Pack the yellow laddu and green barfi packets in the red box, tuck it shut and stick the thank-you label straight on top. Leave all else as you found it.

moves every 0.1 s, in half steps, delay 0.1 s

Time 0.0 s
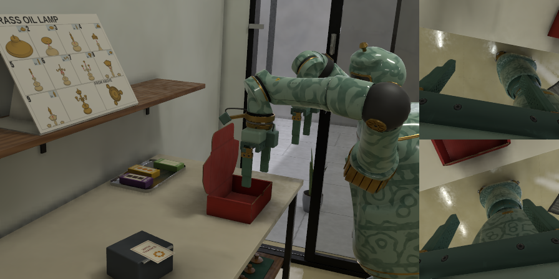C517 R575596591500600499542501591110e600548659 L536600517499600500542500591110e591543468

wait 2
L498504500504502500500
L494512500508508502500
L488520501514512505500
R502498500 L484528507520516505500
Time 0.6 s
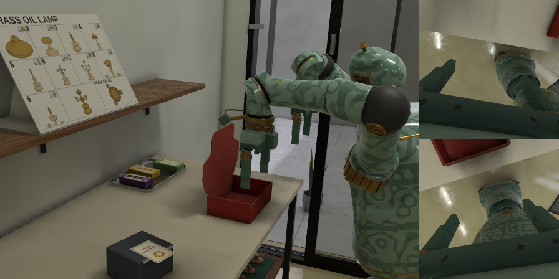C517 R575596592500600499542501591110e600548659 L536602517499600503544498590110e590546467

L479536515524522505500
L477542527528528510500
L474546541529532512500
L475546557529536514500e451608475
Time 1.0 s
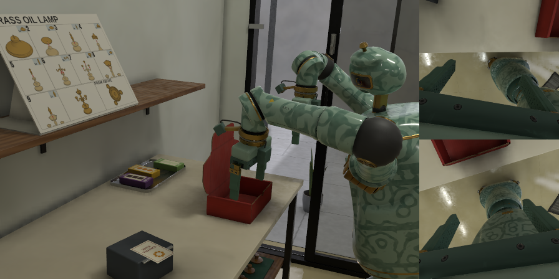C517 R575596592500600499542501591110e600548659 L531609520496598521558485580110e585561458

L476544575531540518500e443616489
L479538593531544520500e436616503
L484528607531546522500
L492516616529546524500e428594536
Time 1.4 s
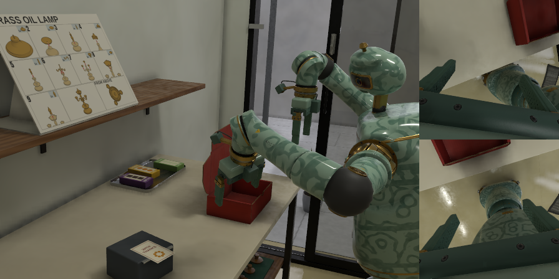C517 R575596592500600499542501591110e600548659 L526619535495590544581478554110e573585456

L500506618527546525500e429580548
L508496615525542527500e437566553
L514492605523538525500e445552555
L519488591519532523500e453538552
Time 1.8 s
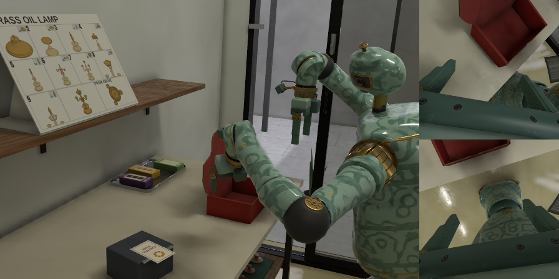C517 R575596592500600499542501591110e600548659 L526621560499579561597486520110e557604466

L518486573515526517500e464526544
L515488553511518513500e474518535
L510492531508510508500e487510519
hold
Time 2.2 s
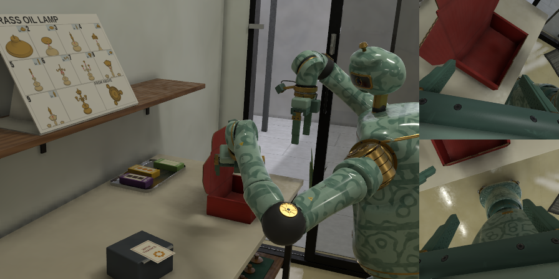C517 R575596592500600499542501591110e600548659 L529619577502572570600498499110e549610476

hold
L502498500500500500500
hold
hold
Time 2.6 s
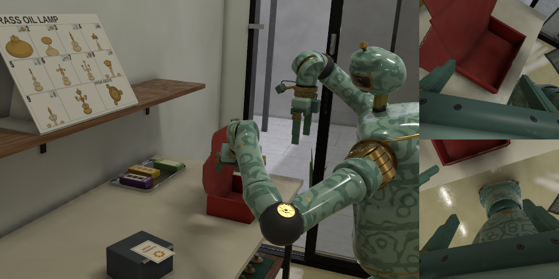C517 R575596592500600499542501591110e600548659 L530619578502571571600500497110e548611477

R500498506
R497496524504504504500
R491494550508510508500
R488490577509516511500
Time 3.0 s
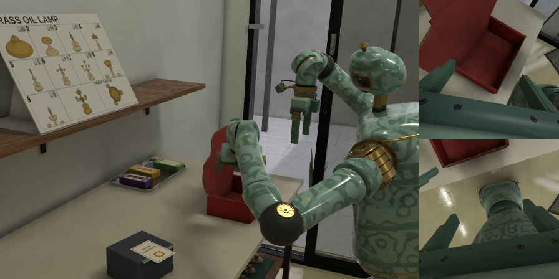C517 R575596594499600500543500590110e601547660 L530619578502571571600500497110e548611477

R488488604511520511500
R495486624513524513500
R504486640515530515500
R518488651515532515500e586500585
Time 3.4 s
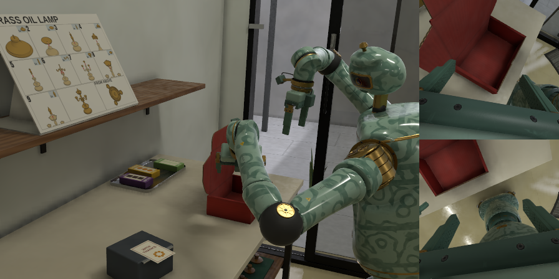C517 R573594615492599509556497583110e611545673 L530619578502571571600500497110e548611477

R532492654515534513500e593510585
R546498649513534511500
R557504637510532509500
R564512620508530506500
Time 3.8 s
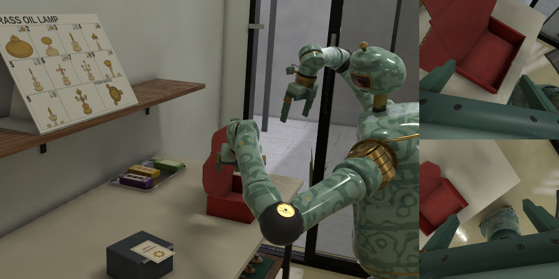C517 R579592647486597521574497567110e632547692 L530619578502571571600500497110e548611477

R565520602506528506500
R562522583504526504500
R557522563502522502500
R546520545500516502500
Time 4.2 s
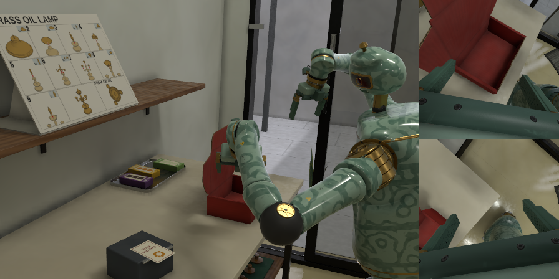C517 R593596670486595527586499550110e653555703 L530619578502571571600500497110e548611477

R534518530500510502500
R521510517500506500500
hold
R502500500
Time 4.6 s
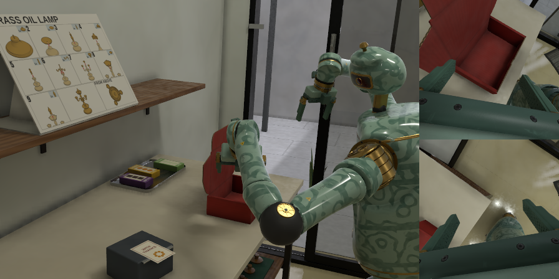C517 R600600677487595527590500543110e662561706 L530619578502571571600500497110e548611477

hold
hold
hold
hold
R500498500500500500465 L500498498500500500460
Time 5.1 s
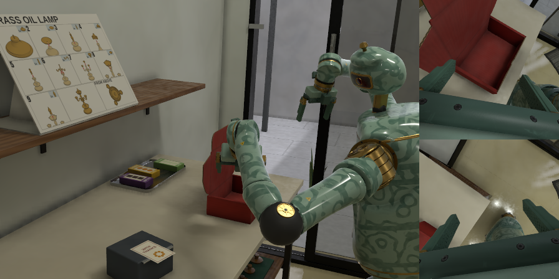C517 R601600677487595527590500543110e662561706 L530619578502571571600500497110e548611477

L500498498500500500460
L500500500500500500460
L502500500500500500465
hold
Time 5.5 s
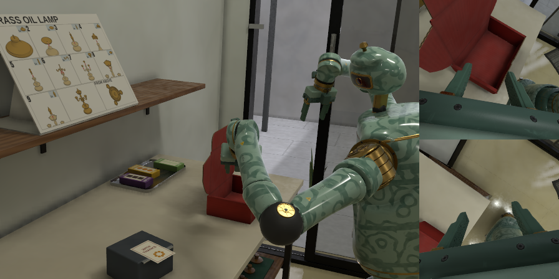C517 R600600677487595527590500543075e662561706 L530619578502571571600500497058e548611477

hold
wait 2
B500499502
B501495511
B503490524
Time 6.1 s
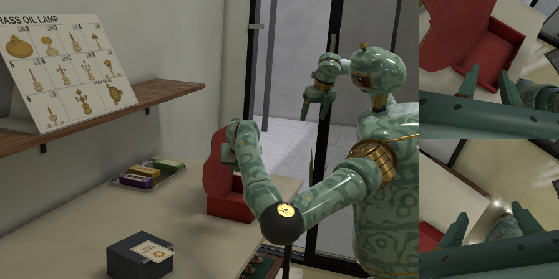C517 R600600677487595527590500543075e662561706 L530619578502571571600500497035e549611477

B505485537
B506480548
B507475559
R502500500 B508472566
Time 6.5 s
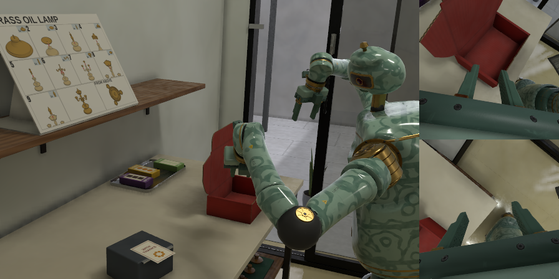C517 R590600676485595526585500552075e649561712 L530619571495571570600500508035e559611472

B509470573
B510469576
B510468576
B510469574
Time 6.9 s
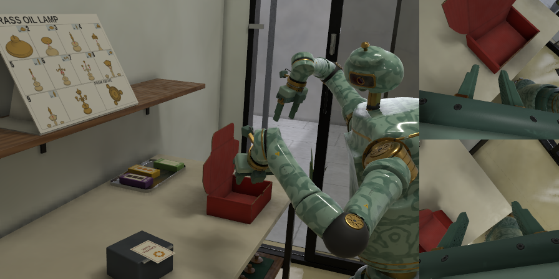C517 R570600672480595522573500569075e620561720 L534619557480571568596500528035e583611466

B509471569
B508474561
B506478552
B505483540
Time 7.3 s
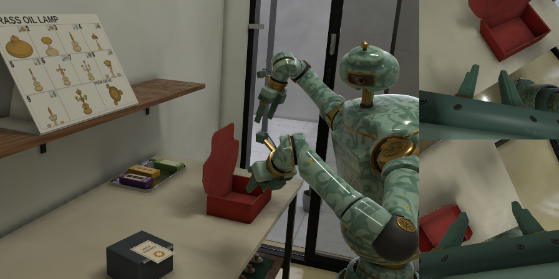C517 R552600665475595517557500582075e591561721 L540619544467571562588500547035e607611466

B503488528
B502494515
hold
hold
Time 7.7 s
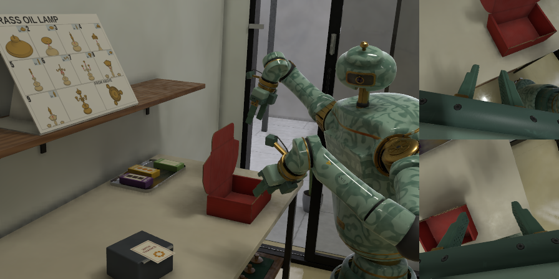C517 R545600660474595515549500587075e578561720 L544619539461571559583500555035e617611467

hold
R498502502
R482512507e492518506
R459526516502500502500e487530509
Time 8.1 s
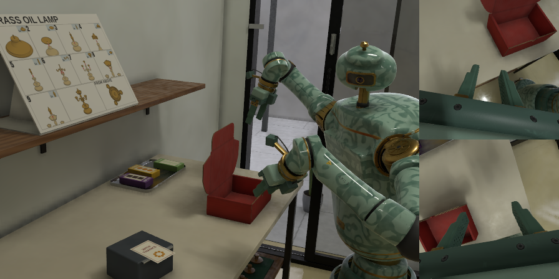C517 R544601660474595515549500587075e578561720 L544619539461571559583500555035e617611467

R437542525502502504500
R422552530502502506500
R414556533502500506500
R412556533504500506500
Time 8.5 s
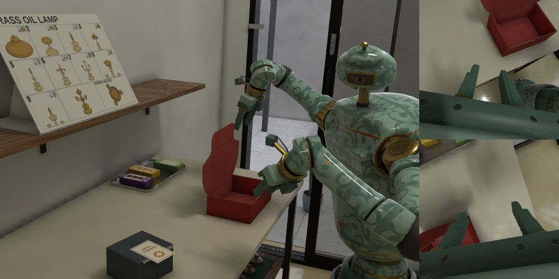C517 R532609665472595516550500586075e575568721 L544619539461571559583500555035e617611467

R412554531504500506500
R410552529504500508497
R408550529502498508500
R406548529502498508500
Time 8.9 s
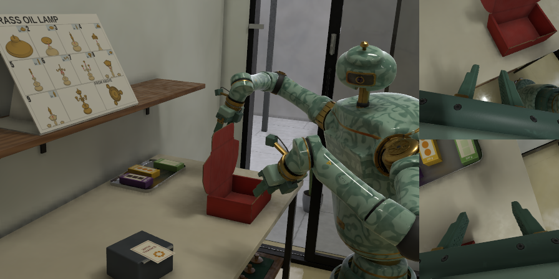C517 R513621672469593519550499586072e571574721 L544619539461571559583500555035e617611467

R404548529504496508500
R404546527503496510500
R405544525503496510500
R409542523504496508497
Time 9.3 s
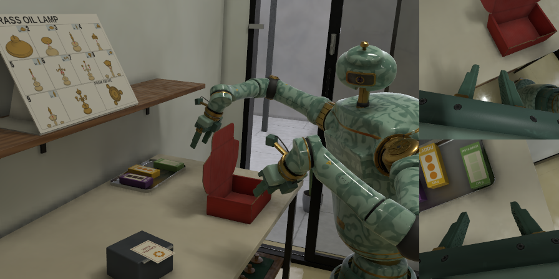C517 R493632679464591520549500587072e565578717 L544619539461571559583500555035e617611467

R423534518502496506500
R445524513502496506500
R469512508
hold
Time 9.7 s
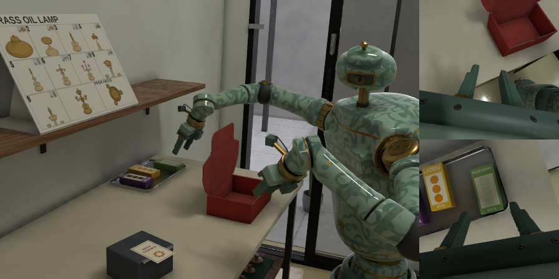C517 R477640684461589521546499589069e558582711 L543619539461571559583500555035e617611467

hold
hold
hold
hold
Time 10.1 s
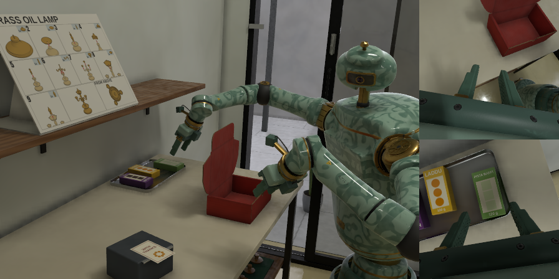C517 R475640684459589521546500589069e558583711 L544619539461571559583500555035e617611467

hold
hold
R500496498
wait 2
R502498500
hold
R500500502
R490508507
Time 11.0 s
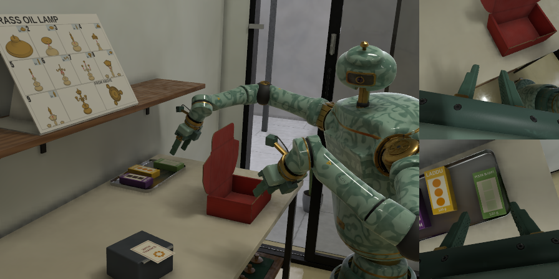C517 R475640684459589521546500589069e558583711 L544619539461571559583500555035e617611467

R477518513500498500500
R469524518498496500500
R467528520498496500500
R471530518500496500500
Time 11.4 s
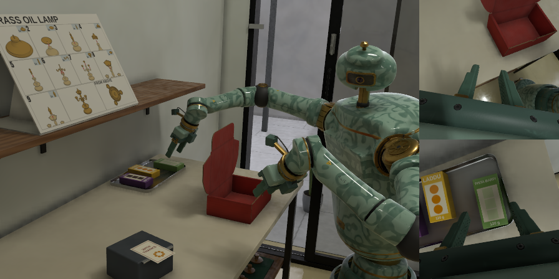C517 R470644687459589520544500590069e556585709 L543619539461571559583500555035e617611467

R477532513500496500500
R488532507
R496532502500500500491
R500526500
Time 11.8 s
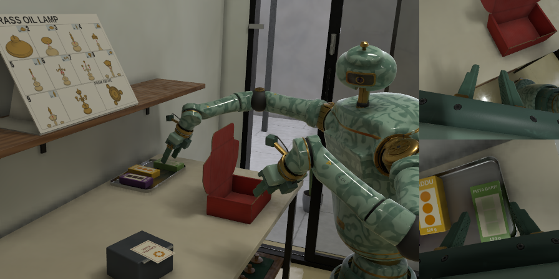C517 R466652689459589519542500591069e554589707 L544619539461571559583500555035e617611467

R502518500
R502508500
hold
hold
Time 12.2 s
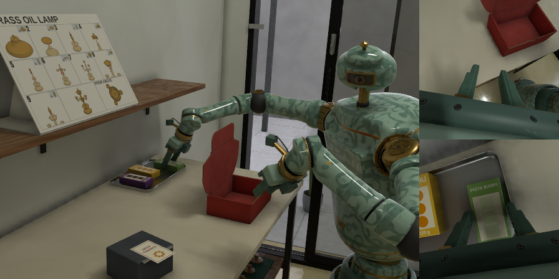C517 R466655689459589519543500590060e553591706 L544619539461571559583500555035e617611467

R500500500500500500488
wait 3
R502500500500500500492
hold
hold
R502480500
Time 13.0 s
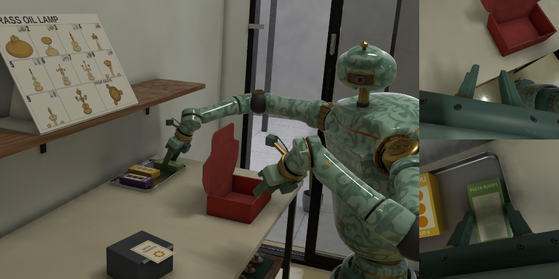C517 R466655689459589519543500590054e553591706 L544619539461571559583500555035e617611467

R504462500
R522452497498502500500
R546454493498506498500
R575458490498510496500
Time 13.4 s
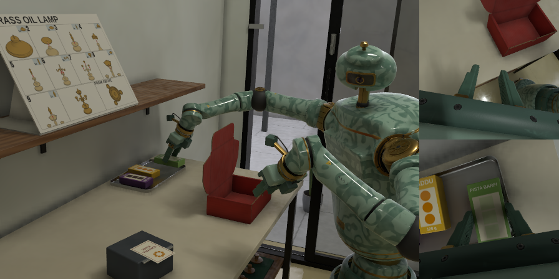C517 R468649689460590519543500590054e555588708 L543619539461571559583500555035e617611467

R597464485496514494500
R609468482496514492500
R611470482496514492500
R609470480496516492500
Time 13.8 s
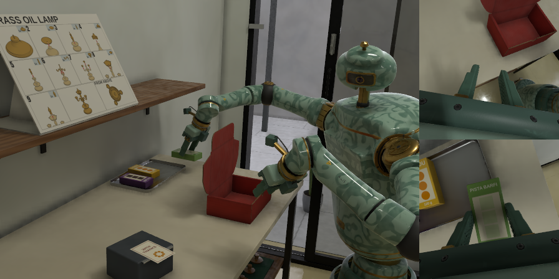C517 R486642685464591520551501586054e564583717 L544619539461571559583500555035e617611467

R609468476494516492500
R608468470494514492500
R606470464496514492500e521482511 Le500502500
R600472457496516492500
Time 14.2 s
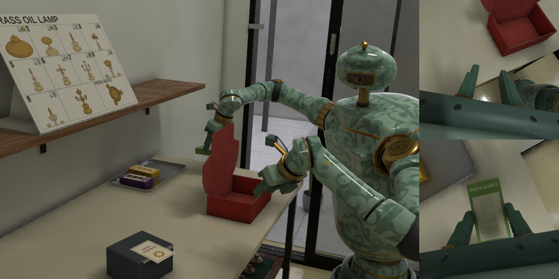C517 R510635680471594520560501580054e572581723 L544619539461571559583500555035e617611467

R599472451496516494500
R597472445496516494500
R595474439496514494500
R588476431496512496500
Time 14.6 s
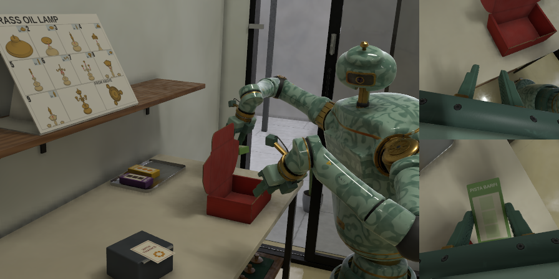C517 R530629669477595521569501573054e573577723 L544619539461571559583500555035e617611467

R580480424498510498500
R567484414
R551490403500500500500
R526500393500492502500
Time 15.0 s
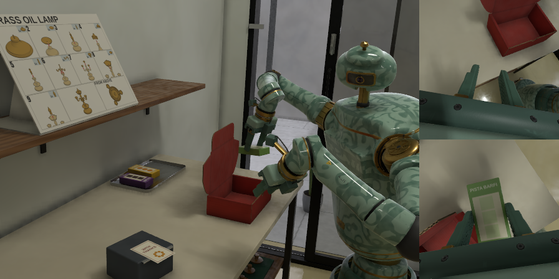C517 R547625652480596521573500568054e563571713 L544619539461571559583500555035e617611467

R502508390502486504500
R480514391504480506500
R464518392504474508500
R456522395504472508500
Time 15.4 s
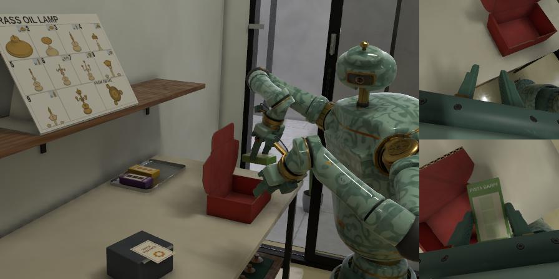C517 R548626630475594522567500574054e549566688 L543619539461571559583500555035e617611467

R451522399503472510500
R449522399505472510500
R451522401505472510500
R460518418504476508500
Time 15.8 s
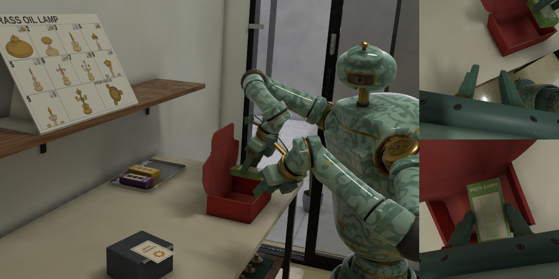C517 R537631609465592520551500586054e543566667 L544619539461571559583500555035e617611467

R471512438502482506500
R484506467500490504500
hold
R500498498
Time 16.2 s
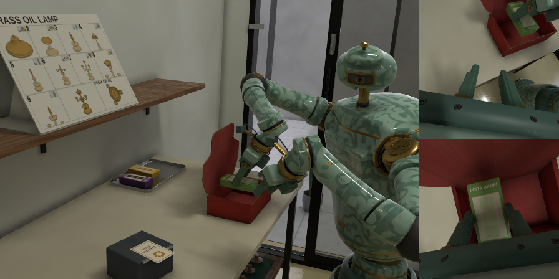C517 R530634596459589518540500592054e543567655 L544619539461571559583500555035e617611467

hold
R502502498
R500520500
R498540504
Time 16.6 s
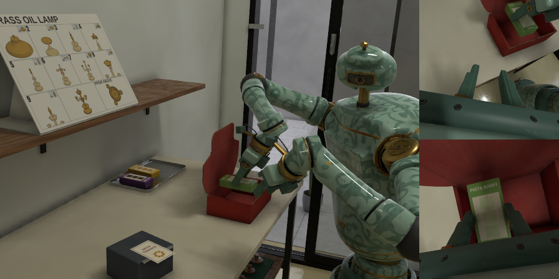C517 R530635595459589517539500592054e543567655 L544619539461571559583500555035e617611467

R496554504
R496562504500500502500
R498554504
R500542502
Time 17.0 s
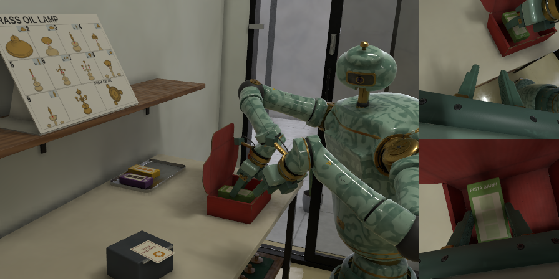C517 R529646596458589518539500592054e541574654 L544619539461571559583500555035e617611467

R500534500
R500526500500500500510
R500514500e496518502
Re498512502
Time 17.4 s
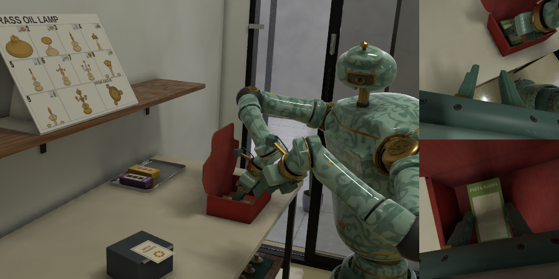C517 R529654596458589518539500592060e540579652 L544619539461571559583500555035e617611467

R502500502
hold
hold
hold
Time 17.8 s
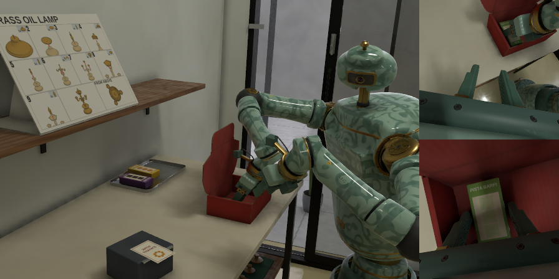C517 R529655596458589518539500592064e539580653 L544619539461571559583500555035e617611467

R502472500
R502444500
R502424500
R504416506
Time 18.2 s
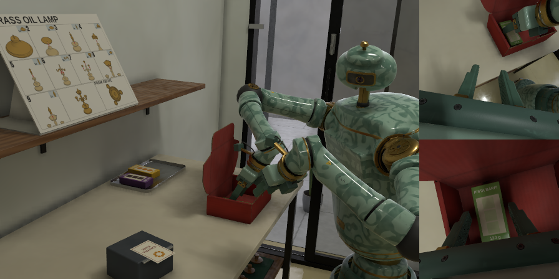C517 R529647596458589518539500592064e540576654 L544619539461571559583500555035e617611467

R513414523500506498500
R524424545498510496500
R538442570496516494500
R547458589496520492500
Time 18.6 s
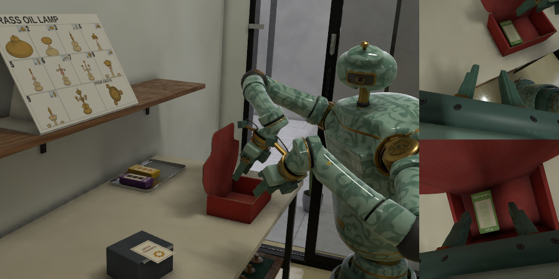C517 R532630603460590518544501590064e543565660 L544619539461571559583500555035e617611467

R551464597496522492500e517488591
R551466599496522492500e521498593
R549468601496522492500e531496596
R543472600496520492500e541496600
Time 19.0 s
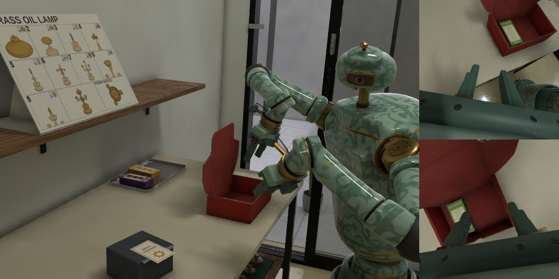C517 R543622623468593520557502582064e547562680 L544619539461571559583500555035e617611467

R528476606498518494500e550502607
R510484611498514494500e562516614
R488496610
R466504604502502498500
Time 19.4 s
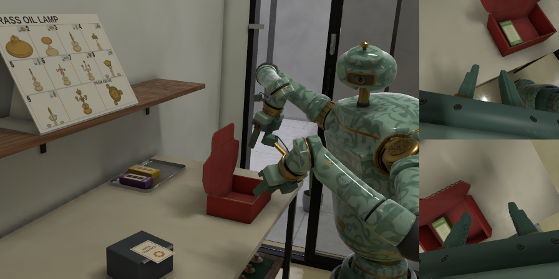C517 R548618645475595520565502576064e559563703 L544619539461571559583500555035e617611467

R447512595504496500500
R433520584506492502500
R420526576506490504500
R412528565506488506500
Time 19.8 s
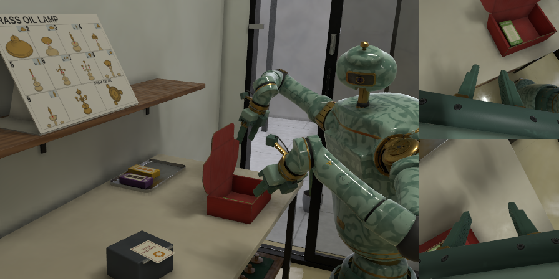C517 R536621665474594521562500578064e572571721 L544619539461571559583500555035e617611467

R405530553506488508500
R398530540506490508500
R393530524506492508500
R391530510506492508503
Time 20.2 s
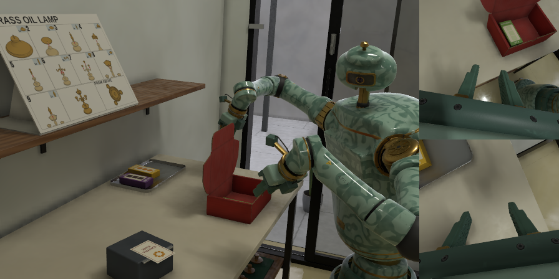C517 R515628675468592521556500583064e574577724 L544619539461571559583500555035e617611467

R390528494505494510500
R391526482505496510500
R391524476505496510500
R391526472505496510500
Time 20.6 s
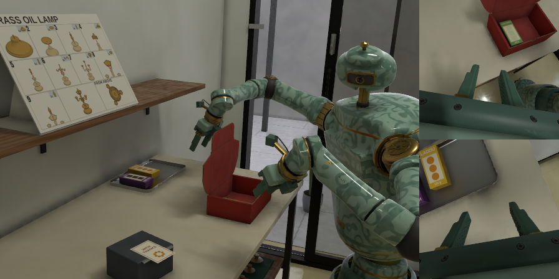C517 R492633674462590524553500585067e563577715 L544619539461571559583500555035e617611467

R391526470505496510500
R391526470505496510500
R393526470503496510503
R399524470503496510500
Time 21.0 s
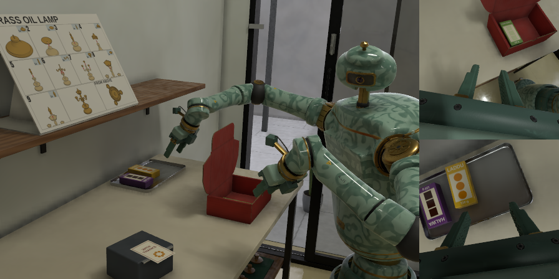C517 R469639669457586526551499586070e550580700 L544619539461571559583500555035e617611467

R415520475503496510500
R437516481
R466508490502498504500
hold
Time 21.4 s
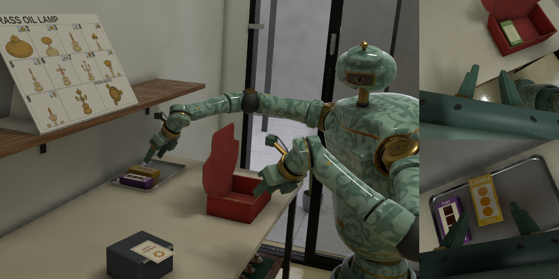C517 R452643664453584527549500587070e542586684 L543619539461571559583500555035e617611467

hold
hold
hold
R500500500
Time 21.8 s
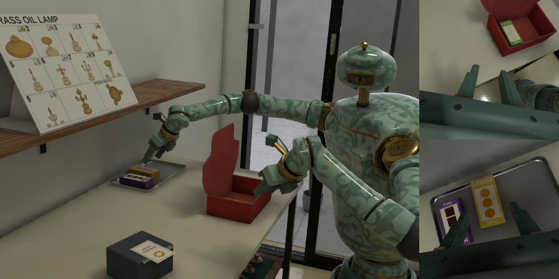C517 R452643664452583527549500587070e542587683 L544619539461571559583500555035e617611467

R492504504500498500500
R475510509500496500500
R467520512498494498500
R467528512498492498500
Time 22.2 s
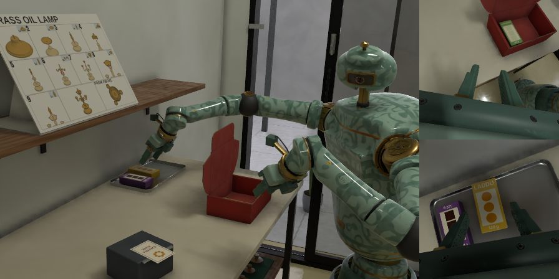C517 R448645666452583526547500588070e541588681 L544619539461571559583500555035e617611467

R475534509
R490536503
R498532502500498502490
R500524502
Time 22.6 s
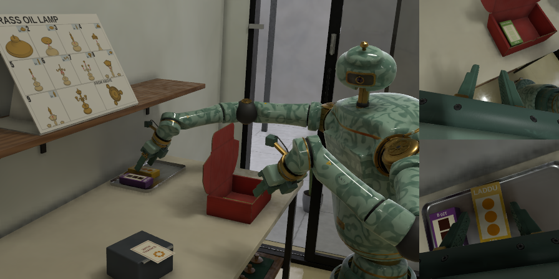C517 R444652667452584524545500590070e539594675 L543619539461571559583500555035e617611467

R502514500500500500500
R502506498
hold
hold
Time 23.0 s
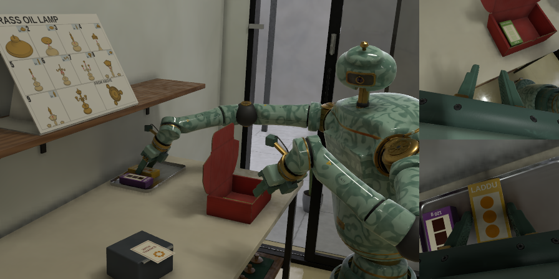C517 R444655667451584524544500590060e539596675 L544619539461571559583500555035e617611467

R500498502500500500488
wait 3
R502498500500500500492
hold
hold
R502480500
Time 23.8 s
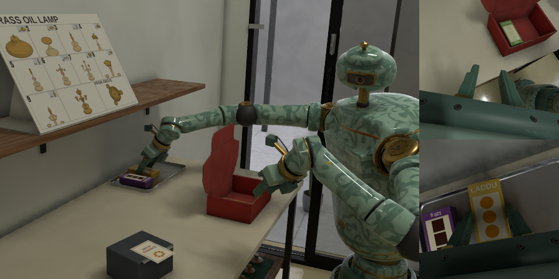C517 R444655667451584524544500590054e539596675 L544619539461571559583500555035e617611467

R504462500
R518450503
R538452508500502498500
R565458516498504496500
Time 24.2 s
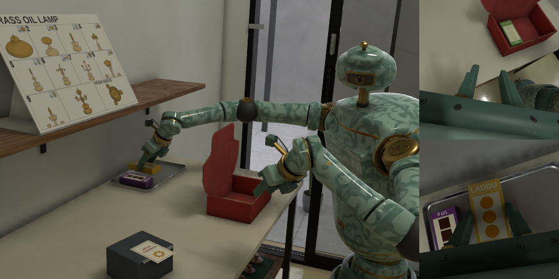C517 R446649667451584524544500590054e540592678 L543619539461571559583500555035e617611467

R591468521496504494500
R605472524496504494500
R609472524496506492500
R607472522496506492500
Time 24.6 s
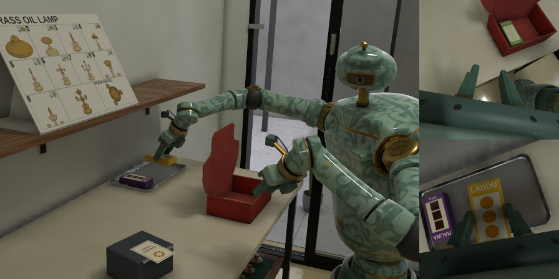C517 R463642671454586523546501589054e548583697 L543619539461571559584500555035e617611467

R607472522496506492500
R607472524496506492500
R607474524496506492500
R607472520496506492500
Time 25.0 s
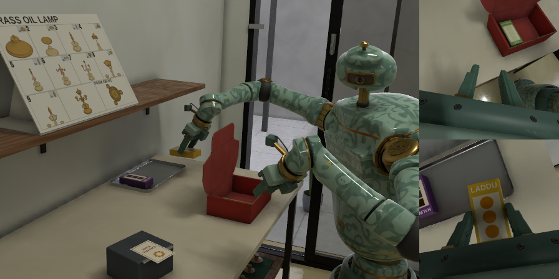C517 R485636675459588523550501587054e560579712 L544619539461571559583500555035e617611467

R605472514496506492500
R608472504496508492500
R606470494496508492500
R605470480498510492500
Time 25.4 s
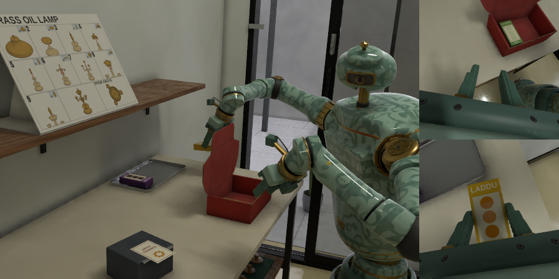C517 R508630677464591521554501584054e572578722 L544619539461571559583500555035e617611467

R602470468498510492500
R595470455496512492500
R591470445496512494500
R586472435496512494500
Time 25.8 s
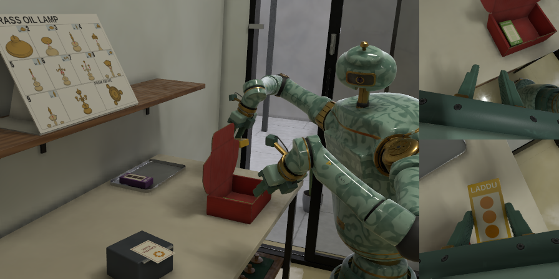C517 R529623670470593521560501580054e575576724 L544619539461571559583500555035e617611467

R580474426496512494500
R568480420498508496500
R557490411e440454417
R533506404502496504500e433462402
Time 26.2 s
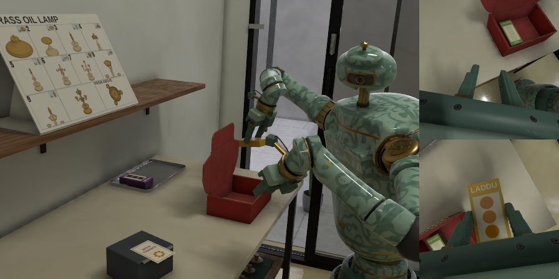C517 R545618655474594522566500575054e566567714 L544619539461571559583500555035e617611467

R509522400503486510500e430482388
R485536401505478512500e436494384
R467544406507474514500
R457548412509472517500
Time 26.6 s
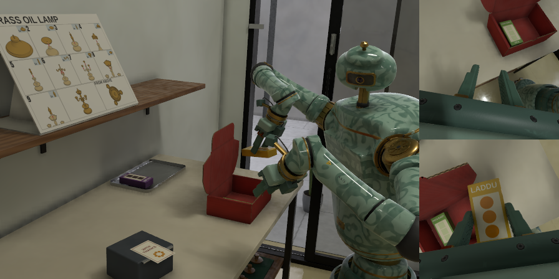C517 R548622634467591523560501580054e552562691 L543619539461571559583500555035e617611467

R454548417509472517500
R462540432507476514500
R473528450505482510500
R487514473502488506500
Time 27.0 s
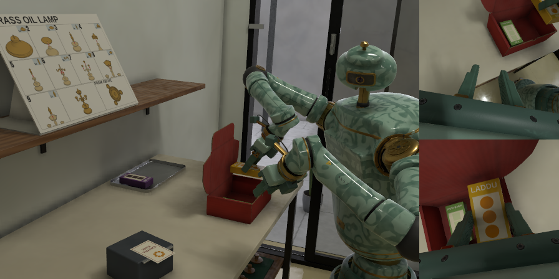C517 R538632618453585523543500590054e545563671 L543619539461571559583500555035e617611467

R497504490
hold
hold
R502520500
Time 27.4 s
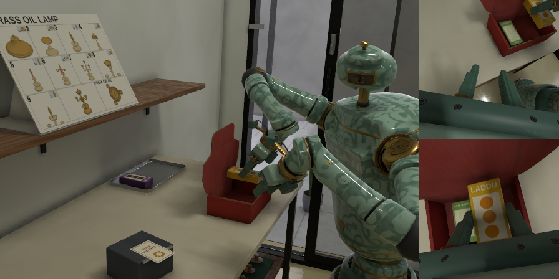C517 R536634614450584521539500592054e544564668 L544619539461571559583500555035e617611467

R502542500
R500558500
R500562500498502500500
R502556500
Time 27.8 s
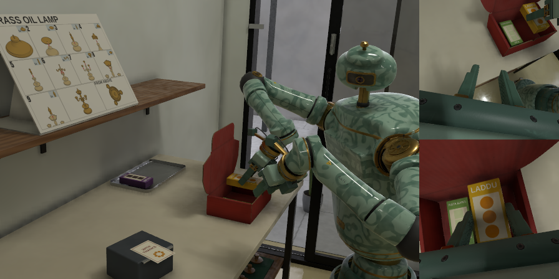C517 R536642614450584521539500592054e542568665 L544619539461571559583500555035e617611467

R502544500e488540493
R502534498e492528492
R502528500500500500510e494520494
R502514500
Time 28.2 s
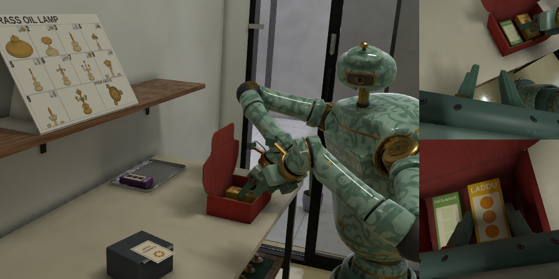C517 R536653614450584521540501592054e540576663 L543619539461571559583500555035e617611467

hold
hold
hold
hold
R500494500e504488498 L502494500
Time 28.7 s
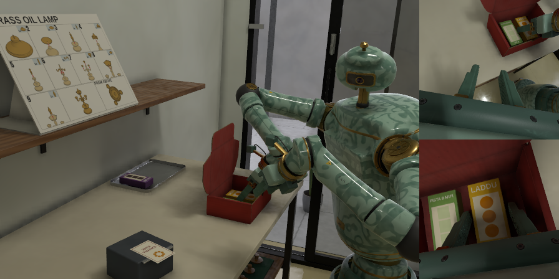C517 R536655614450584521539501592064e539577663 L544619539461571559583500555035e617611467

R500482500500500502500e512462495 L502482500e506478500
R502466502e521438491 L504466502500500502500e508460502
R504452500e526424493 L504452502e508450502
R504444500e528422496 L504444500e504448504
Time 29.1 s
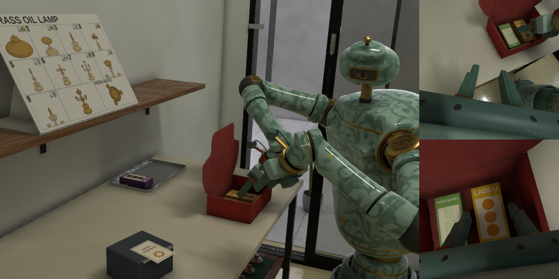C517 R536650614449584521539501592064e542570662 L544613539461570559583501555035e618606467

R502450500e524432499 L502450500e504454506
R500454500e522440499 L500454500e506456506
R500456500e522442497 L500458500e506456506
R500456500e520444497 L502456500e506456506
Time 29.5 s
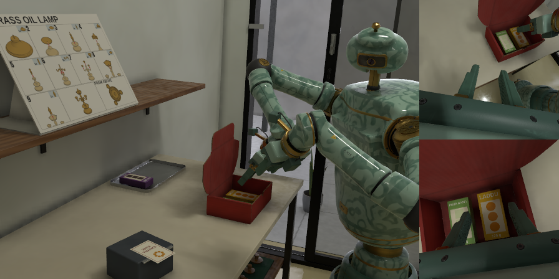C517 R537639614449584521540501592064e547555661 L544603539461570559584500555035e619596468

R500456500e520444497 L500456500e506454506
R502458502e520444497 L500458500e506454506
R502462500e518448495 L500462500e506458506
R500474500e515456491 L500474500e506464506
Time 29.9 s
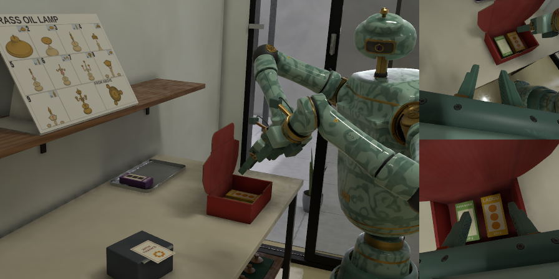C517 R537630614449584521540501592064e552542660 L544593539461570559584500555035e620586470

Re511472491 L498488500500500498500e504478504
hold
hold
L500498500
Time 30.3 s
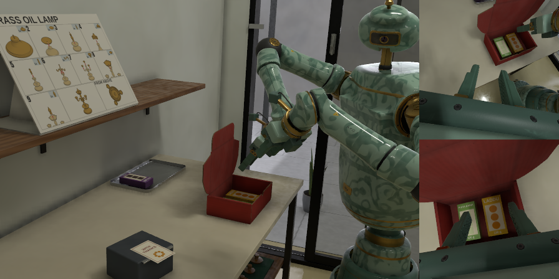C517 R536628614450584521540501592064e554537658 L544592539462571559584499555035e621581471

hold
hold
B499503496
B498511487
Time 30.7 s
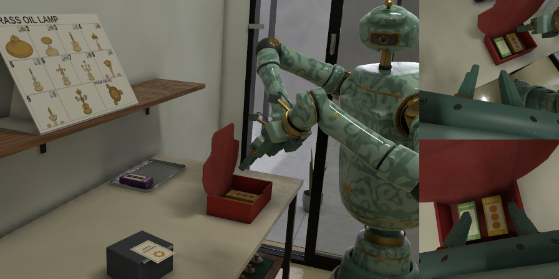C517 R536628614450584521540501592064e554537658 L544591539461571559584500555035e621581470

B497520475
B496528463
B495536454
B494542447
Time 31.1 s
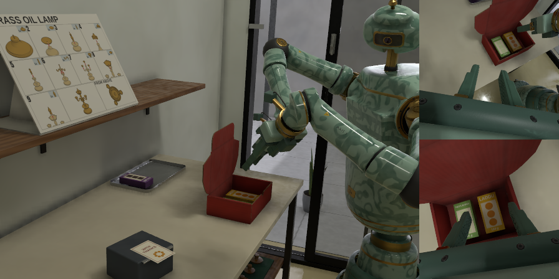C517 R541628615452584525547501588064e560536658 L541591540467571562588500547035e614581466

B494545443
B494547440
B494547440
B495545443
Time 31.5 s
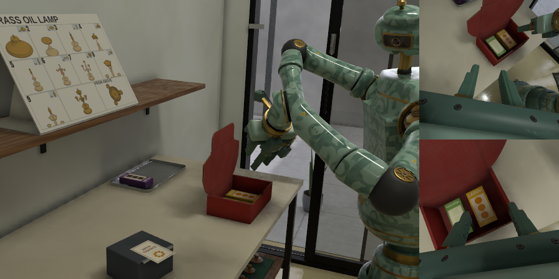C517 R549628616457584533562501578064e576536654 L537591541478571567595500531035e596581456

B495541448
B495535455
B496528464
B497520475
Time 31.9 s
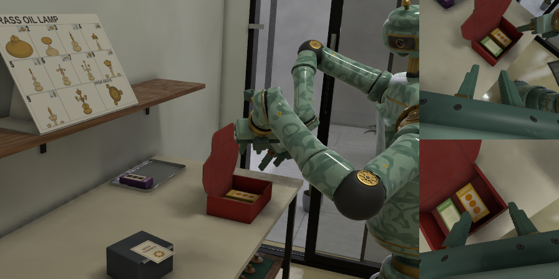C517 R557628615462584539573501568064e589536649 L533591543488571570599500517035e578581450

B498510487
hold
hold
hold
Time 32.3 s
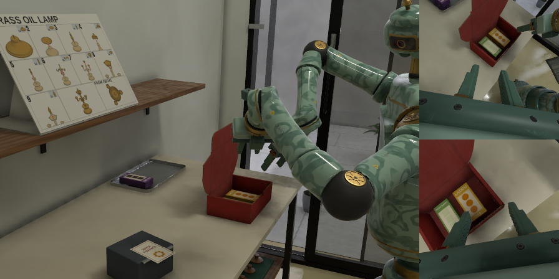C517 R558628615463584541575501566064e593536647 L533591544491571570599500514035e573581449

hold
hold
hold
R504500502498502500500
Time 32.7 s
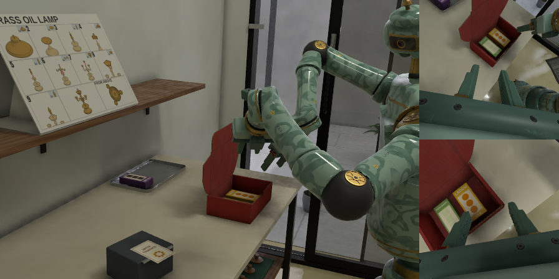C517 R558628615463584540575501566064e593536647 L533591544491571570599500514035e573581449

R504498500496506498500
R506498500494510498500
R510498503492512498500
R512498503492514496500e505496510
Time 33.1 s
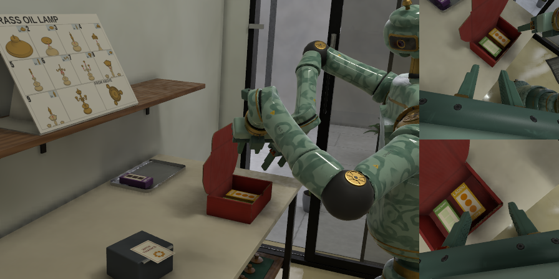C517 R559628615466586540579502562064e593537649 L533591544491571570599500514035e573581449

R512498503490518493500e506496508
R512496501488520493500e507500516
R516496501484524493500e509504521
R518494499482526493500e511502523
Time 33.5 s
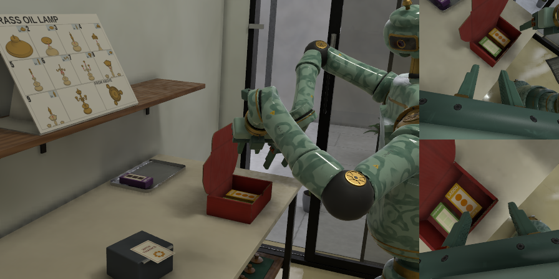C517 R562627615475590536586503550064e595537651 L533591544491571570599500514035e573581449

R520492497482528491500e511500521
R522490493481530489500e513502525
R523488491479534489500e514504529
R523484489477536489500e516506531
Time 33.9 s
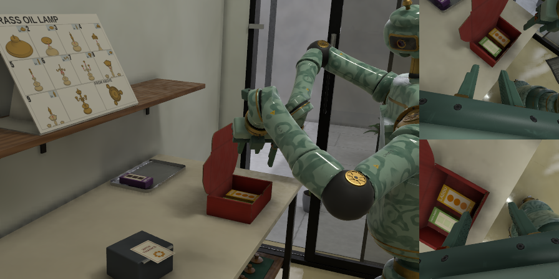C517 R566625614489596527595503530064e597537656 L533591544491571570599500514035e573581449

R523480487475538487500e518504531
R523476483471540484500e520504531
R521470479469544484500e524504535
R519462475469546482500e524510537
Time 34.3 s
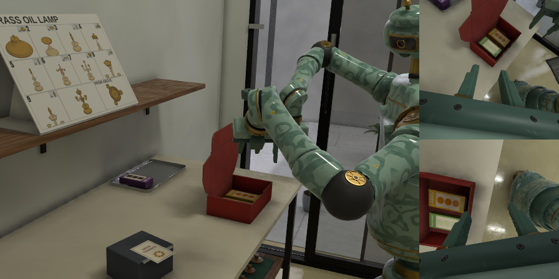C517 R571621611504600508600496500064e601538663 L533591544491571570599500514035e573581449

R519456473465546480500e526512537
R516448471463546478500e528508536
R512438469461548478500e534508540
R508428468457548478500e536512540
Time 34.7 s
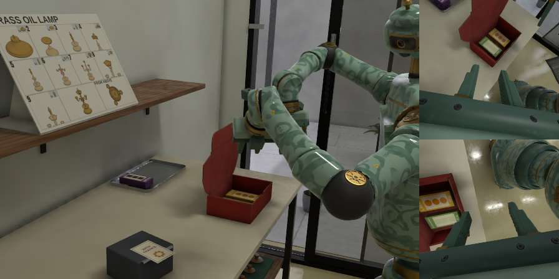C517 R574611605516596479592478469064e607539671 L533591544491571570599500514035e573581449

R502416470453546475500e538514540
R496406470451544475500e538514538
R490398471447542479500e538512534
R481390473443540483500e538518534
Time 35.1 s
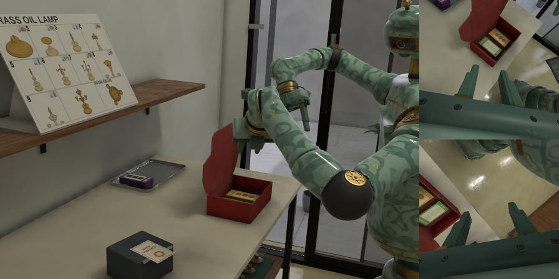C517 R573592598517580442572450453064e615542679 L533591544491571570599500514035e573581449

R469384476439538489500e534522530
R453382481438536497500e531520526
R439384487438538507500e525522521
R428394492441540515500e521522517
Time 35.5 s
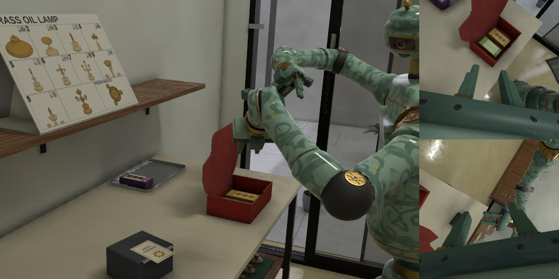C517 R565567594500546411557427462064e622545685 L532591544491571570599500514035e573581449

R424410500451540521500e513520513
R417426508459542522500e504520508
R415438517465546522500e502518506
R416452529471550520500e502522506
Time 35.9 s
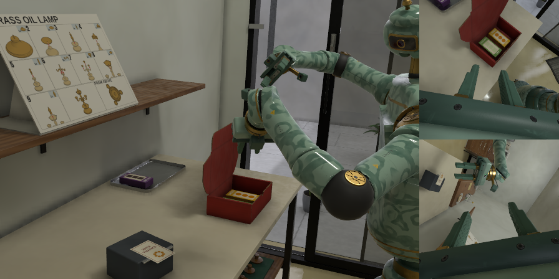C517 R548549595467512406557424470064e625549687 L532591544491571570599500514035e573581449

R416460543477554519500e500518504
R417472556481556513500e500518504
R420486566486558507500
R424500576490562503500
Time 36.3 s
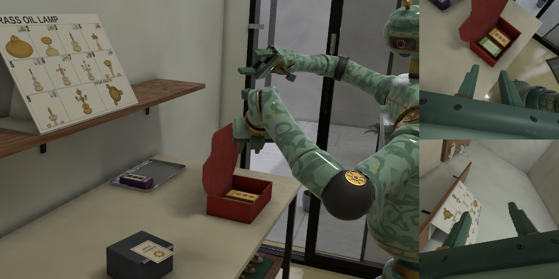C517 R530542606433493426552425460064e625552688 L533591544491571570599500514035e573581449

R431512586496562498500e498518502
R441528595500562492500e498520502
R453546600507562484500e498520502
R464558602509562478500e498520502
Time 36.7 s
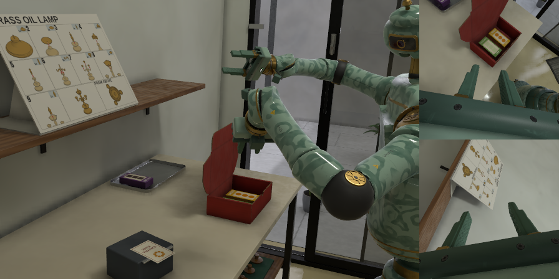C517 R516546626408495462527422443064e625556689 L533591544490571570599500514035e573581449

R477566599511558475500e494522500
R487566593513556475500e488520495
R489552584509556478500e475528489
R480516569490558497500e451546473
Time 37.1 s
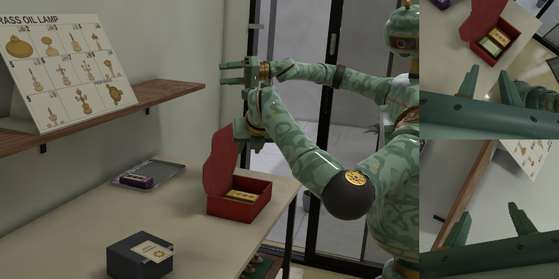C517 R512559647401514503487426434064e624560689 L533591544490571570599500514035e573581449

R466472544464556530500e432566456
R465438526445548559500e427578442
R475428519434538575500e433586434
R493438524432530580500e446590431
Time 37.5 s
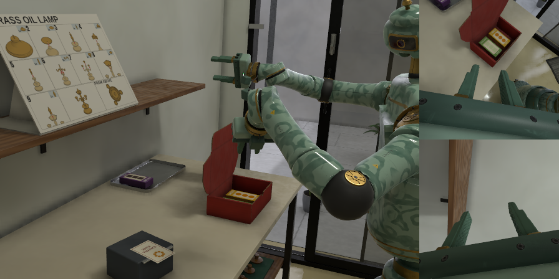C517 R506552656407496537490407465064e612572681 L532591544490571570599500514035e573581449

R508460534431528584500e456592425
R523484547433528584500e466594422
R539512556439528583500e479594417
R553540561444532581500e489594413
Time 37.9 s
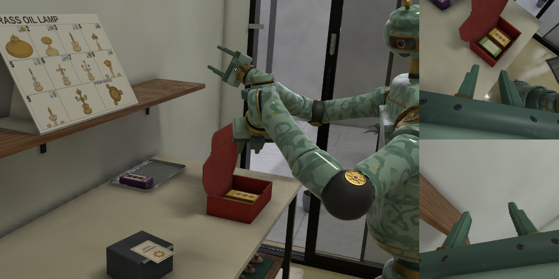C517 R508546665429469564546412509064e602591666 L533591544491571570599500514035e573581449

R565562560452534577500e497588408
R575576554464538574500e503582404
R586580545474544569500e505568400
R595570529485550561500e502550398
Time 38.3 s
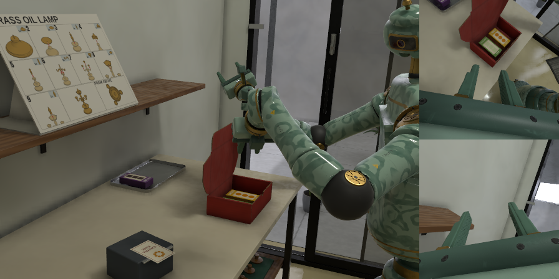C517 R523559677469463588589455513064e602610648 L533591544491571570599500514035e573581449

R596534511497556550500e485518399
R595480493502568536500e459470400
R581426484491572520500e433418412
R562404493472564504500e427384438
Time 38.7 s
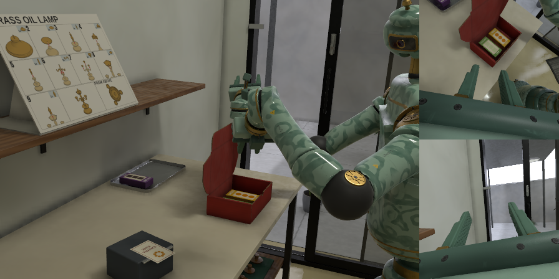C517 R542561679521463591595486473064e598613628 L533591544490571570599500514035e573581449

R545420518450548493500e436370466
R531452548429530488500e453370489
R518488567410512489500e464372506
R502516566400492493500e477378517
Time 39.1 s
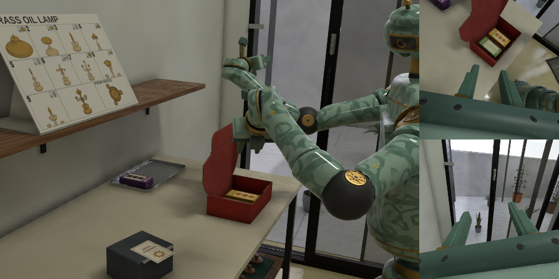C517 R551547686549499587582465454064e585588620 L533591544490571570599500514035e573581449

R487530551394474500500e489378525
R479534527399462513500e497388524
R472534504408462527500e507404520
R469534486420472542500e507420520
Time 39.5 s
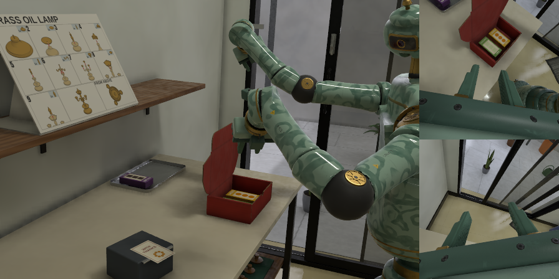C517 R548554695531563571587452505064e582563625 L533591544490571570599500514035e573581449

R471534478429490550500
R477538477433510554500
R483542475435530553500
R485546473435542547500
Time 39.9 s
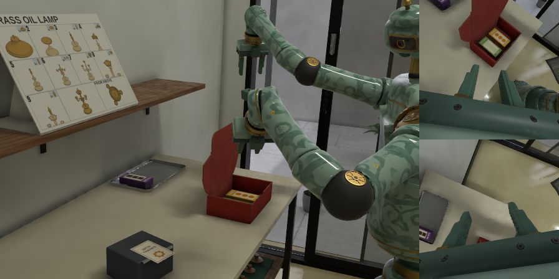C517 R542563691497596529598496521064e584549628 L533591544491571570599500514035e573581449

R488546469436546539500e503486510
R488544465434548532500e504490506
R488538463433548524500e506486508
R488532459433544518500e503488512
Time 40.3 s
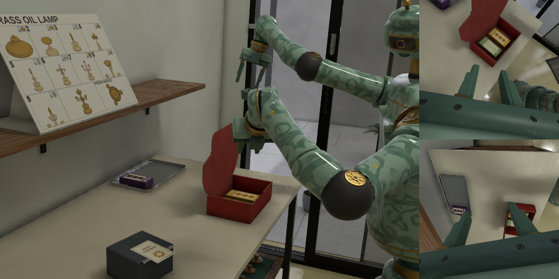C517 R539573684471595488594526480064e585545629 L532591544491571570599500514035e573581449

R490528459435536512500
R490524459439530509500
R492518458444522507500
R496516456450514505500
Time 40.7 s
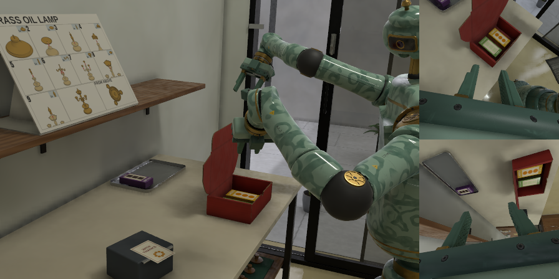C517 R536579675455578456582516445064e586542631 L532591544491571570599500514035e573581449

R498512456456506506500
R498508458460502506500
R500504458464496506500
R500498456469492508500
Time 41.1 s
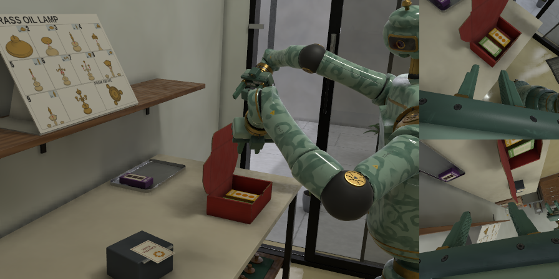C517 R535582666449558436579501438064e588539633 L533591544491571570599500514035e573581449

R502494456473490509500
R502490458475488511500
R502488460477488511500
R502488462479488511500
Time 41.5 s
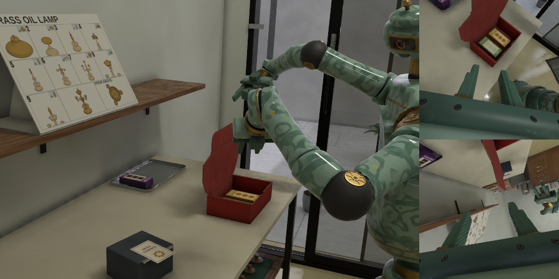C517 R535581657451539422583495445064e590536636 L533591544491571570599500514035e573581449

R502484462481488511500
R502484464483488511500
R502482468485490511500
R504482470487490509500
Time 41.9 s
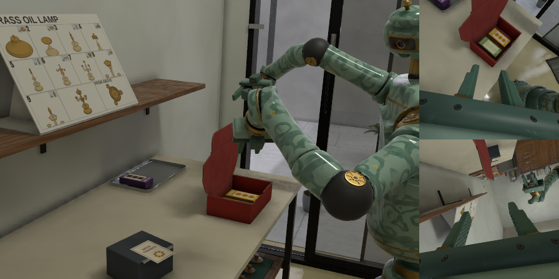C517 R535578649455525414588496453064e591534637 L533591544491571570599500514035e573581449

R504482472487490509500
R503484476487492509500
R503484478490494507500
R503486482492494506500
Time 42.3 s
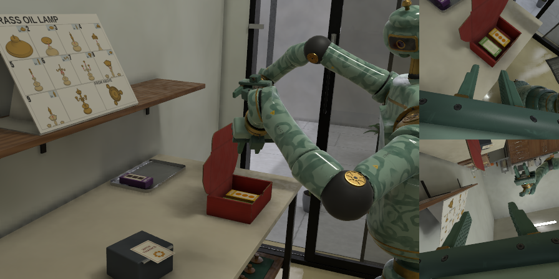C517 R535574643459513410591498459064e592532639 L533591544491571570599500514035e573581449

R503488484494494506500
R503490488496496504500
R503492490496498504500e506492506
hold
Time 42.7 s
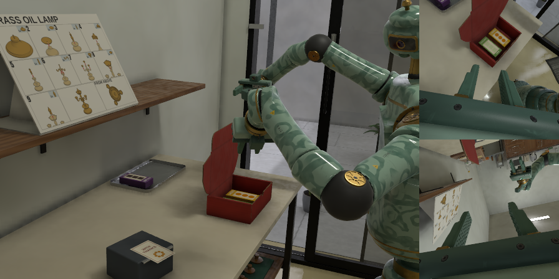C517 R535572640462508408592499462064e593531639 L533591544491571570599500514035e573581449

R502496498500498502500
R502498498500498500500
hold
R502500500
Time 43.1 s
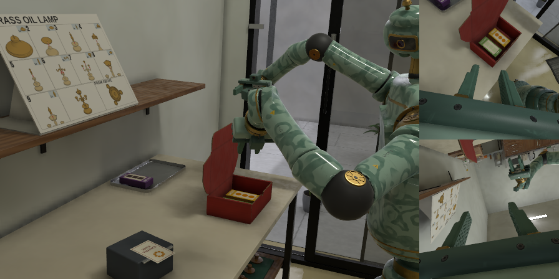C517 R535572639463507407593500463064e594530640 L532591544491571570599500514035e573581449

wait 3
R502500502
R504500502
hold
hold
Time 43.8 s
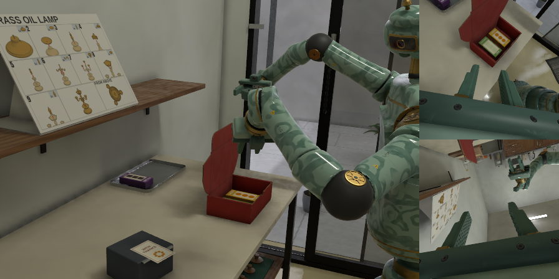C517 R536572639463507407593500463064e594530640 L533591544491571570599500514035e573581449

R491508512504510508497
R483518523505522518493
R474526537507532526500
R468532544510540533496
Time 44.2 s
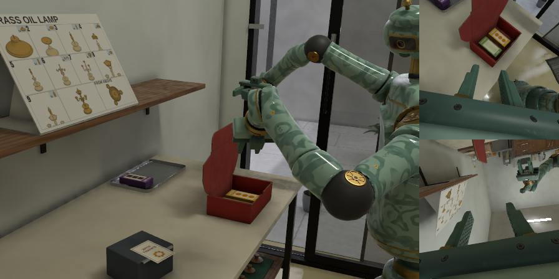C517 R533575643453506412588509453057e593531640 L533591544491571570599500514035e573581449

R465536550510544537500
R467536552510546537496
R467534552510544535500
R469534552512544537496
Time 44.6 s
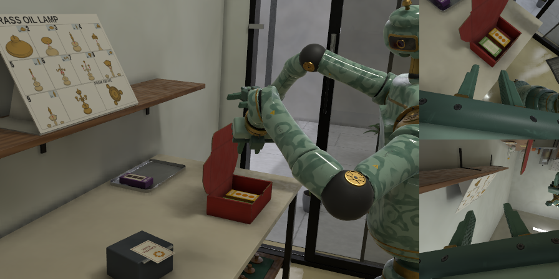C517 R526582654427496432563534431049e589539638 L533591544491571570599500514035e573581449

R469532552510546537500e484550495
R471532553510546537496e484558497
R471532553510544537500e486566497
R473532555510546535496e485580489
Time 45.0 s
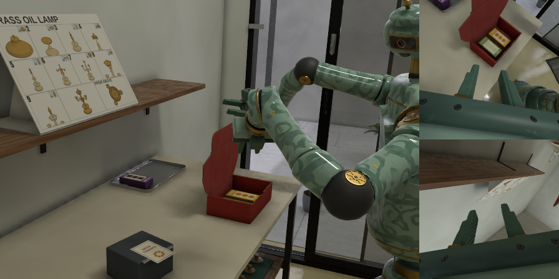C517 R519589665412479457527554420041e586550638 L533591544490571570599500514035e573581449

R475532555508546536500e487592479
R477530551508544534500e491602477
R482526543506536528500e499588482
R488518529505526522500e505564490
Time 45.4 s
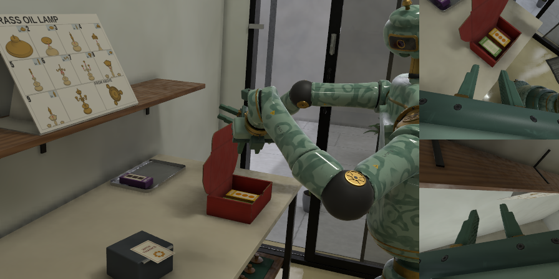C517 R514596676410459482487562423037e583568635 L532591544491571570599500514035e573581449

R497510516501516514500e504536496
R500502504500506504497
hold
hold
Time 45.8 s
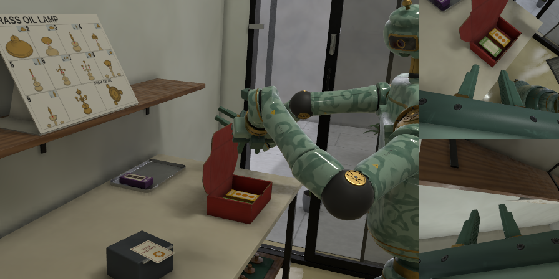C517 R513598679413453489475563426034e584577634 L533591544490571570599500514035e573581449

hold
hold
Re501512490
R502500500e501534474
R502500500e504550464
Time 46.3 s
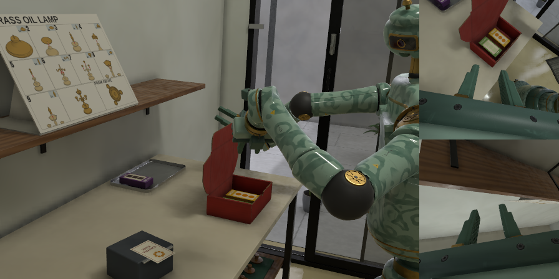C517 R513598679412453489475562426034e584578633 L533591544491571570599500514035e573581449

R502500502500502502500e508556464
Re514558469
Re518558473
Re521560477
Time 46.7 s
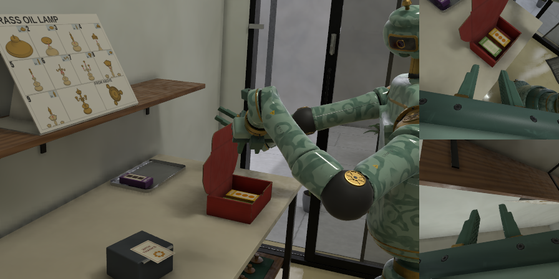C517 R513598680413453489475563426034e585589626 L533591544491571570599500514035e573581449

Re525562483
R502500502e529560490
Re530558496
R504498502e534556502
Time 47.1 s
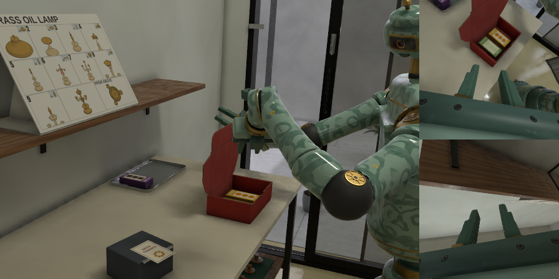C517 R512598679413453489475563426034e590602622 L533591544491571570599500514035e573581449

Re536554506
R504500502e539554512
Re539550518
R502500504e541546522
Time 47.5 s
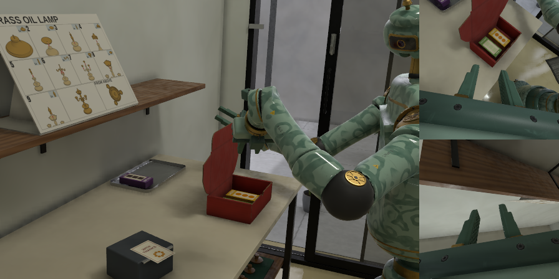C517 R513598679413453489475563426034e598614624 L533591544491571570599500514035e573581449

Re543542528
R504498502e544538532
Re544534536
Re542528540
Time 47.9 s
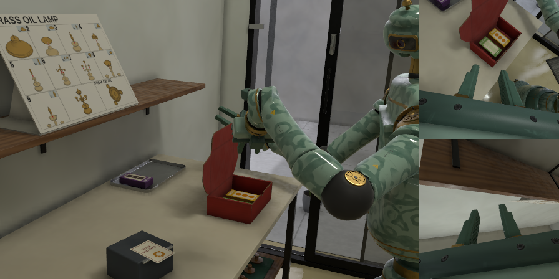C517 R513597679413453489475562426034e607623629 L533591544491571570599500514035e573581449

Re534520534
hold
hold
R500500500
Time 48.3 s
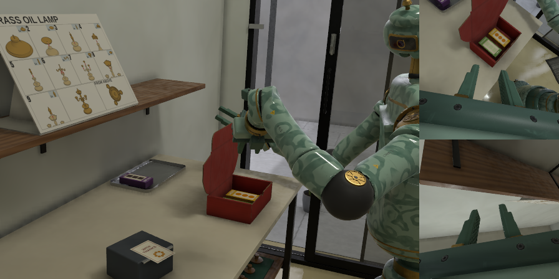C517 R513598679413452489475562426034e613627636 L533591544491571570599500514035e573581449

hold
R502498500
R505498490498492494500
R509498478495482486500
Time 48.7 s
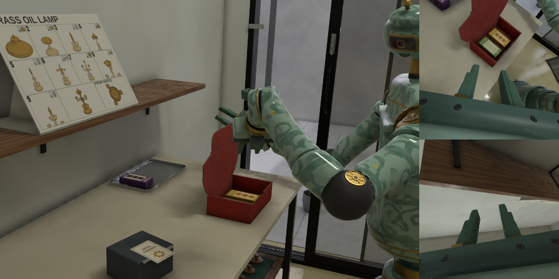C517 R513598679413453489476562426034e613627636 L533591544491571570599500514035e573581449

R514498467491470475500
R518498457490462469500
R521500451490458467500
R521500449490456465500
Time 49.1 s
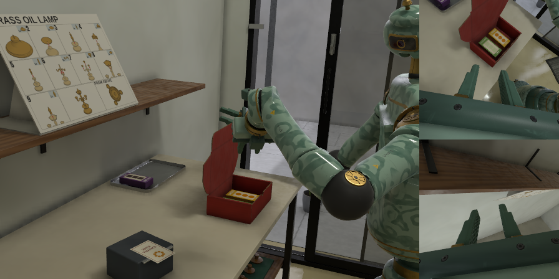C517 R516598671409469471506559419034e620630642 L533591544491571570599500514035e573581449

R523498449490454465500
R525498449490454465500
R525498449490454465500
R527496447490454463500
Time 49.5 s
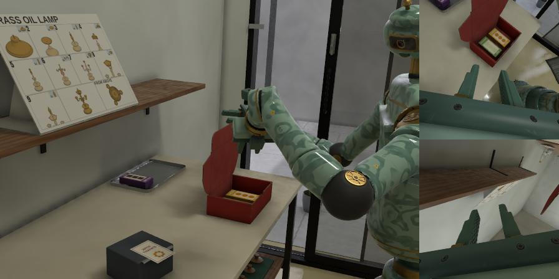C517 R520598660418488445546545423034e626626656 L533591544491571570599500514035e573581449

R529496449490454463500
R529496451490454465500
R529494451488454465500
R529494451488454465500
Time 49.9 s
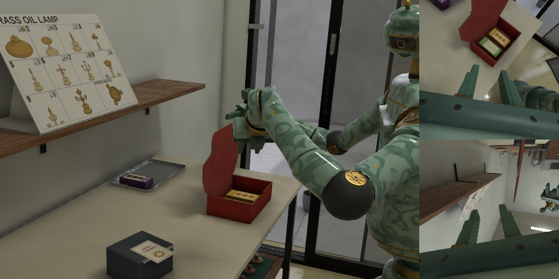C517 R526598649439502421577522441034e624618666 L533591544491571570599500514035e573581449

R526494461492462471500
R522494471495470480500
R513494485497482488500
hold
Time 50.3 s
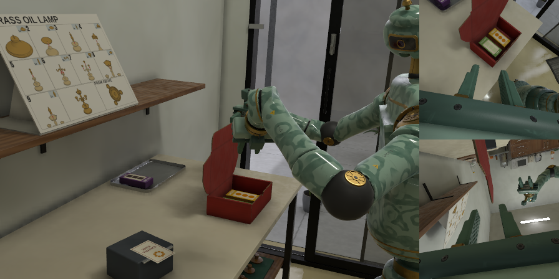C517 R531598642461507408592502461034e619610669 L533591544491571570599500514035e573581449

R502498498
hold
hold
Re504494506
Re509484519
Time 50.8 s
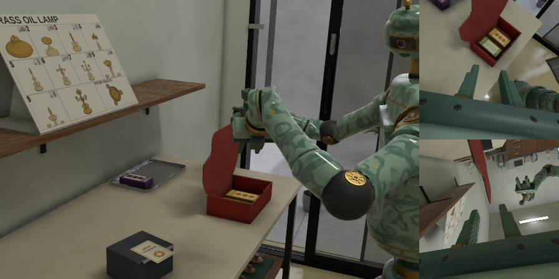C517 R531597642462507408593501462034e618609670 L533591544491571570599500514035e573581449

Re513478527
R500498500e512476529
Re511476525
hold
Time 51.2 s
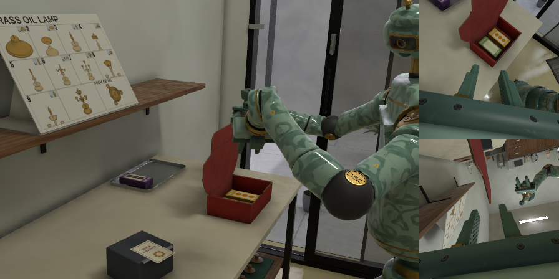C517 R531597641462507408593501462034e620605674 L533591544491571570599500514035e573581449

hold
R502500500
hold
hold
R495500484
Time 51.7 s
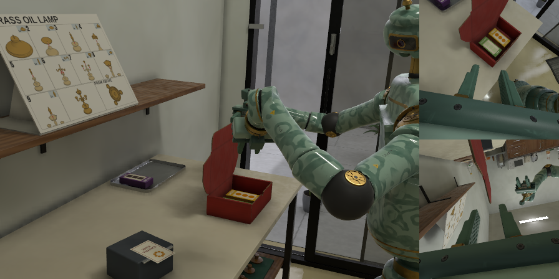C517 R531597642462507408593501462034e621603676 L533591544491571570599500514035e573581449

R488504465500500498500e485516479
R484506455e482524469
R482504455500500498500e480524467
R484502459498500498500e481516473
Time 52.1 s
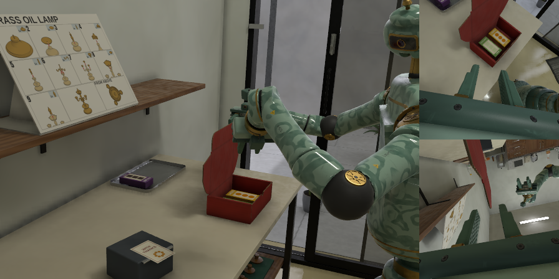C517 R528598636462507408593500462034e619606672 L533591544491571570599500514035e573581449

R486504463498500498500
R493502478
R498500492
hold
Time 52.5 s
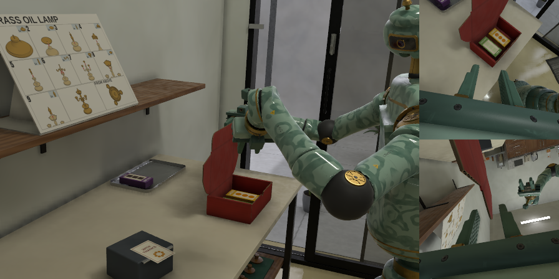C517 R525599628463507407593498462034e616609668 L533591544491571570599500514035e573581449

R502498500500500500466
hold
hold
hold
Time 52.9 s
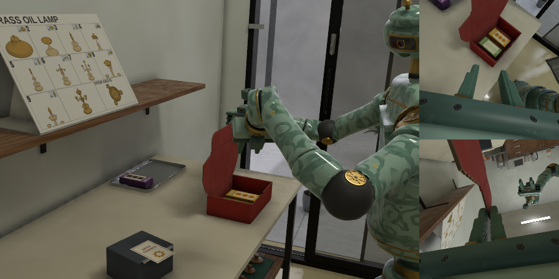C517 R525599628463507408593498462002e616609668 L533591544491571570599500514035e573581449

hold
hold
R510500497505500512500 L498500504500502500500
R518502493511500525500 L494502506500504500500
R527504491516500537500 L491504510500504500500
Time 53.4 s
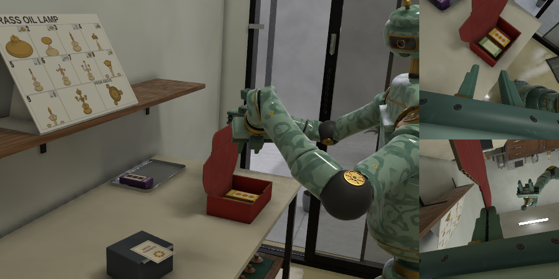C517 R527599628462507408592505462002e617609668 L532592545491571570599500513035e572581450

R533506488520500545500 L489506511500506500500
R537510488519500549500 L485506513500508500500
R535512488521500551500 L483508515500508502500
R533514490521500553500 L481510519500508502500
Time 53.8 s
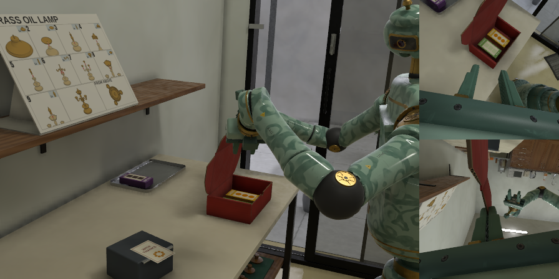C517 R533600625460507409585539465002e623616667 L529593547495571570600499508035e570583453

R533518490521500551500e529540476 L479510521500510500500
R533520490519500551500 L477510523500512500500
R531520490519500551500 L477510521500512500500
R525522491521500551500 L477512521500510500500
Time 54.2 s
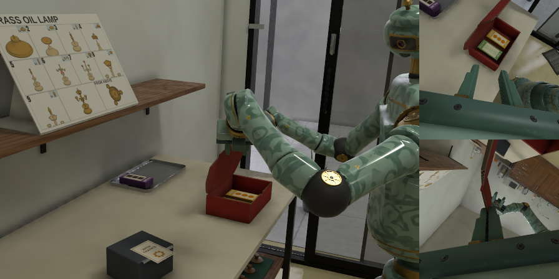C517 R540603622457505410564572474002e630624663 L525595552501571571600500499035e565585459

R520522493521498551500 L479512523500510500500
R516522495519498551500 L479510521500510502500
R514524497519500551500 L477510521500510502503
R510524497519500551500e506522460 L477510521500510502500
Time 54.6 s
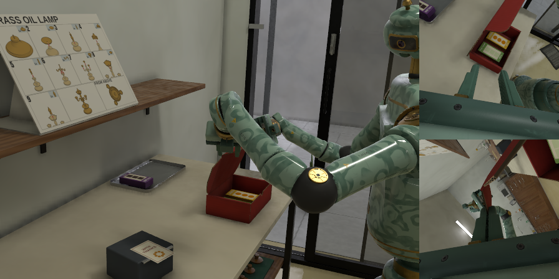C517 R544607621456502410532594487002e634630657 L520598556506571570600500491035e561586467

R504522498521500549500e500518460 L477510523500512500500
R500522500521500549500 L477512521500512500500
R498522502519500551500 L479512521500510502500
R498522502519502551500 L479510521500510502500
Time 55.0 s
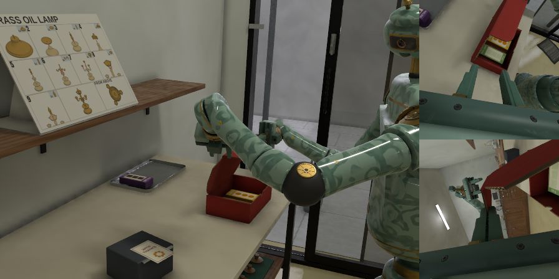C517 R545612620456500410495600502002e635633650 L515601561513571570598500482038e558587475

R498522502519502549500 L477510521500510500500
R494520504519502549500 L477512521500510500500
R492520504519502549500e484506469 L477510521500510502500
R490518503519502549500 L479510521500510502500
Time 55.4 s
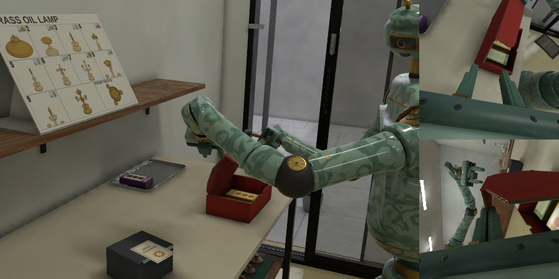C517 R544616621457497410459590517002e633635645 L510603565518571568597500474038e555586484

R488516503519502549500 L479510519500510502500
R488516505517502551500 L479510519500510500500
R488514505517502551500 L481508517500508500500
R486512503517502551500 L485506513500506502500
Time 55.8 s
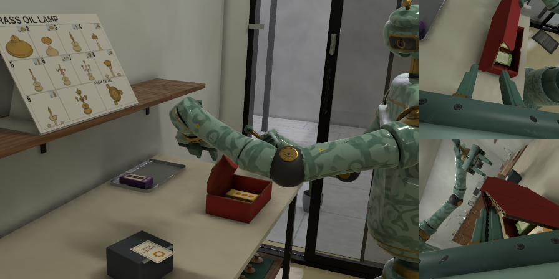C517 R542619622459495409430565529002e628635640 L505605569524570567594500466038e552584494

R484510503517502549500e471490480 L487506509500504502503
R486508503514502541500e475490483 L492504508500504500500
R492504502510500531534e483494489 L494504506500504500500
R508498496503500518500 L498502504
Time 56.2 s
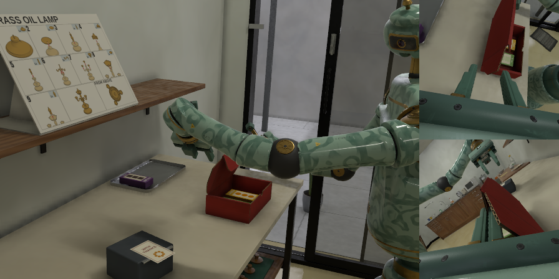C517 R539621623460495408413535536004e623633638 L503607571526570566593500463041e551582501

R525490491500500506540
R533486488500500500534
R532488492
R527494514
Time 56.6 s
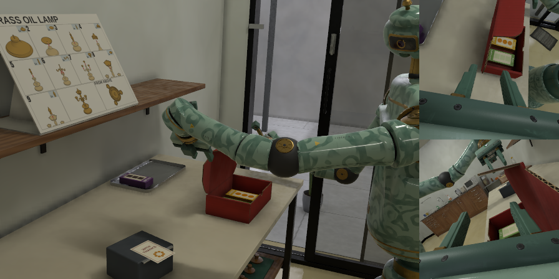C517 R544620621460494408412531536070e626635636 L503607572526570566593501462041e551581502

R524500539498500502500
R528504566
R532504582502498500495e517488557
R525500586512498499500
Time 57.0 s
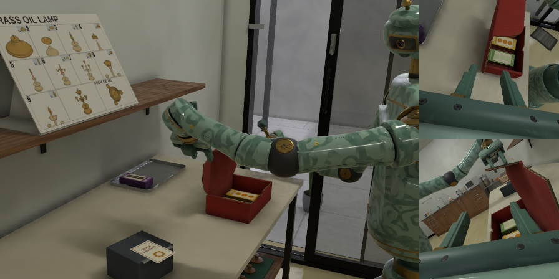C517 R550620631460494408412530536070e631636642 L503607572526570566593501462041e551581502

R510494577526496499491
R487484551542494498500
R465476526554492499492
R453474511560492497500e440436541
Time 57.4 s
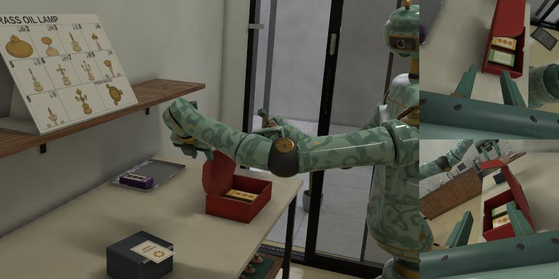C517 R550618645464515408411523539050e630628657 L503607572526570566593501463041e551581502

R451472509562492497493e436432531
R453472511560492497500e439430525
R455472514558492499496
R463476512548494499500 L500498500
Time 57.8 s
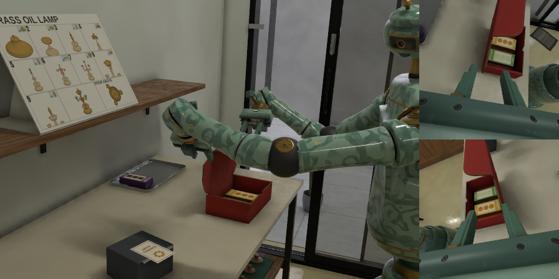C517 R539612648471555422408507539040e617614664 L503607572526570566593501463041e551581502

R473482509534496500500
R488490503518500501500
R496496500506500500500
hold
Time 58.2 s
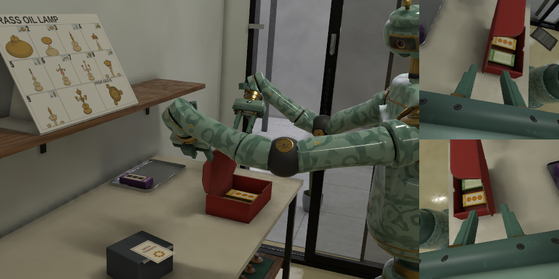C517 R534609650473571435407499538040e610604666 L503607572526570566593501462041e551581502

hold
R502498500
hold
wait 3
R499510490500502502500 L505508510
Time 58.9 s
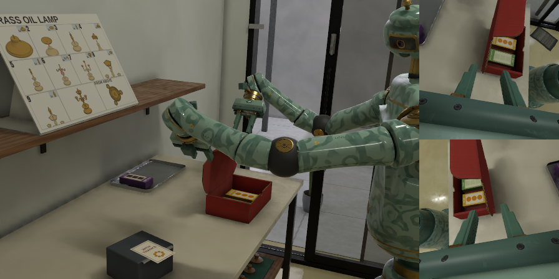C517 R534609650473571435407500537040e610604666 L503607572526570566593501462041e551581502

R497520480 L509518523500498502500
R495528476500504502500 L510526529
R495528476 L510528529500498502500
R495528474502504502500e500528470 L510526531502498504500
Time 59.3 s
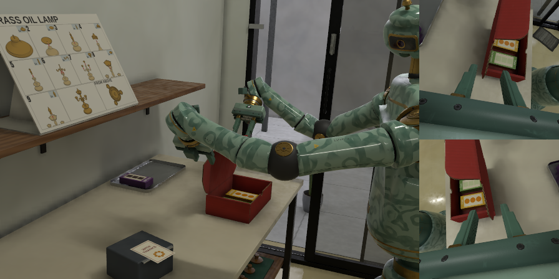C517 R533614646471571435408498539040e610608663 L504611577525571566593501463041e552584503

R495528474 L512526531
R495526476500504502500 L510526529
R495522480500504502500 L509522525
R499514488 L505512514502498502500
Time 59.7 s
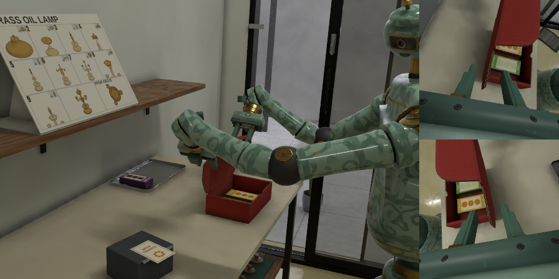C517 R532620641469570436409497542040e610613657 L506617583524571567593503464041e553588506

hold
L502498498500500500500
R502498500500500500460 L502498498500500500460
L502500500500500500500
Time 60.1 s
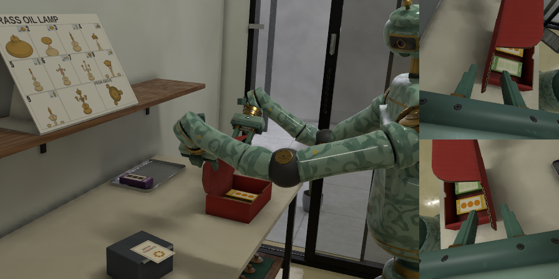C517 R532621640468571437409497542040e611615656 L507618584523570567593504464041e553589506

hold
hold
hold
R500498500500500500500
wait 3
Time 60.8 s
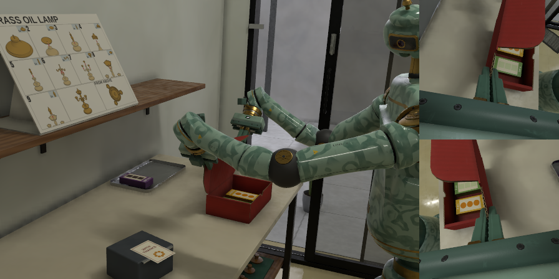C517 R532621640468571437409496542002e611615656 L507618584523570567593504465002e553589506

R504500498500510500500 L502498500500492502500
R506500496500520500500 L506498498502482502500
R508500494500528502500 L510500497502472502500
R510500495498532502500e529538480 L510500497502466502500
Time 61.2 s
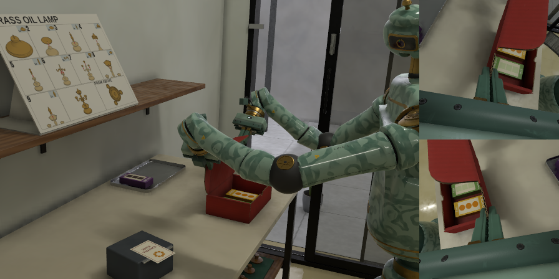C517 R532621640461570440414495550002e613617655 L507618584516570570596505473002e554591502

R510500495498536502500e529540474 L510500499504464502500
R508500494498538502500e530536472 L510500499504462502500
R508500494498538502500e528534471 L512500499504462502500
R508500494498538502500e526532467 L512500499504464502500
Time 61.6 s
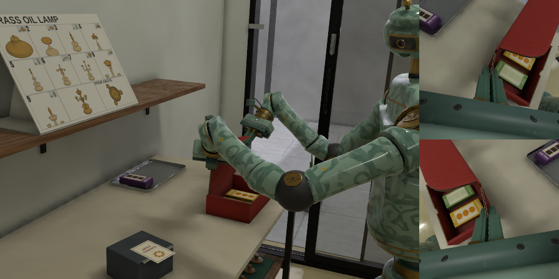C517 R534621638444569453431493572002e620626650 L509618584495568573600507501002e557597491

R508502494496538502500 L510500499504464502500
R508502494496538502500 L510500499504464500500
R508502494496538502500 L510500499504462500500
R508502494496536502500 L508500498504462502500
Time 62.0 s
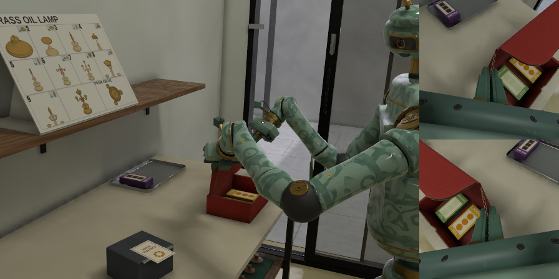C517 R535622637431566470454492589002e625633642 L511619584474566571596507529002e560600484

R506502494496536502500e515518453 L508500500504462502500
R506502494496538502500 L506500500504462500500
R506502494496538502500 L506500500504464500500
R506502494496538504500 L506500500506462502500
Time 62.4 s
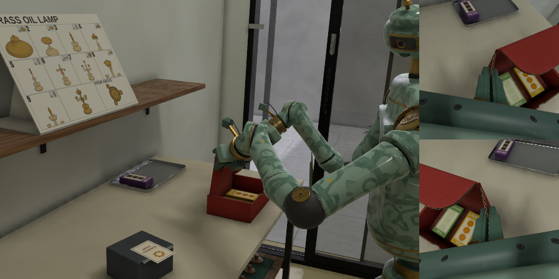C517 R536622635423563489481493598002e629637632 L513619584455563563584506554002e562604484

R504502496496538504500 L506500502506462502500
R504504496494536502500 L506500502506462500500
R504504496494538502500 L506500502506462500500
R504504496494538504500 L506500502506462502500
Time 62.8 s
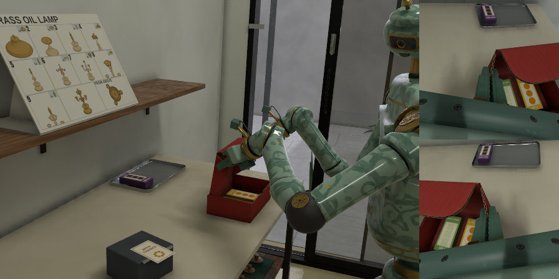C517 R537622633421560510508495600002e631639622 L515619585438561551566504575002e564609490

R504504496494538504500 L504502502506462500500
R502504496494538502500 L504502502506462500500
R504506494494538504500e500498472 L504504500508464502500
R506508494496534508500e508504496 L506504498510466507500
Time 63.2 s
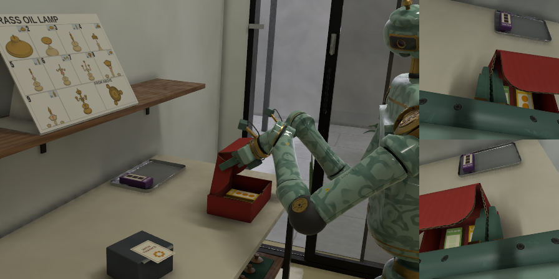C517 R537622632424557530536499593002e632639612 L517619586426558535543500590002e567616500

R516512497501520518500e537516524 L514508495511478519500e520522503
R524516495507508526500e568522534 L521512489512492529500
R528520494512504533500e582522541 L523518485514498533500
R526522493512504533500 L521520485516498535500
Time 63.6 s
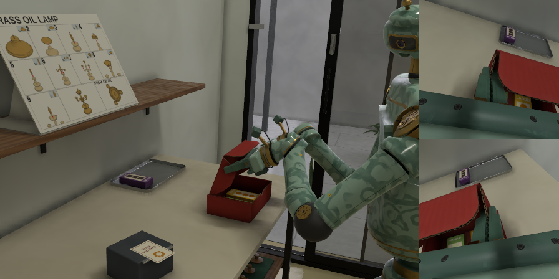C517 R540624630419542541546502589002e640642616 L520621585415542531533497594002e571620501

R524524497512502533500 L519522485514496535500
R522524497512502531500 L517522487514496533500
R520522497509502527500 L515520489513498527500
R514518499507502520500 L511516489509498521500
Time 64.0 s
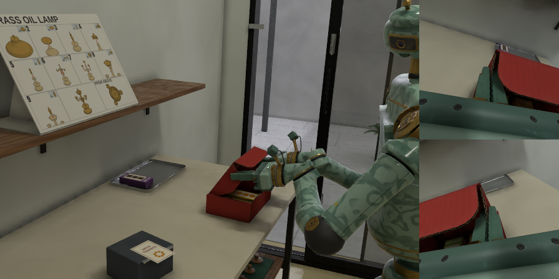C517 R545629628412516544546504589002e656644625 L525626584407516534534495594002e576625494

R508512500 L504510492
L500504494502498504500
R504502504498500500500
hold
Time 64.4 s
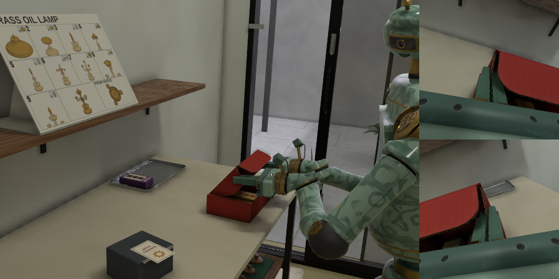C517 R546630627411509545545504589002e660644626 L526627583407509535534495594002e579626492

R502504504
R502504504496502500522
R502502506
R506502504 L496500498
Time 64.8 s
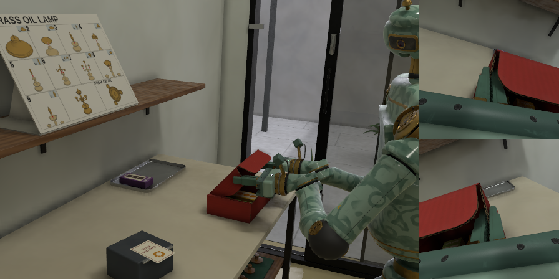C517 R546630627411509545545505589020e660644627 L526627582406509534534495594002e579626492

R527500489
R547496479e540498494
R556494473e546496495
R553496479e544496496
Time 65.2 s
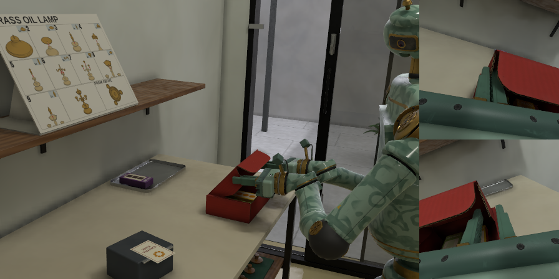C517 R553629625411509545545506589024e665644626 L526627582406509534533495594002e579626492

R540498504500494492500
R526496531501484484497
R515490549499476476500
R505482552498472470492
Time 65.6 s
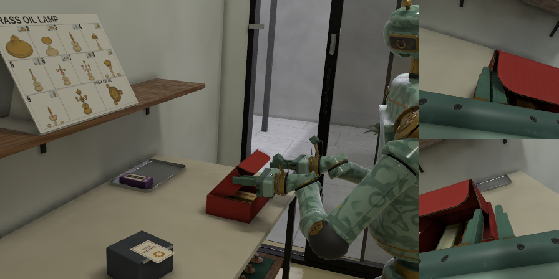C517 R561629627409517537538502592021e674642631 L526627582406509534533495594002e579626492

R484470537496474464500e445484581
R467462520494476462495e403490553
R457460510492476460500e376492529
R456460504492474458500
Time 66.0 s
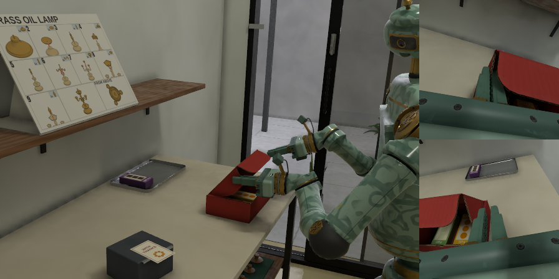C517 R557622635411542520521498598009e664639647 L526627582406509534533495594002e579626492

R454464495494474458500
R453472483494474460491
R446484461498472460500
R443496441502472460500
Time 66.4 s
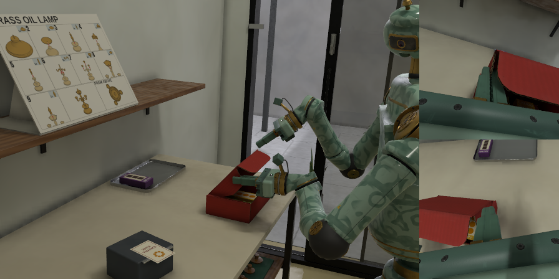C517 R546615633426567502501499600000e635634649 L526627582406508534533495594002e579626492

R442508427504472462500
R442514421504474466500
R444516419504474468500
R452518423504476470500e433450450
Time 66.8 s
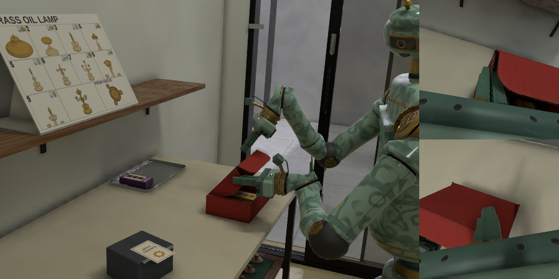C517 R533617618447585491481498598000e612623643 L526627582406508534533495594002e579626492

R483524443503484480500
R514530465501492490500 L500500500502500498522
R523526483 L500500498
R516516493 L502498494
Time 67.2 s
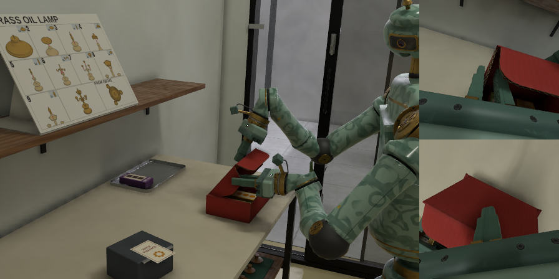C517 R531622608460591488471500596000e604618636 L526627582406509534533494594024e579626492

L523496487e505502488
L545494482e515510485
R502502498 L553494481e523516485
L551494483498500502500e523514485
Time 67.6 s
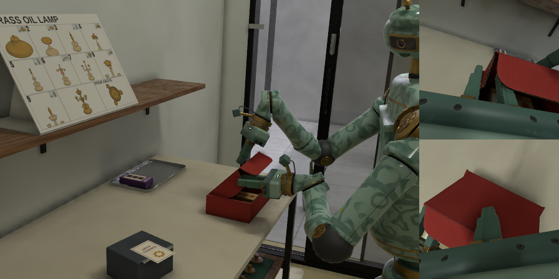C517 R532624607460591488471500596000e605619636 L532627580406509534533494594024e580627489

R502504498 L537494488490502507500
L524492495479506515500
R502504498 L520490497467510522500
L524490497459512526500e477478483
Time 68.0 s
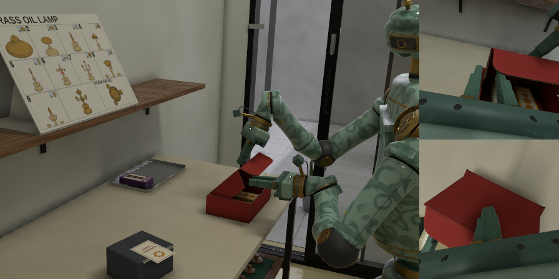C517 R532624607460591488471500596000e605620636 L539625577407506536536507593024e583628486

R504504498 L528488498454514530500e473474484
L528488502454514530496e475474487
R502504498 L526488507454514530500e474474495
R502504498 L523488515454514530496e474474501
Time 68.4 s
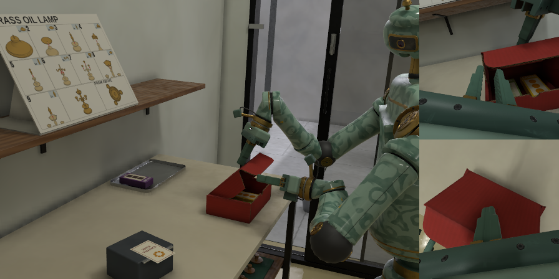C517 R532624607460591488471500596000e605620636 L545623577410499544539545580020e578623483

R504504498 L521490523454514528500e471476510
L520490529454514528496e469474518
L522490533454514530500e469474524
R502502498 L520490533456514530496e469472526
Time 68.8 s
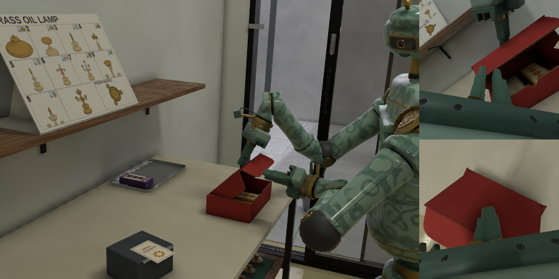C517 R533625607460591488471500596000e606620636 L550621583416497554533577555012e572618485

R504504498 L520490533456514528500e469470526
L520490535454514528500e468466528
R504502498 L520492533454514528500e470466530
L520492531456514528494e472466531
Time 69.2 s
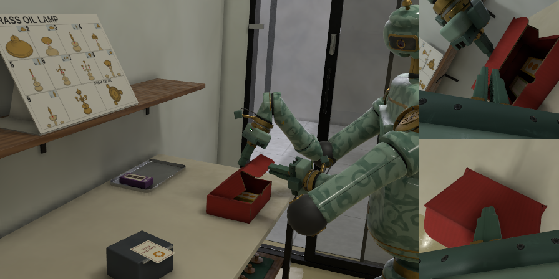C517 R533625607460591488471500596000e606621636 L554619590422499563517596523006e565611491

R502502498 L517492527465512522500e479470527
R502502498 L513494519473508517500e485476521
L507498510485504509500
hold
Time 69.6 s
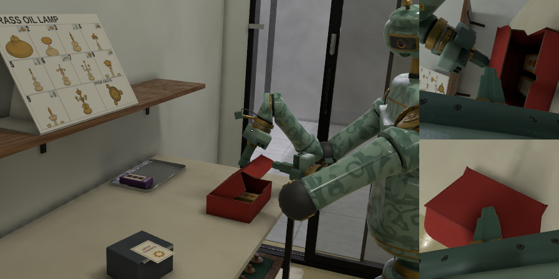C517 R534625607460591488471500596000e606621636 L557618595427503568503600498000e560605496

hold
hold
R502498500 L490498505500498500500
R502498500500498500500 L477500511
R502496502 L475506513500498500500
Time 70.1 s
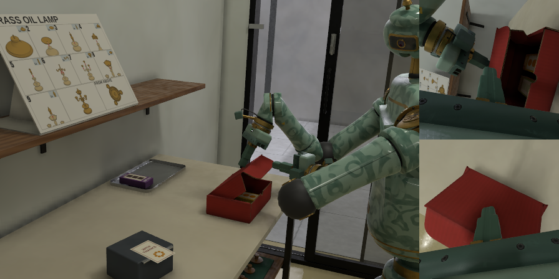C517 R534625606460591488471500596000e606621636 L556618596427503568502600498000e560604497

L479512511
R502498502 L488518507
R504500500 L494522504
R504502500 L496524502
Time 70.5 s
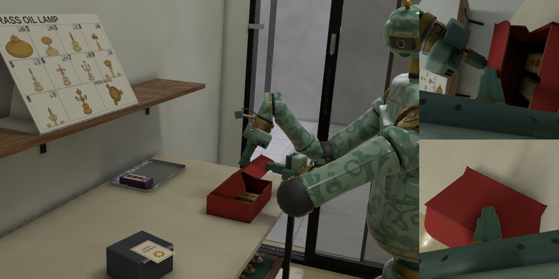C517 R534625607460591487470500595000e606621636 L552620598426503567502600498000e559604498

R504504498 L496524502e502502504
R506506498 L496526502e502502506
R508508498 L494526502
R510508497 L492526504
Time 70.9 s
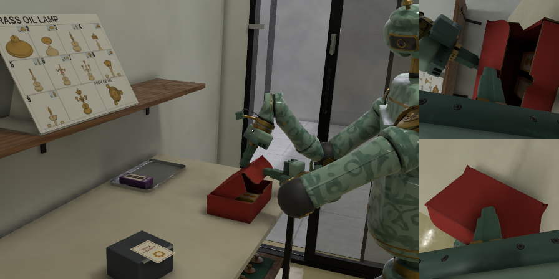C517 R535626606460591487470500595000e607621636 L551625598426503567502600498000e560605499

R510510497 L492524504
R510510497 L492520504
R508510496 L494516502
L496510502
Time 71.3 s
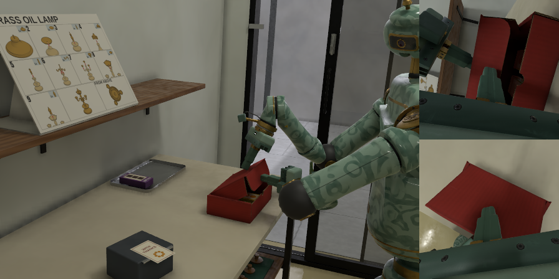C517 R536628606460591487470500595000e609623636 L549631599426503568502600498000e561606500

R504504498
hold
hold
R506504498 L502504500
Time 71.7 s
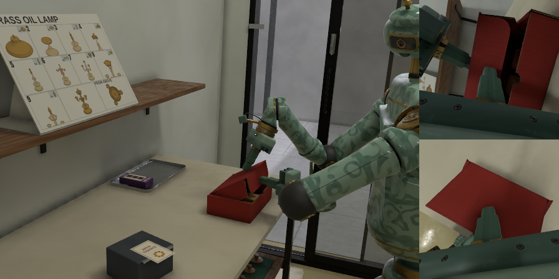C517 R537628606460591487470500595000e610624636 L548632599426504567503600498000e561607500

R512510497 L502510500
R512512495 L502512500
R510512497 L502512500
R510514497 L502514500
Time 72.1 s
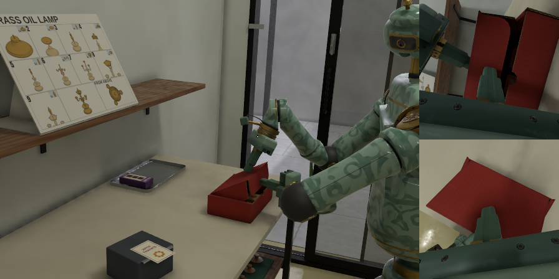C517 R538630605459591487470500596000e611625636 L549634599426504567503600497000e562608500

R510516495 L502516498
R508518494 L502510498e500500504
R508518496 L504502498
R508522496 L506498498
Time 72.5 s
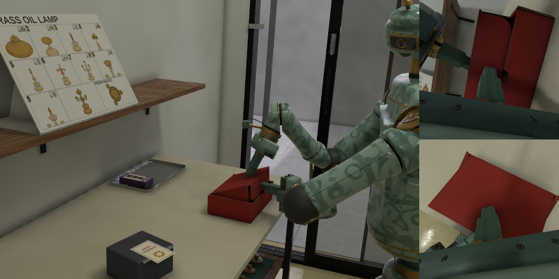C517 R540633605460591487470500595000e613627636 L550638599426504568503600498000e563609501

R508524496 L510496497
R508524496 L516492493
R506524498 L523488491
R506524498 L529484488
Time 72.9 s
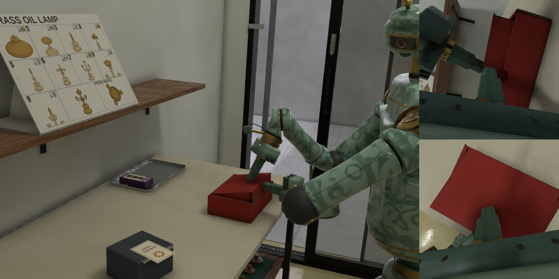C517 R541637604460591487470500595000e616629636 L552637598426503567502600498000e563610500

R504522498 L533480488
R504524498 L531482488
R502522500 L523486491
R502514500 L512492495
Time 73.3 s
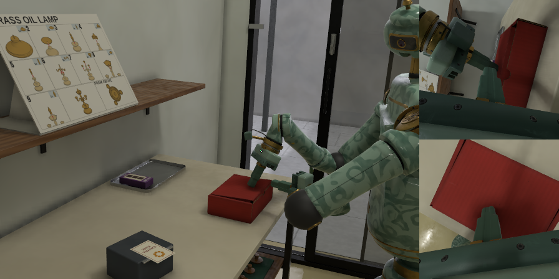C517 R542642604460591487470500595000e619630636 L558633595426504567503600497000e564612498

hold
hold
hold
hold
R498482502502504496500e485496485 L487496477e489484481
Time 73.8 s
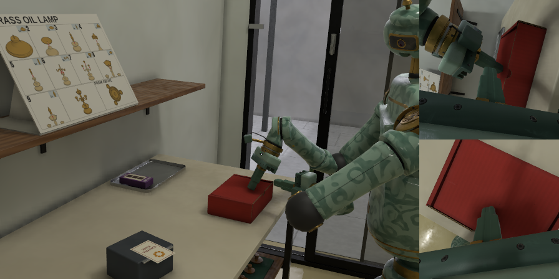C517 R542644604460591487470500595000e620631637 L559632595426503567502600497000e565612497

R496460502502508492500 L473494450498498498510e485468453
R492434504503516484500e438456493 L456490418498498496508e484452419
R490420507503522474500e412414539 L444486395498498496500e490436393
R487426513504528468500e406378577 L436486384498496496504e500424384
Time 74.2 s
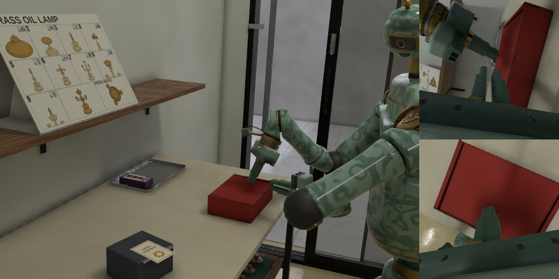C517 R541636604465593491476501597000e613627634 L554631585426505567504600497006e562606487

R489440521504532464500e419358582 L434484382496496496508e514418385
R493450524502534464500e438360565 L434484380496496498500e528416385
R493456522502532468500e454376542 L433484378496496498504e548424388
R495464516501524476500e471404524 L433484378496496496500e572440390
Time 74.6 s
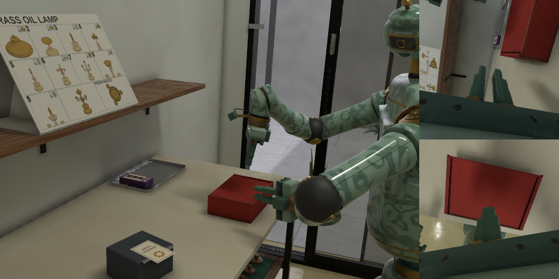C517 R539623608487599499499501600000e596600649 L540628559424509565507600494014e565589463

R497474512499516482500e483432513 L434484380496496496504e584450400
R500486506499510490500e492464506 L436484380496496496500e583452418
L434484380496498496503e580458434
L433486378498498496500e575468448
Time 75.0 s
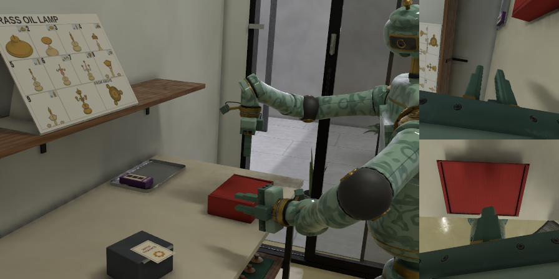C517 R538617611500600500513500599000e591584653 L525625534423513562510599492022e581577441

R500498500 L435486378498496496504
L435486378496496496500
L436484382496496496504
L434484382496496496500
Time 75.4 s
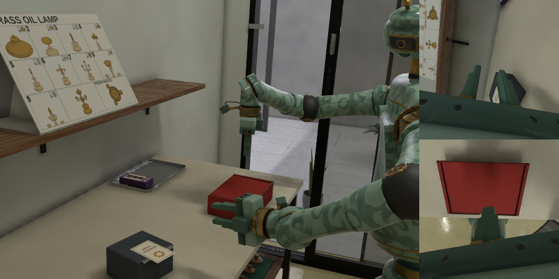C517 R538617611500600500513500599000e591584653 L510622507422516561513599490029e595571432

L440486389496496496500
L453490411
L467492438498498498500
L484494471
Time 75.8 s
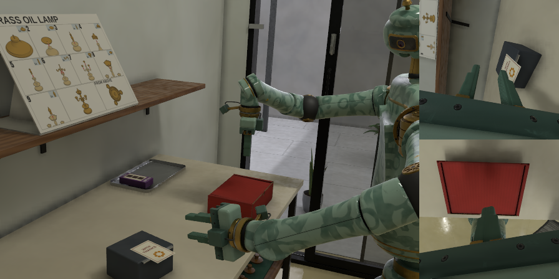C517 R537617611500600500513500599000e591584653 L497619484421520558516598489033e598570430

L496496492498500500503
hold
hold
hold
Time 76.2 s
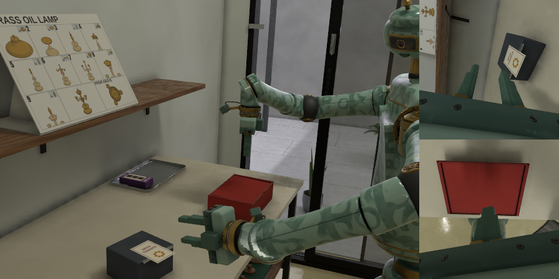C517 R538617611500600500513500599000e591584653 L495618480421521558517598487036e598570430

hold
hold
hold
L500500502
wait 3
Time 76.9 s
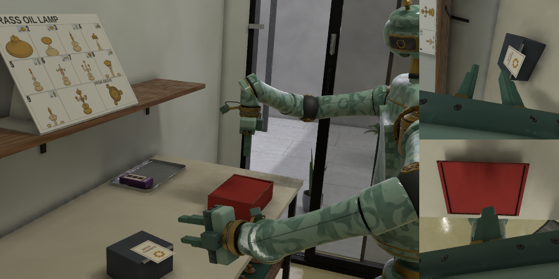C517 R537617611500600500513500599000e591584653 L495618481421521558517598487036e598570430

L498524502
L492552506
L485576509e446516527
L481586513e436524537
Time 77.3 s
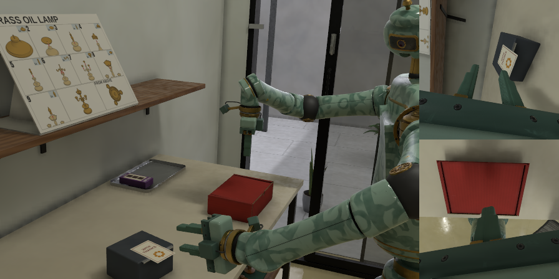C517 R538617611500600500513500599000e591584653 L494626481421521558517598487036e594571432

L473568519
L467542524
L465522526
L469510524
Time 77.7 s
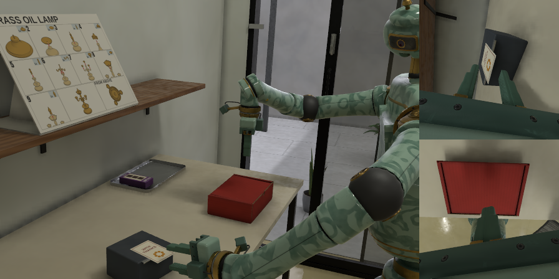C517 R537617611500600500513500599000e591584653 L487639486421521558516598487036e582577440

L481504515
L494500504
hold
L502498500500500500464
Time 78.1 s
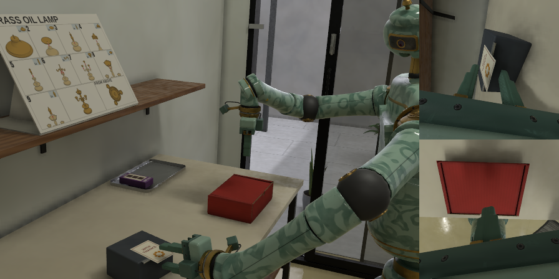C517 R537617611500600500513500599000e591584653 L484640489421521558517598487036e578578444

hold
hold
hold
hold
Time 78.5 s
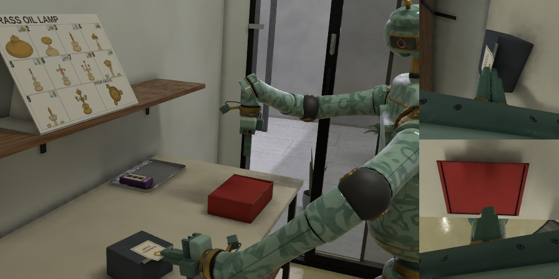C517 R538617611500600500513500599000e591584653 L484639489421520558516598488000e578578444

hold
L504486496
L506466496
L510450497
L514444505
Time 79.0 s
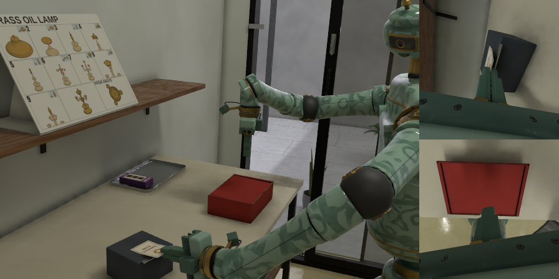C517 R537618611501600500513500599000e591584653 L484636488421521558517598488000e580576442

L524454535500498500500
L536468572500496500500
L547484597502494500500
L552494609502494502500
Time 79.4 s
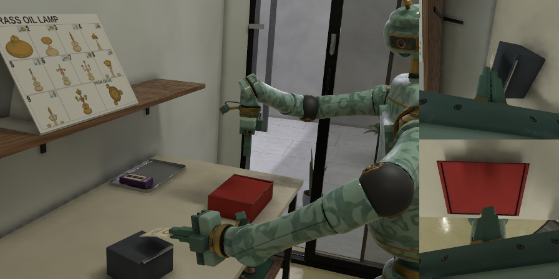C517 R537617611500600500513500599000e591584653 L489627496420521556517598488000e585573437

L554502615500494502500
L556504615498494500500e458512532
L556506615498492498500e448512541
L556504615500492500500e441524555
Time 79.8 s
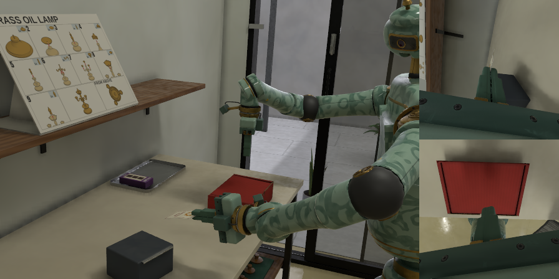C517 R537617611500600500513500599000e591584653 L501626520417520553517598489000e581576441

L556504617500494500500e438532567
L556504617500494500500e440542577
L556502617500492500500e443550591
L556502617500492500500e450558601
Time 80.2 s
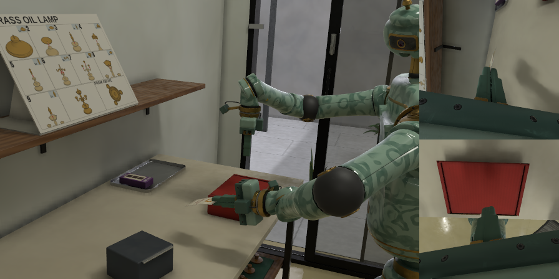C517 R537617611500600500513500599000e591584653 L513627545415521548518598490000e568583455

L556502617500492500500e460564610
L556502617500494500500e474570617
L556500617500494500500e489570622
L556502617500492502500e503568628
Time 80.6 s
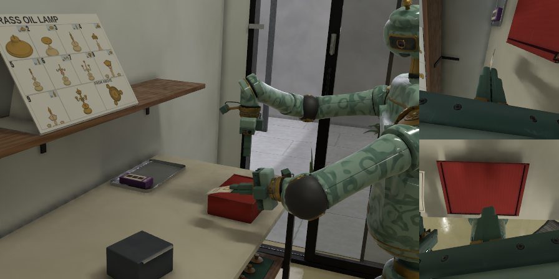C517 R537618611500600500513500599000e591584653 L525628570413521544519598491000e560596478

L556502613500492502500e515562627
L552502607500494500500e524552619
L541500584500496500500e525536595
L529498558e520522565
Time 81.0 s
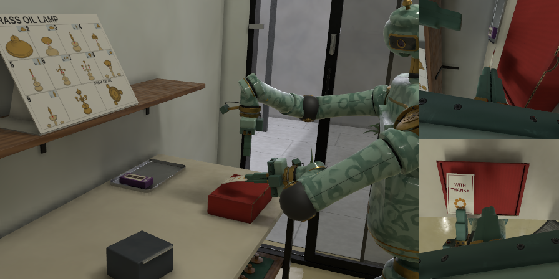C517 R537618611500600500513500599000e591584653 L537629595410521539519598491000e563609506

L516498531502498500500e512510535
L505500510
L502500500
hold
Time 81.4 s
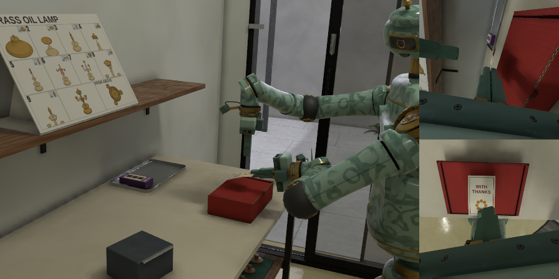C517 R537617611500600500513500599000e591584653 L541629603410521537519598492000e566612515

hold
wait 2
L500498498
hold
hold
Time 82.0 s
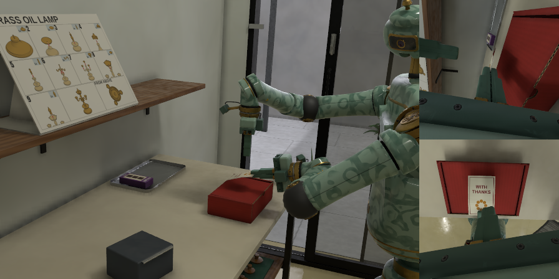C517 R537617611500600500513500599000e591584653 L541629603410521537519598492000e566612515

hold
R492524500500508500500 L502510500
R480550497500516500500 L504522500
R468574494500524500500 L504528500
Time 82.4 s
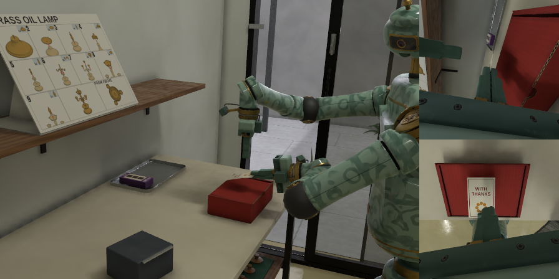C517 R536621611501600500517500599000e591585652 L541631603410521537519598492000e566613514

R464584496500530502500 L504528500
R468576496500528502500e504546460 L504528500
R476558497500520502500 L504524498
R488538497500512502500 L504512498
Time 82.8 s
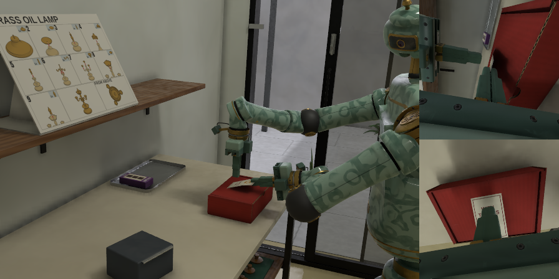C517 R530637610501600500536500593000e591595644 L542637603410521537519598492000e568615515

R496522498 L502504500
R498514498
R500514500
R502514500
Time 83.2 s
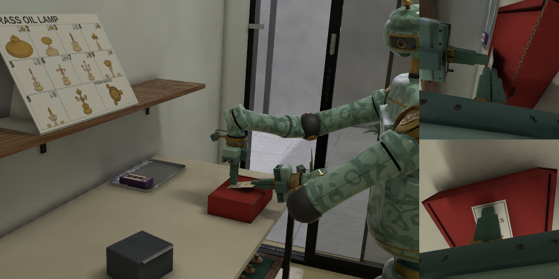C517 R528642610500600500539500592000e592598641 L542638603410521537519598492000e568615515

R502514500
R500508500
hold
hold
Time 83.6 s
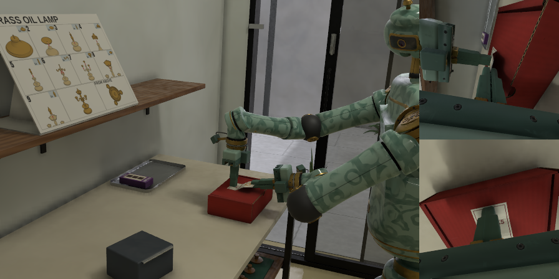C517 R529644610500600500539500592000e592599641 L542638603410521537519598492000e568615515

L500494498500500500512
R500504500 L504492498
L516494493
L535498486
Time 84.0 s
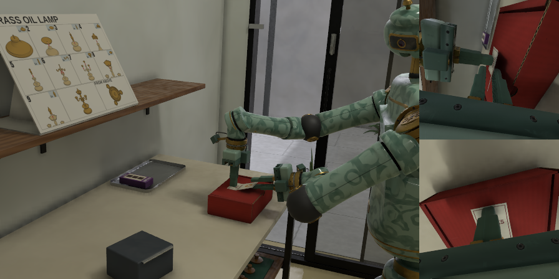C517 R529644610500600500539500592000e592599641 L542637603410521537519598492012e568615515

L545500478e515520489
L547502479500500500504
L543512482
L535522486500500502504
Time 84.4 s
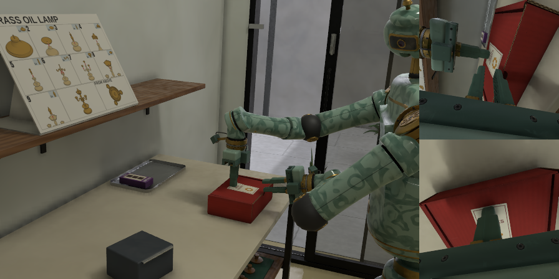C517 R529644610500600500539500592000e592599641 L552638598410521538520598492016e571619512

L512526493
L492524502
L482514507
R502504500 L481506509
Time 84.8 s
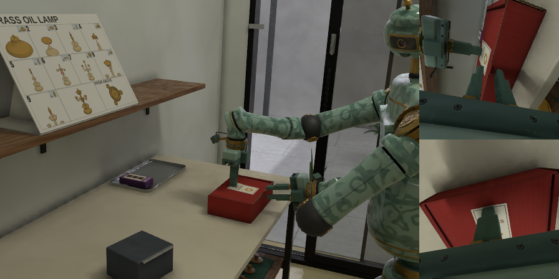C517 R528644610500600500539500592000e592599641 L553643597410520538519598492020e574622511

R512504495 L490500505
R527504491
R535506488
R537506486 L500498500
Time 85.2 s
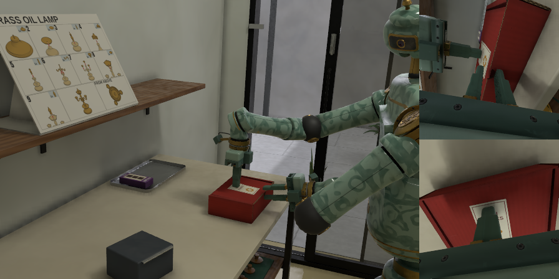C517 R531644609499600500539500592000e593600643 L552643598410520538519598492020e573621512

R537504484
R537504486
R537504486
R537504486
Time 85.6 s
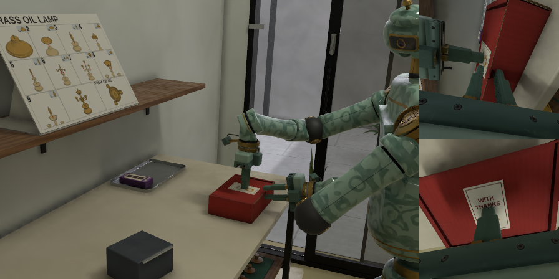C517 R538644606499600500539500592000e596602646 L552643598410521538519598492020e573621512

R535504488
R531504490
R518504493
R508502496
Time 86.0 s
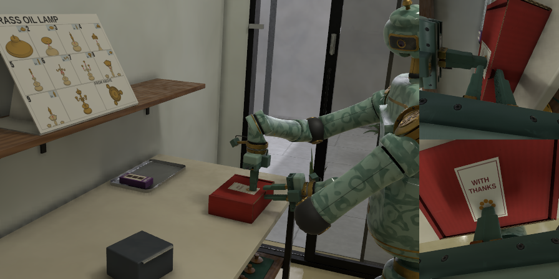C517 R545644603499600500539500592000e598603649 L552643598410521538519598492020e573621512

hold
hold
R502488498502500502500 L511494485
R502472498504500506510e498492504 L522488465500502500510e500502470
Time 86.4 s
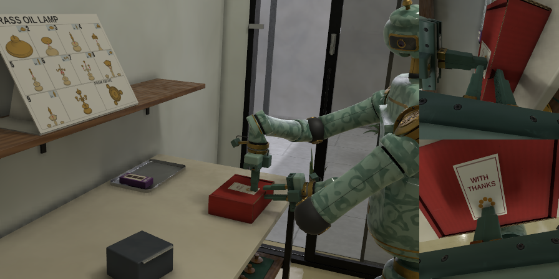C517 R545644603499600500539500592000e598603650 L552643598410520538519598492020e573621512

R502452502503500512509 L517474445500506500500e483486445
R502442506505500514517 L500462432500512500519e466464422
R501436516507500514500 L484454425500518500500e455440405
R503438526507500514526 L474450424500520500514e454420397
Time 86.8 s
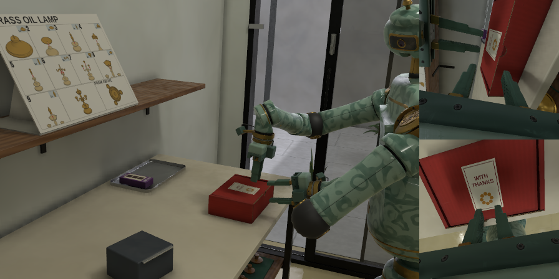C517 R545634604490599504539500592020e597599652 L553637586413521544519598491045e569618501

R502438538507500516500 L470446424500522500500e460402392
R504440544505500516522 L470446424500522500514e474392388
R504442544505500514500 L470446422500522500500e494386386
R504448540505500512511 L472448426500522500507e516390387
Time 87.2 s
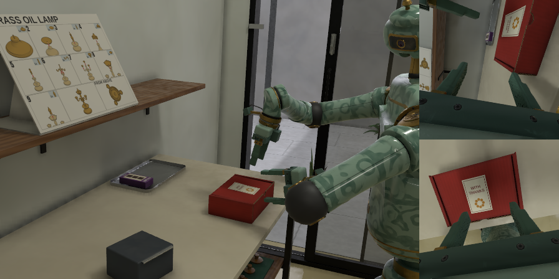C517 R546621612478597509539501592068e598592661 L547625569421521557517598488073e561598478

R502458532506500508500 L477458441500518500500e527412407
R503470524504500506500 L484470455500512500500e530438432
R501484514 L491482475500506500500
R500494504
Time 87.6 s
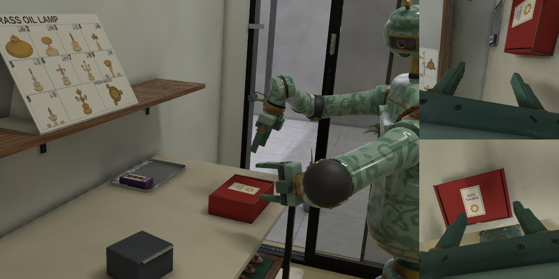C517 R546613619472595512538500592080e601586667 L542617558428521566516598486080e565579458

hold
hold
hold
hold
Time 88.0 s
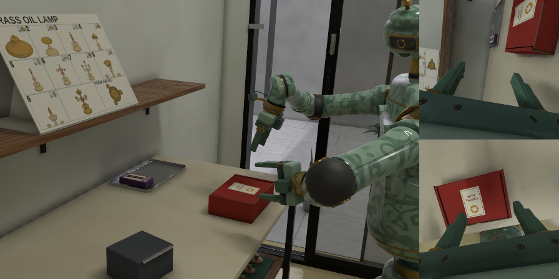C517 R546613619472595512538500592080e601586667 L542617557428521566516598486080e566578456

hold
hold
hold
hold
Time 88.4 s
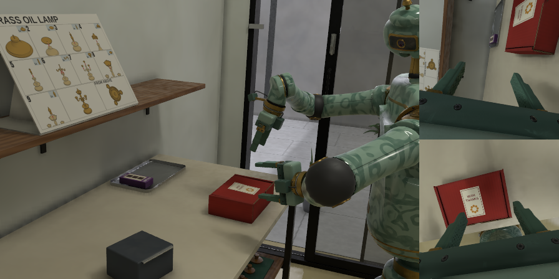C517 R546613619472595512538500592080e601586667 L542617557428521566516598486080e566578456

hold
hold
hold
hold
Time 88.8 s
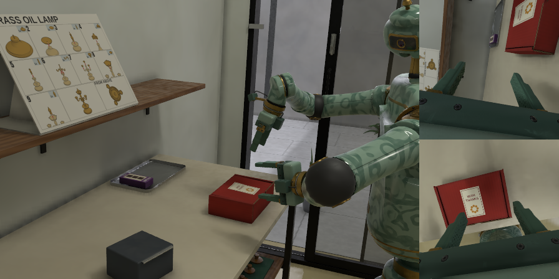C517 R546613619472595512538500592080e601586667 L542617557428521566516598486080e566578456

done
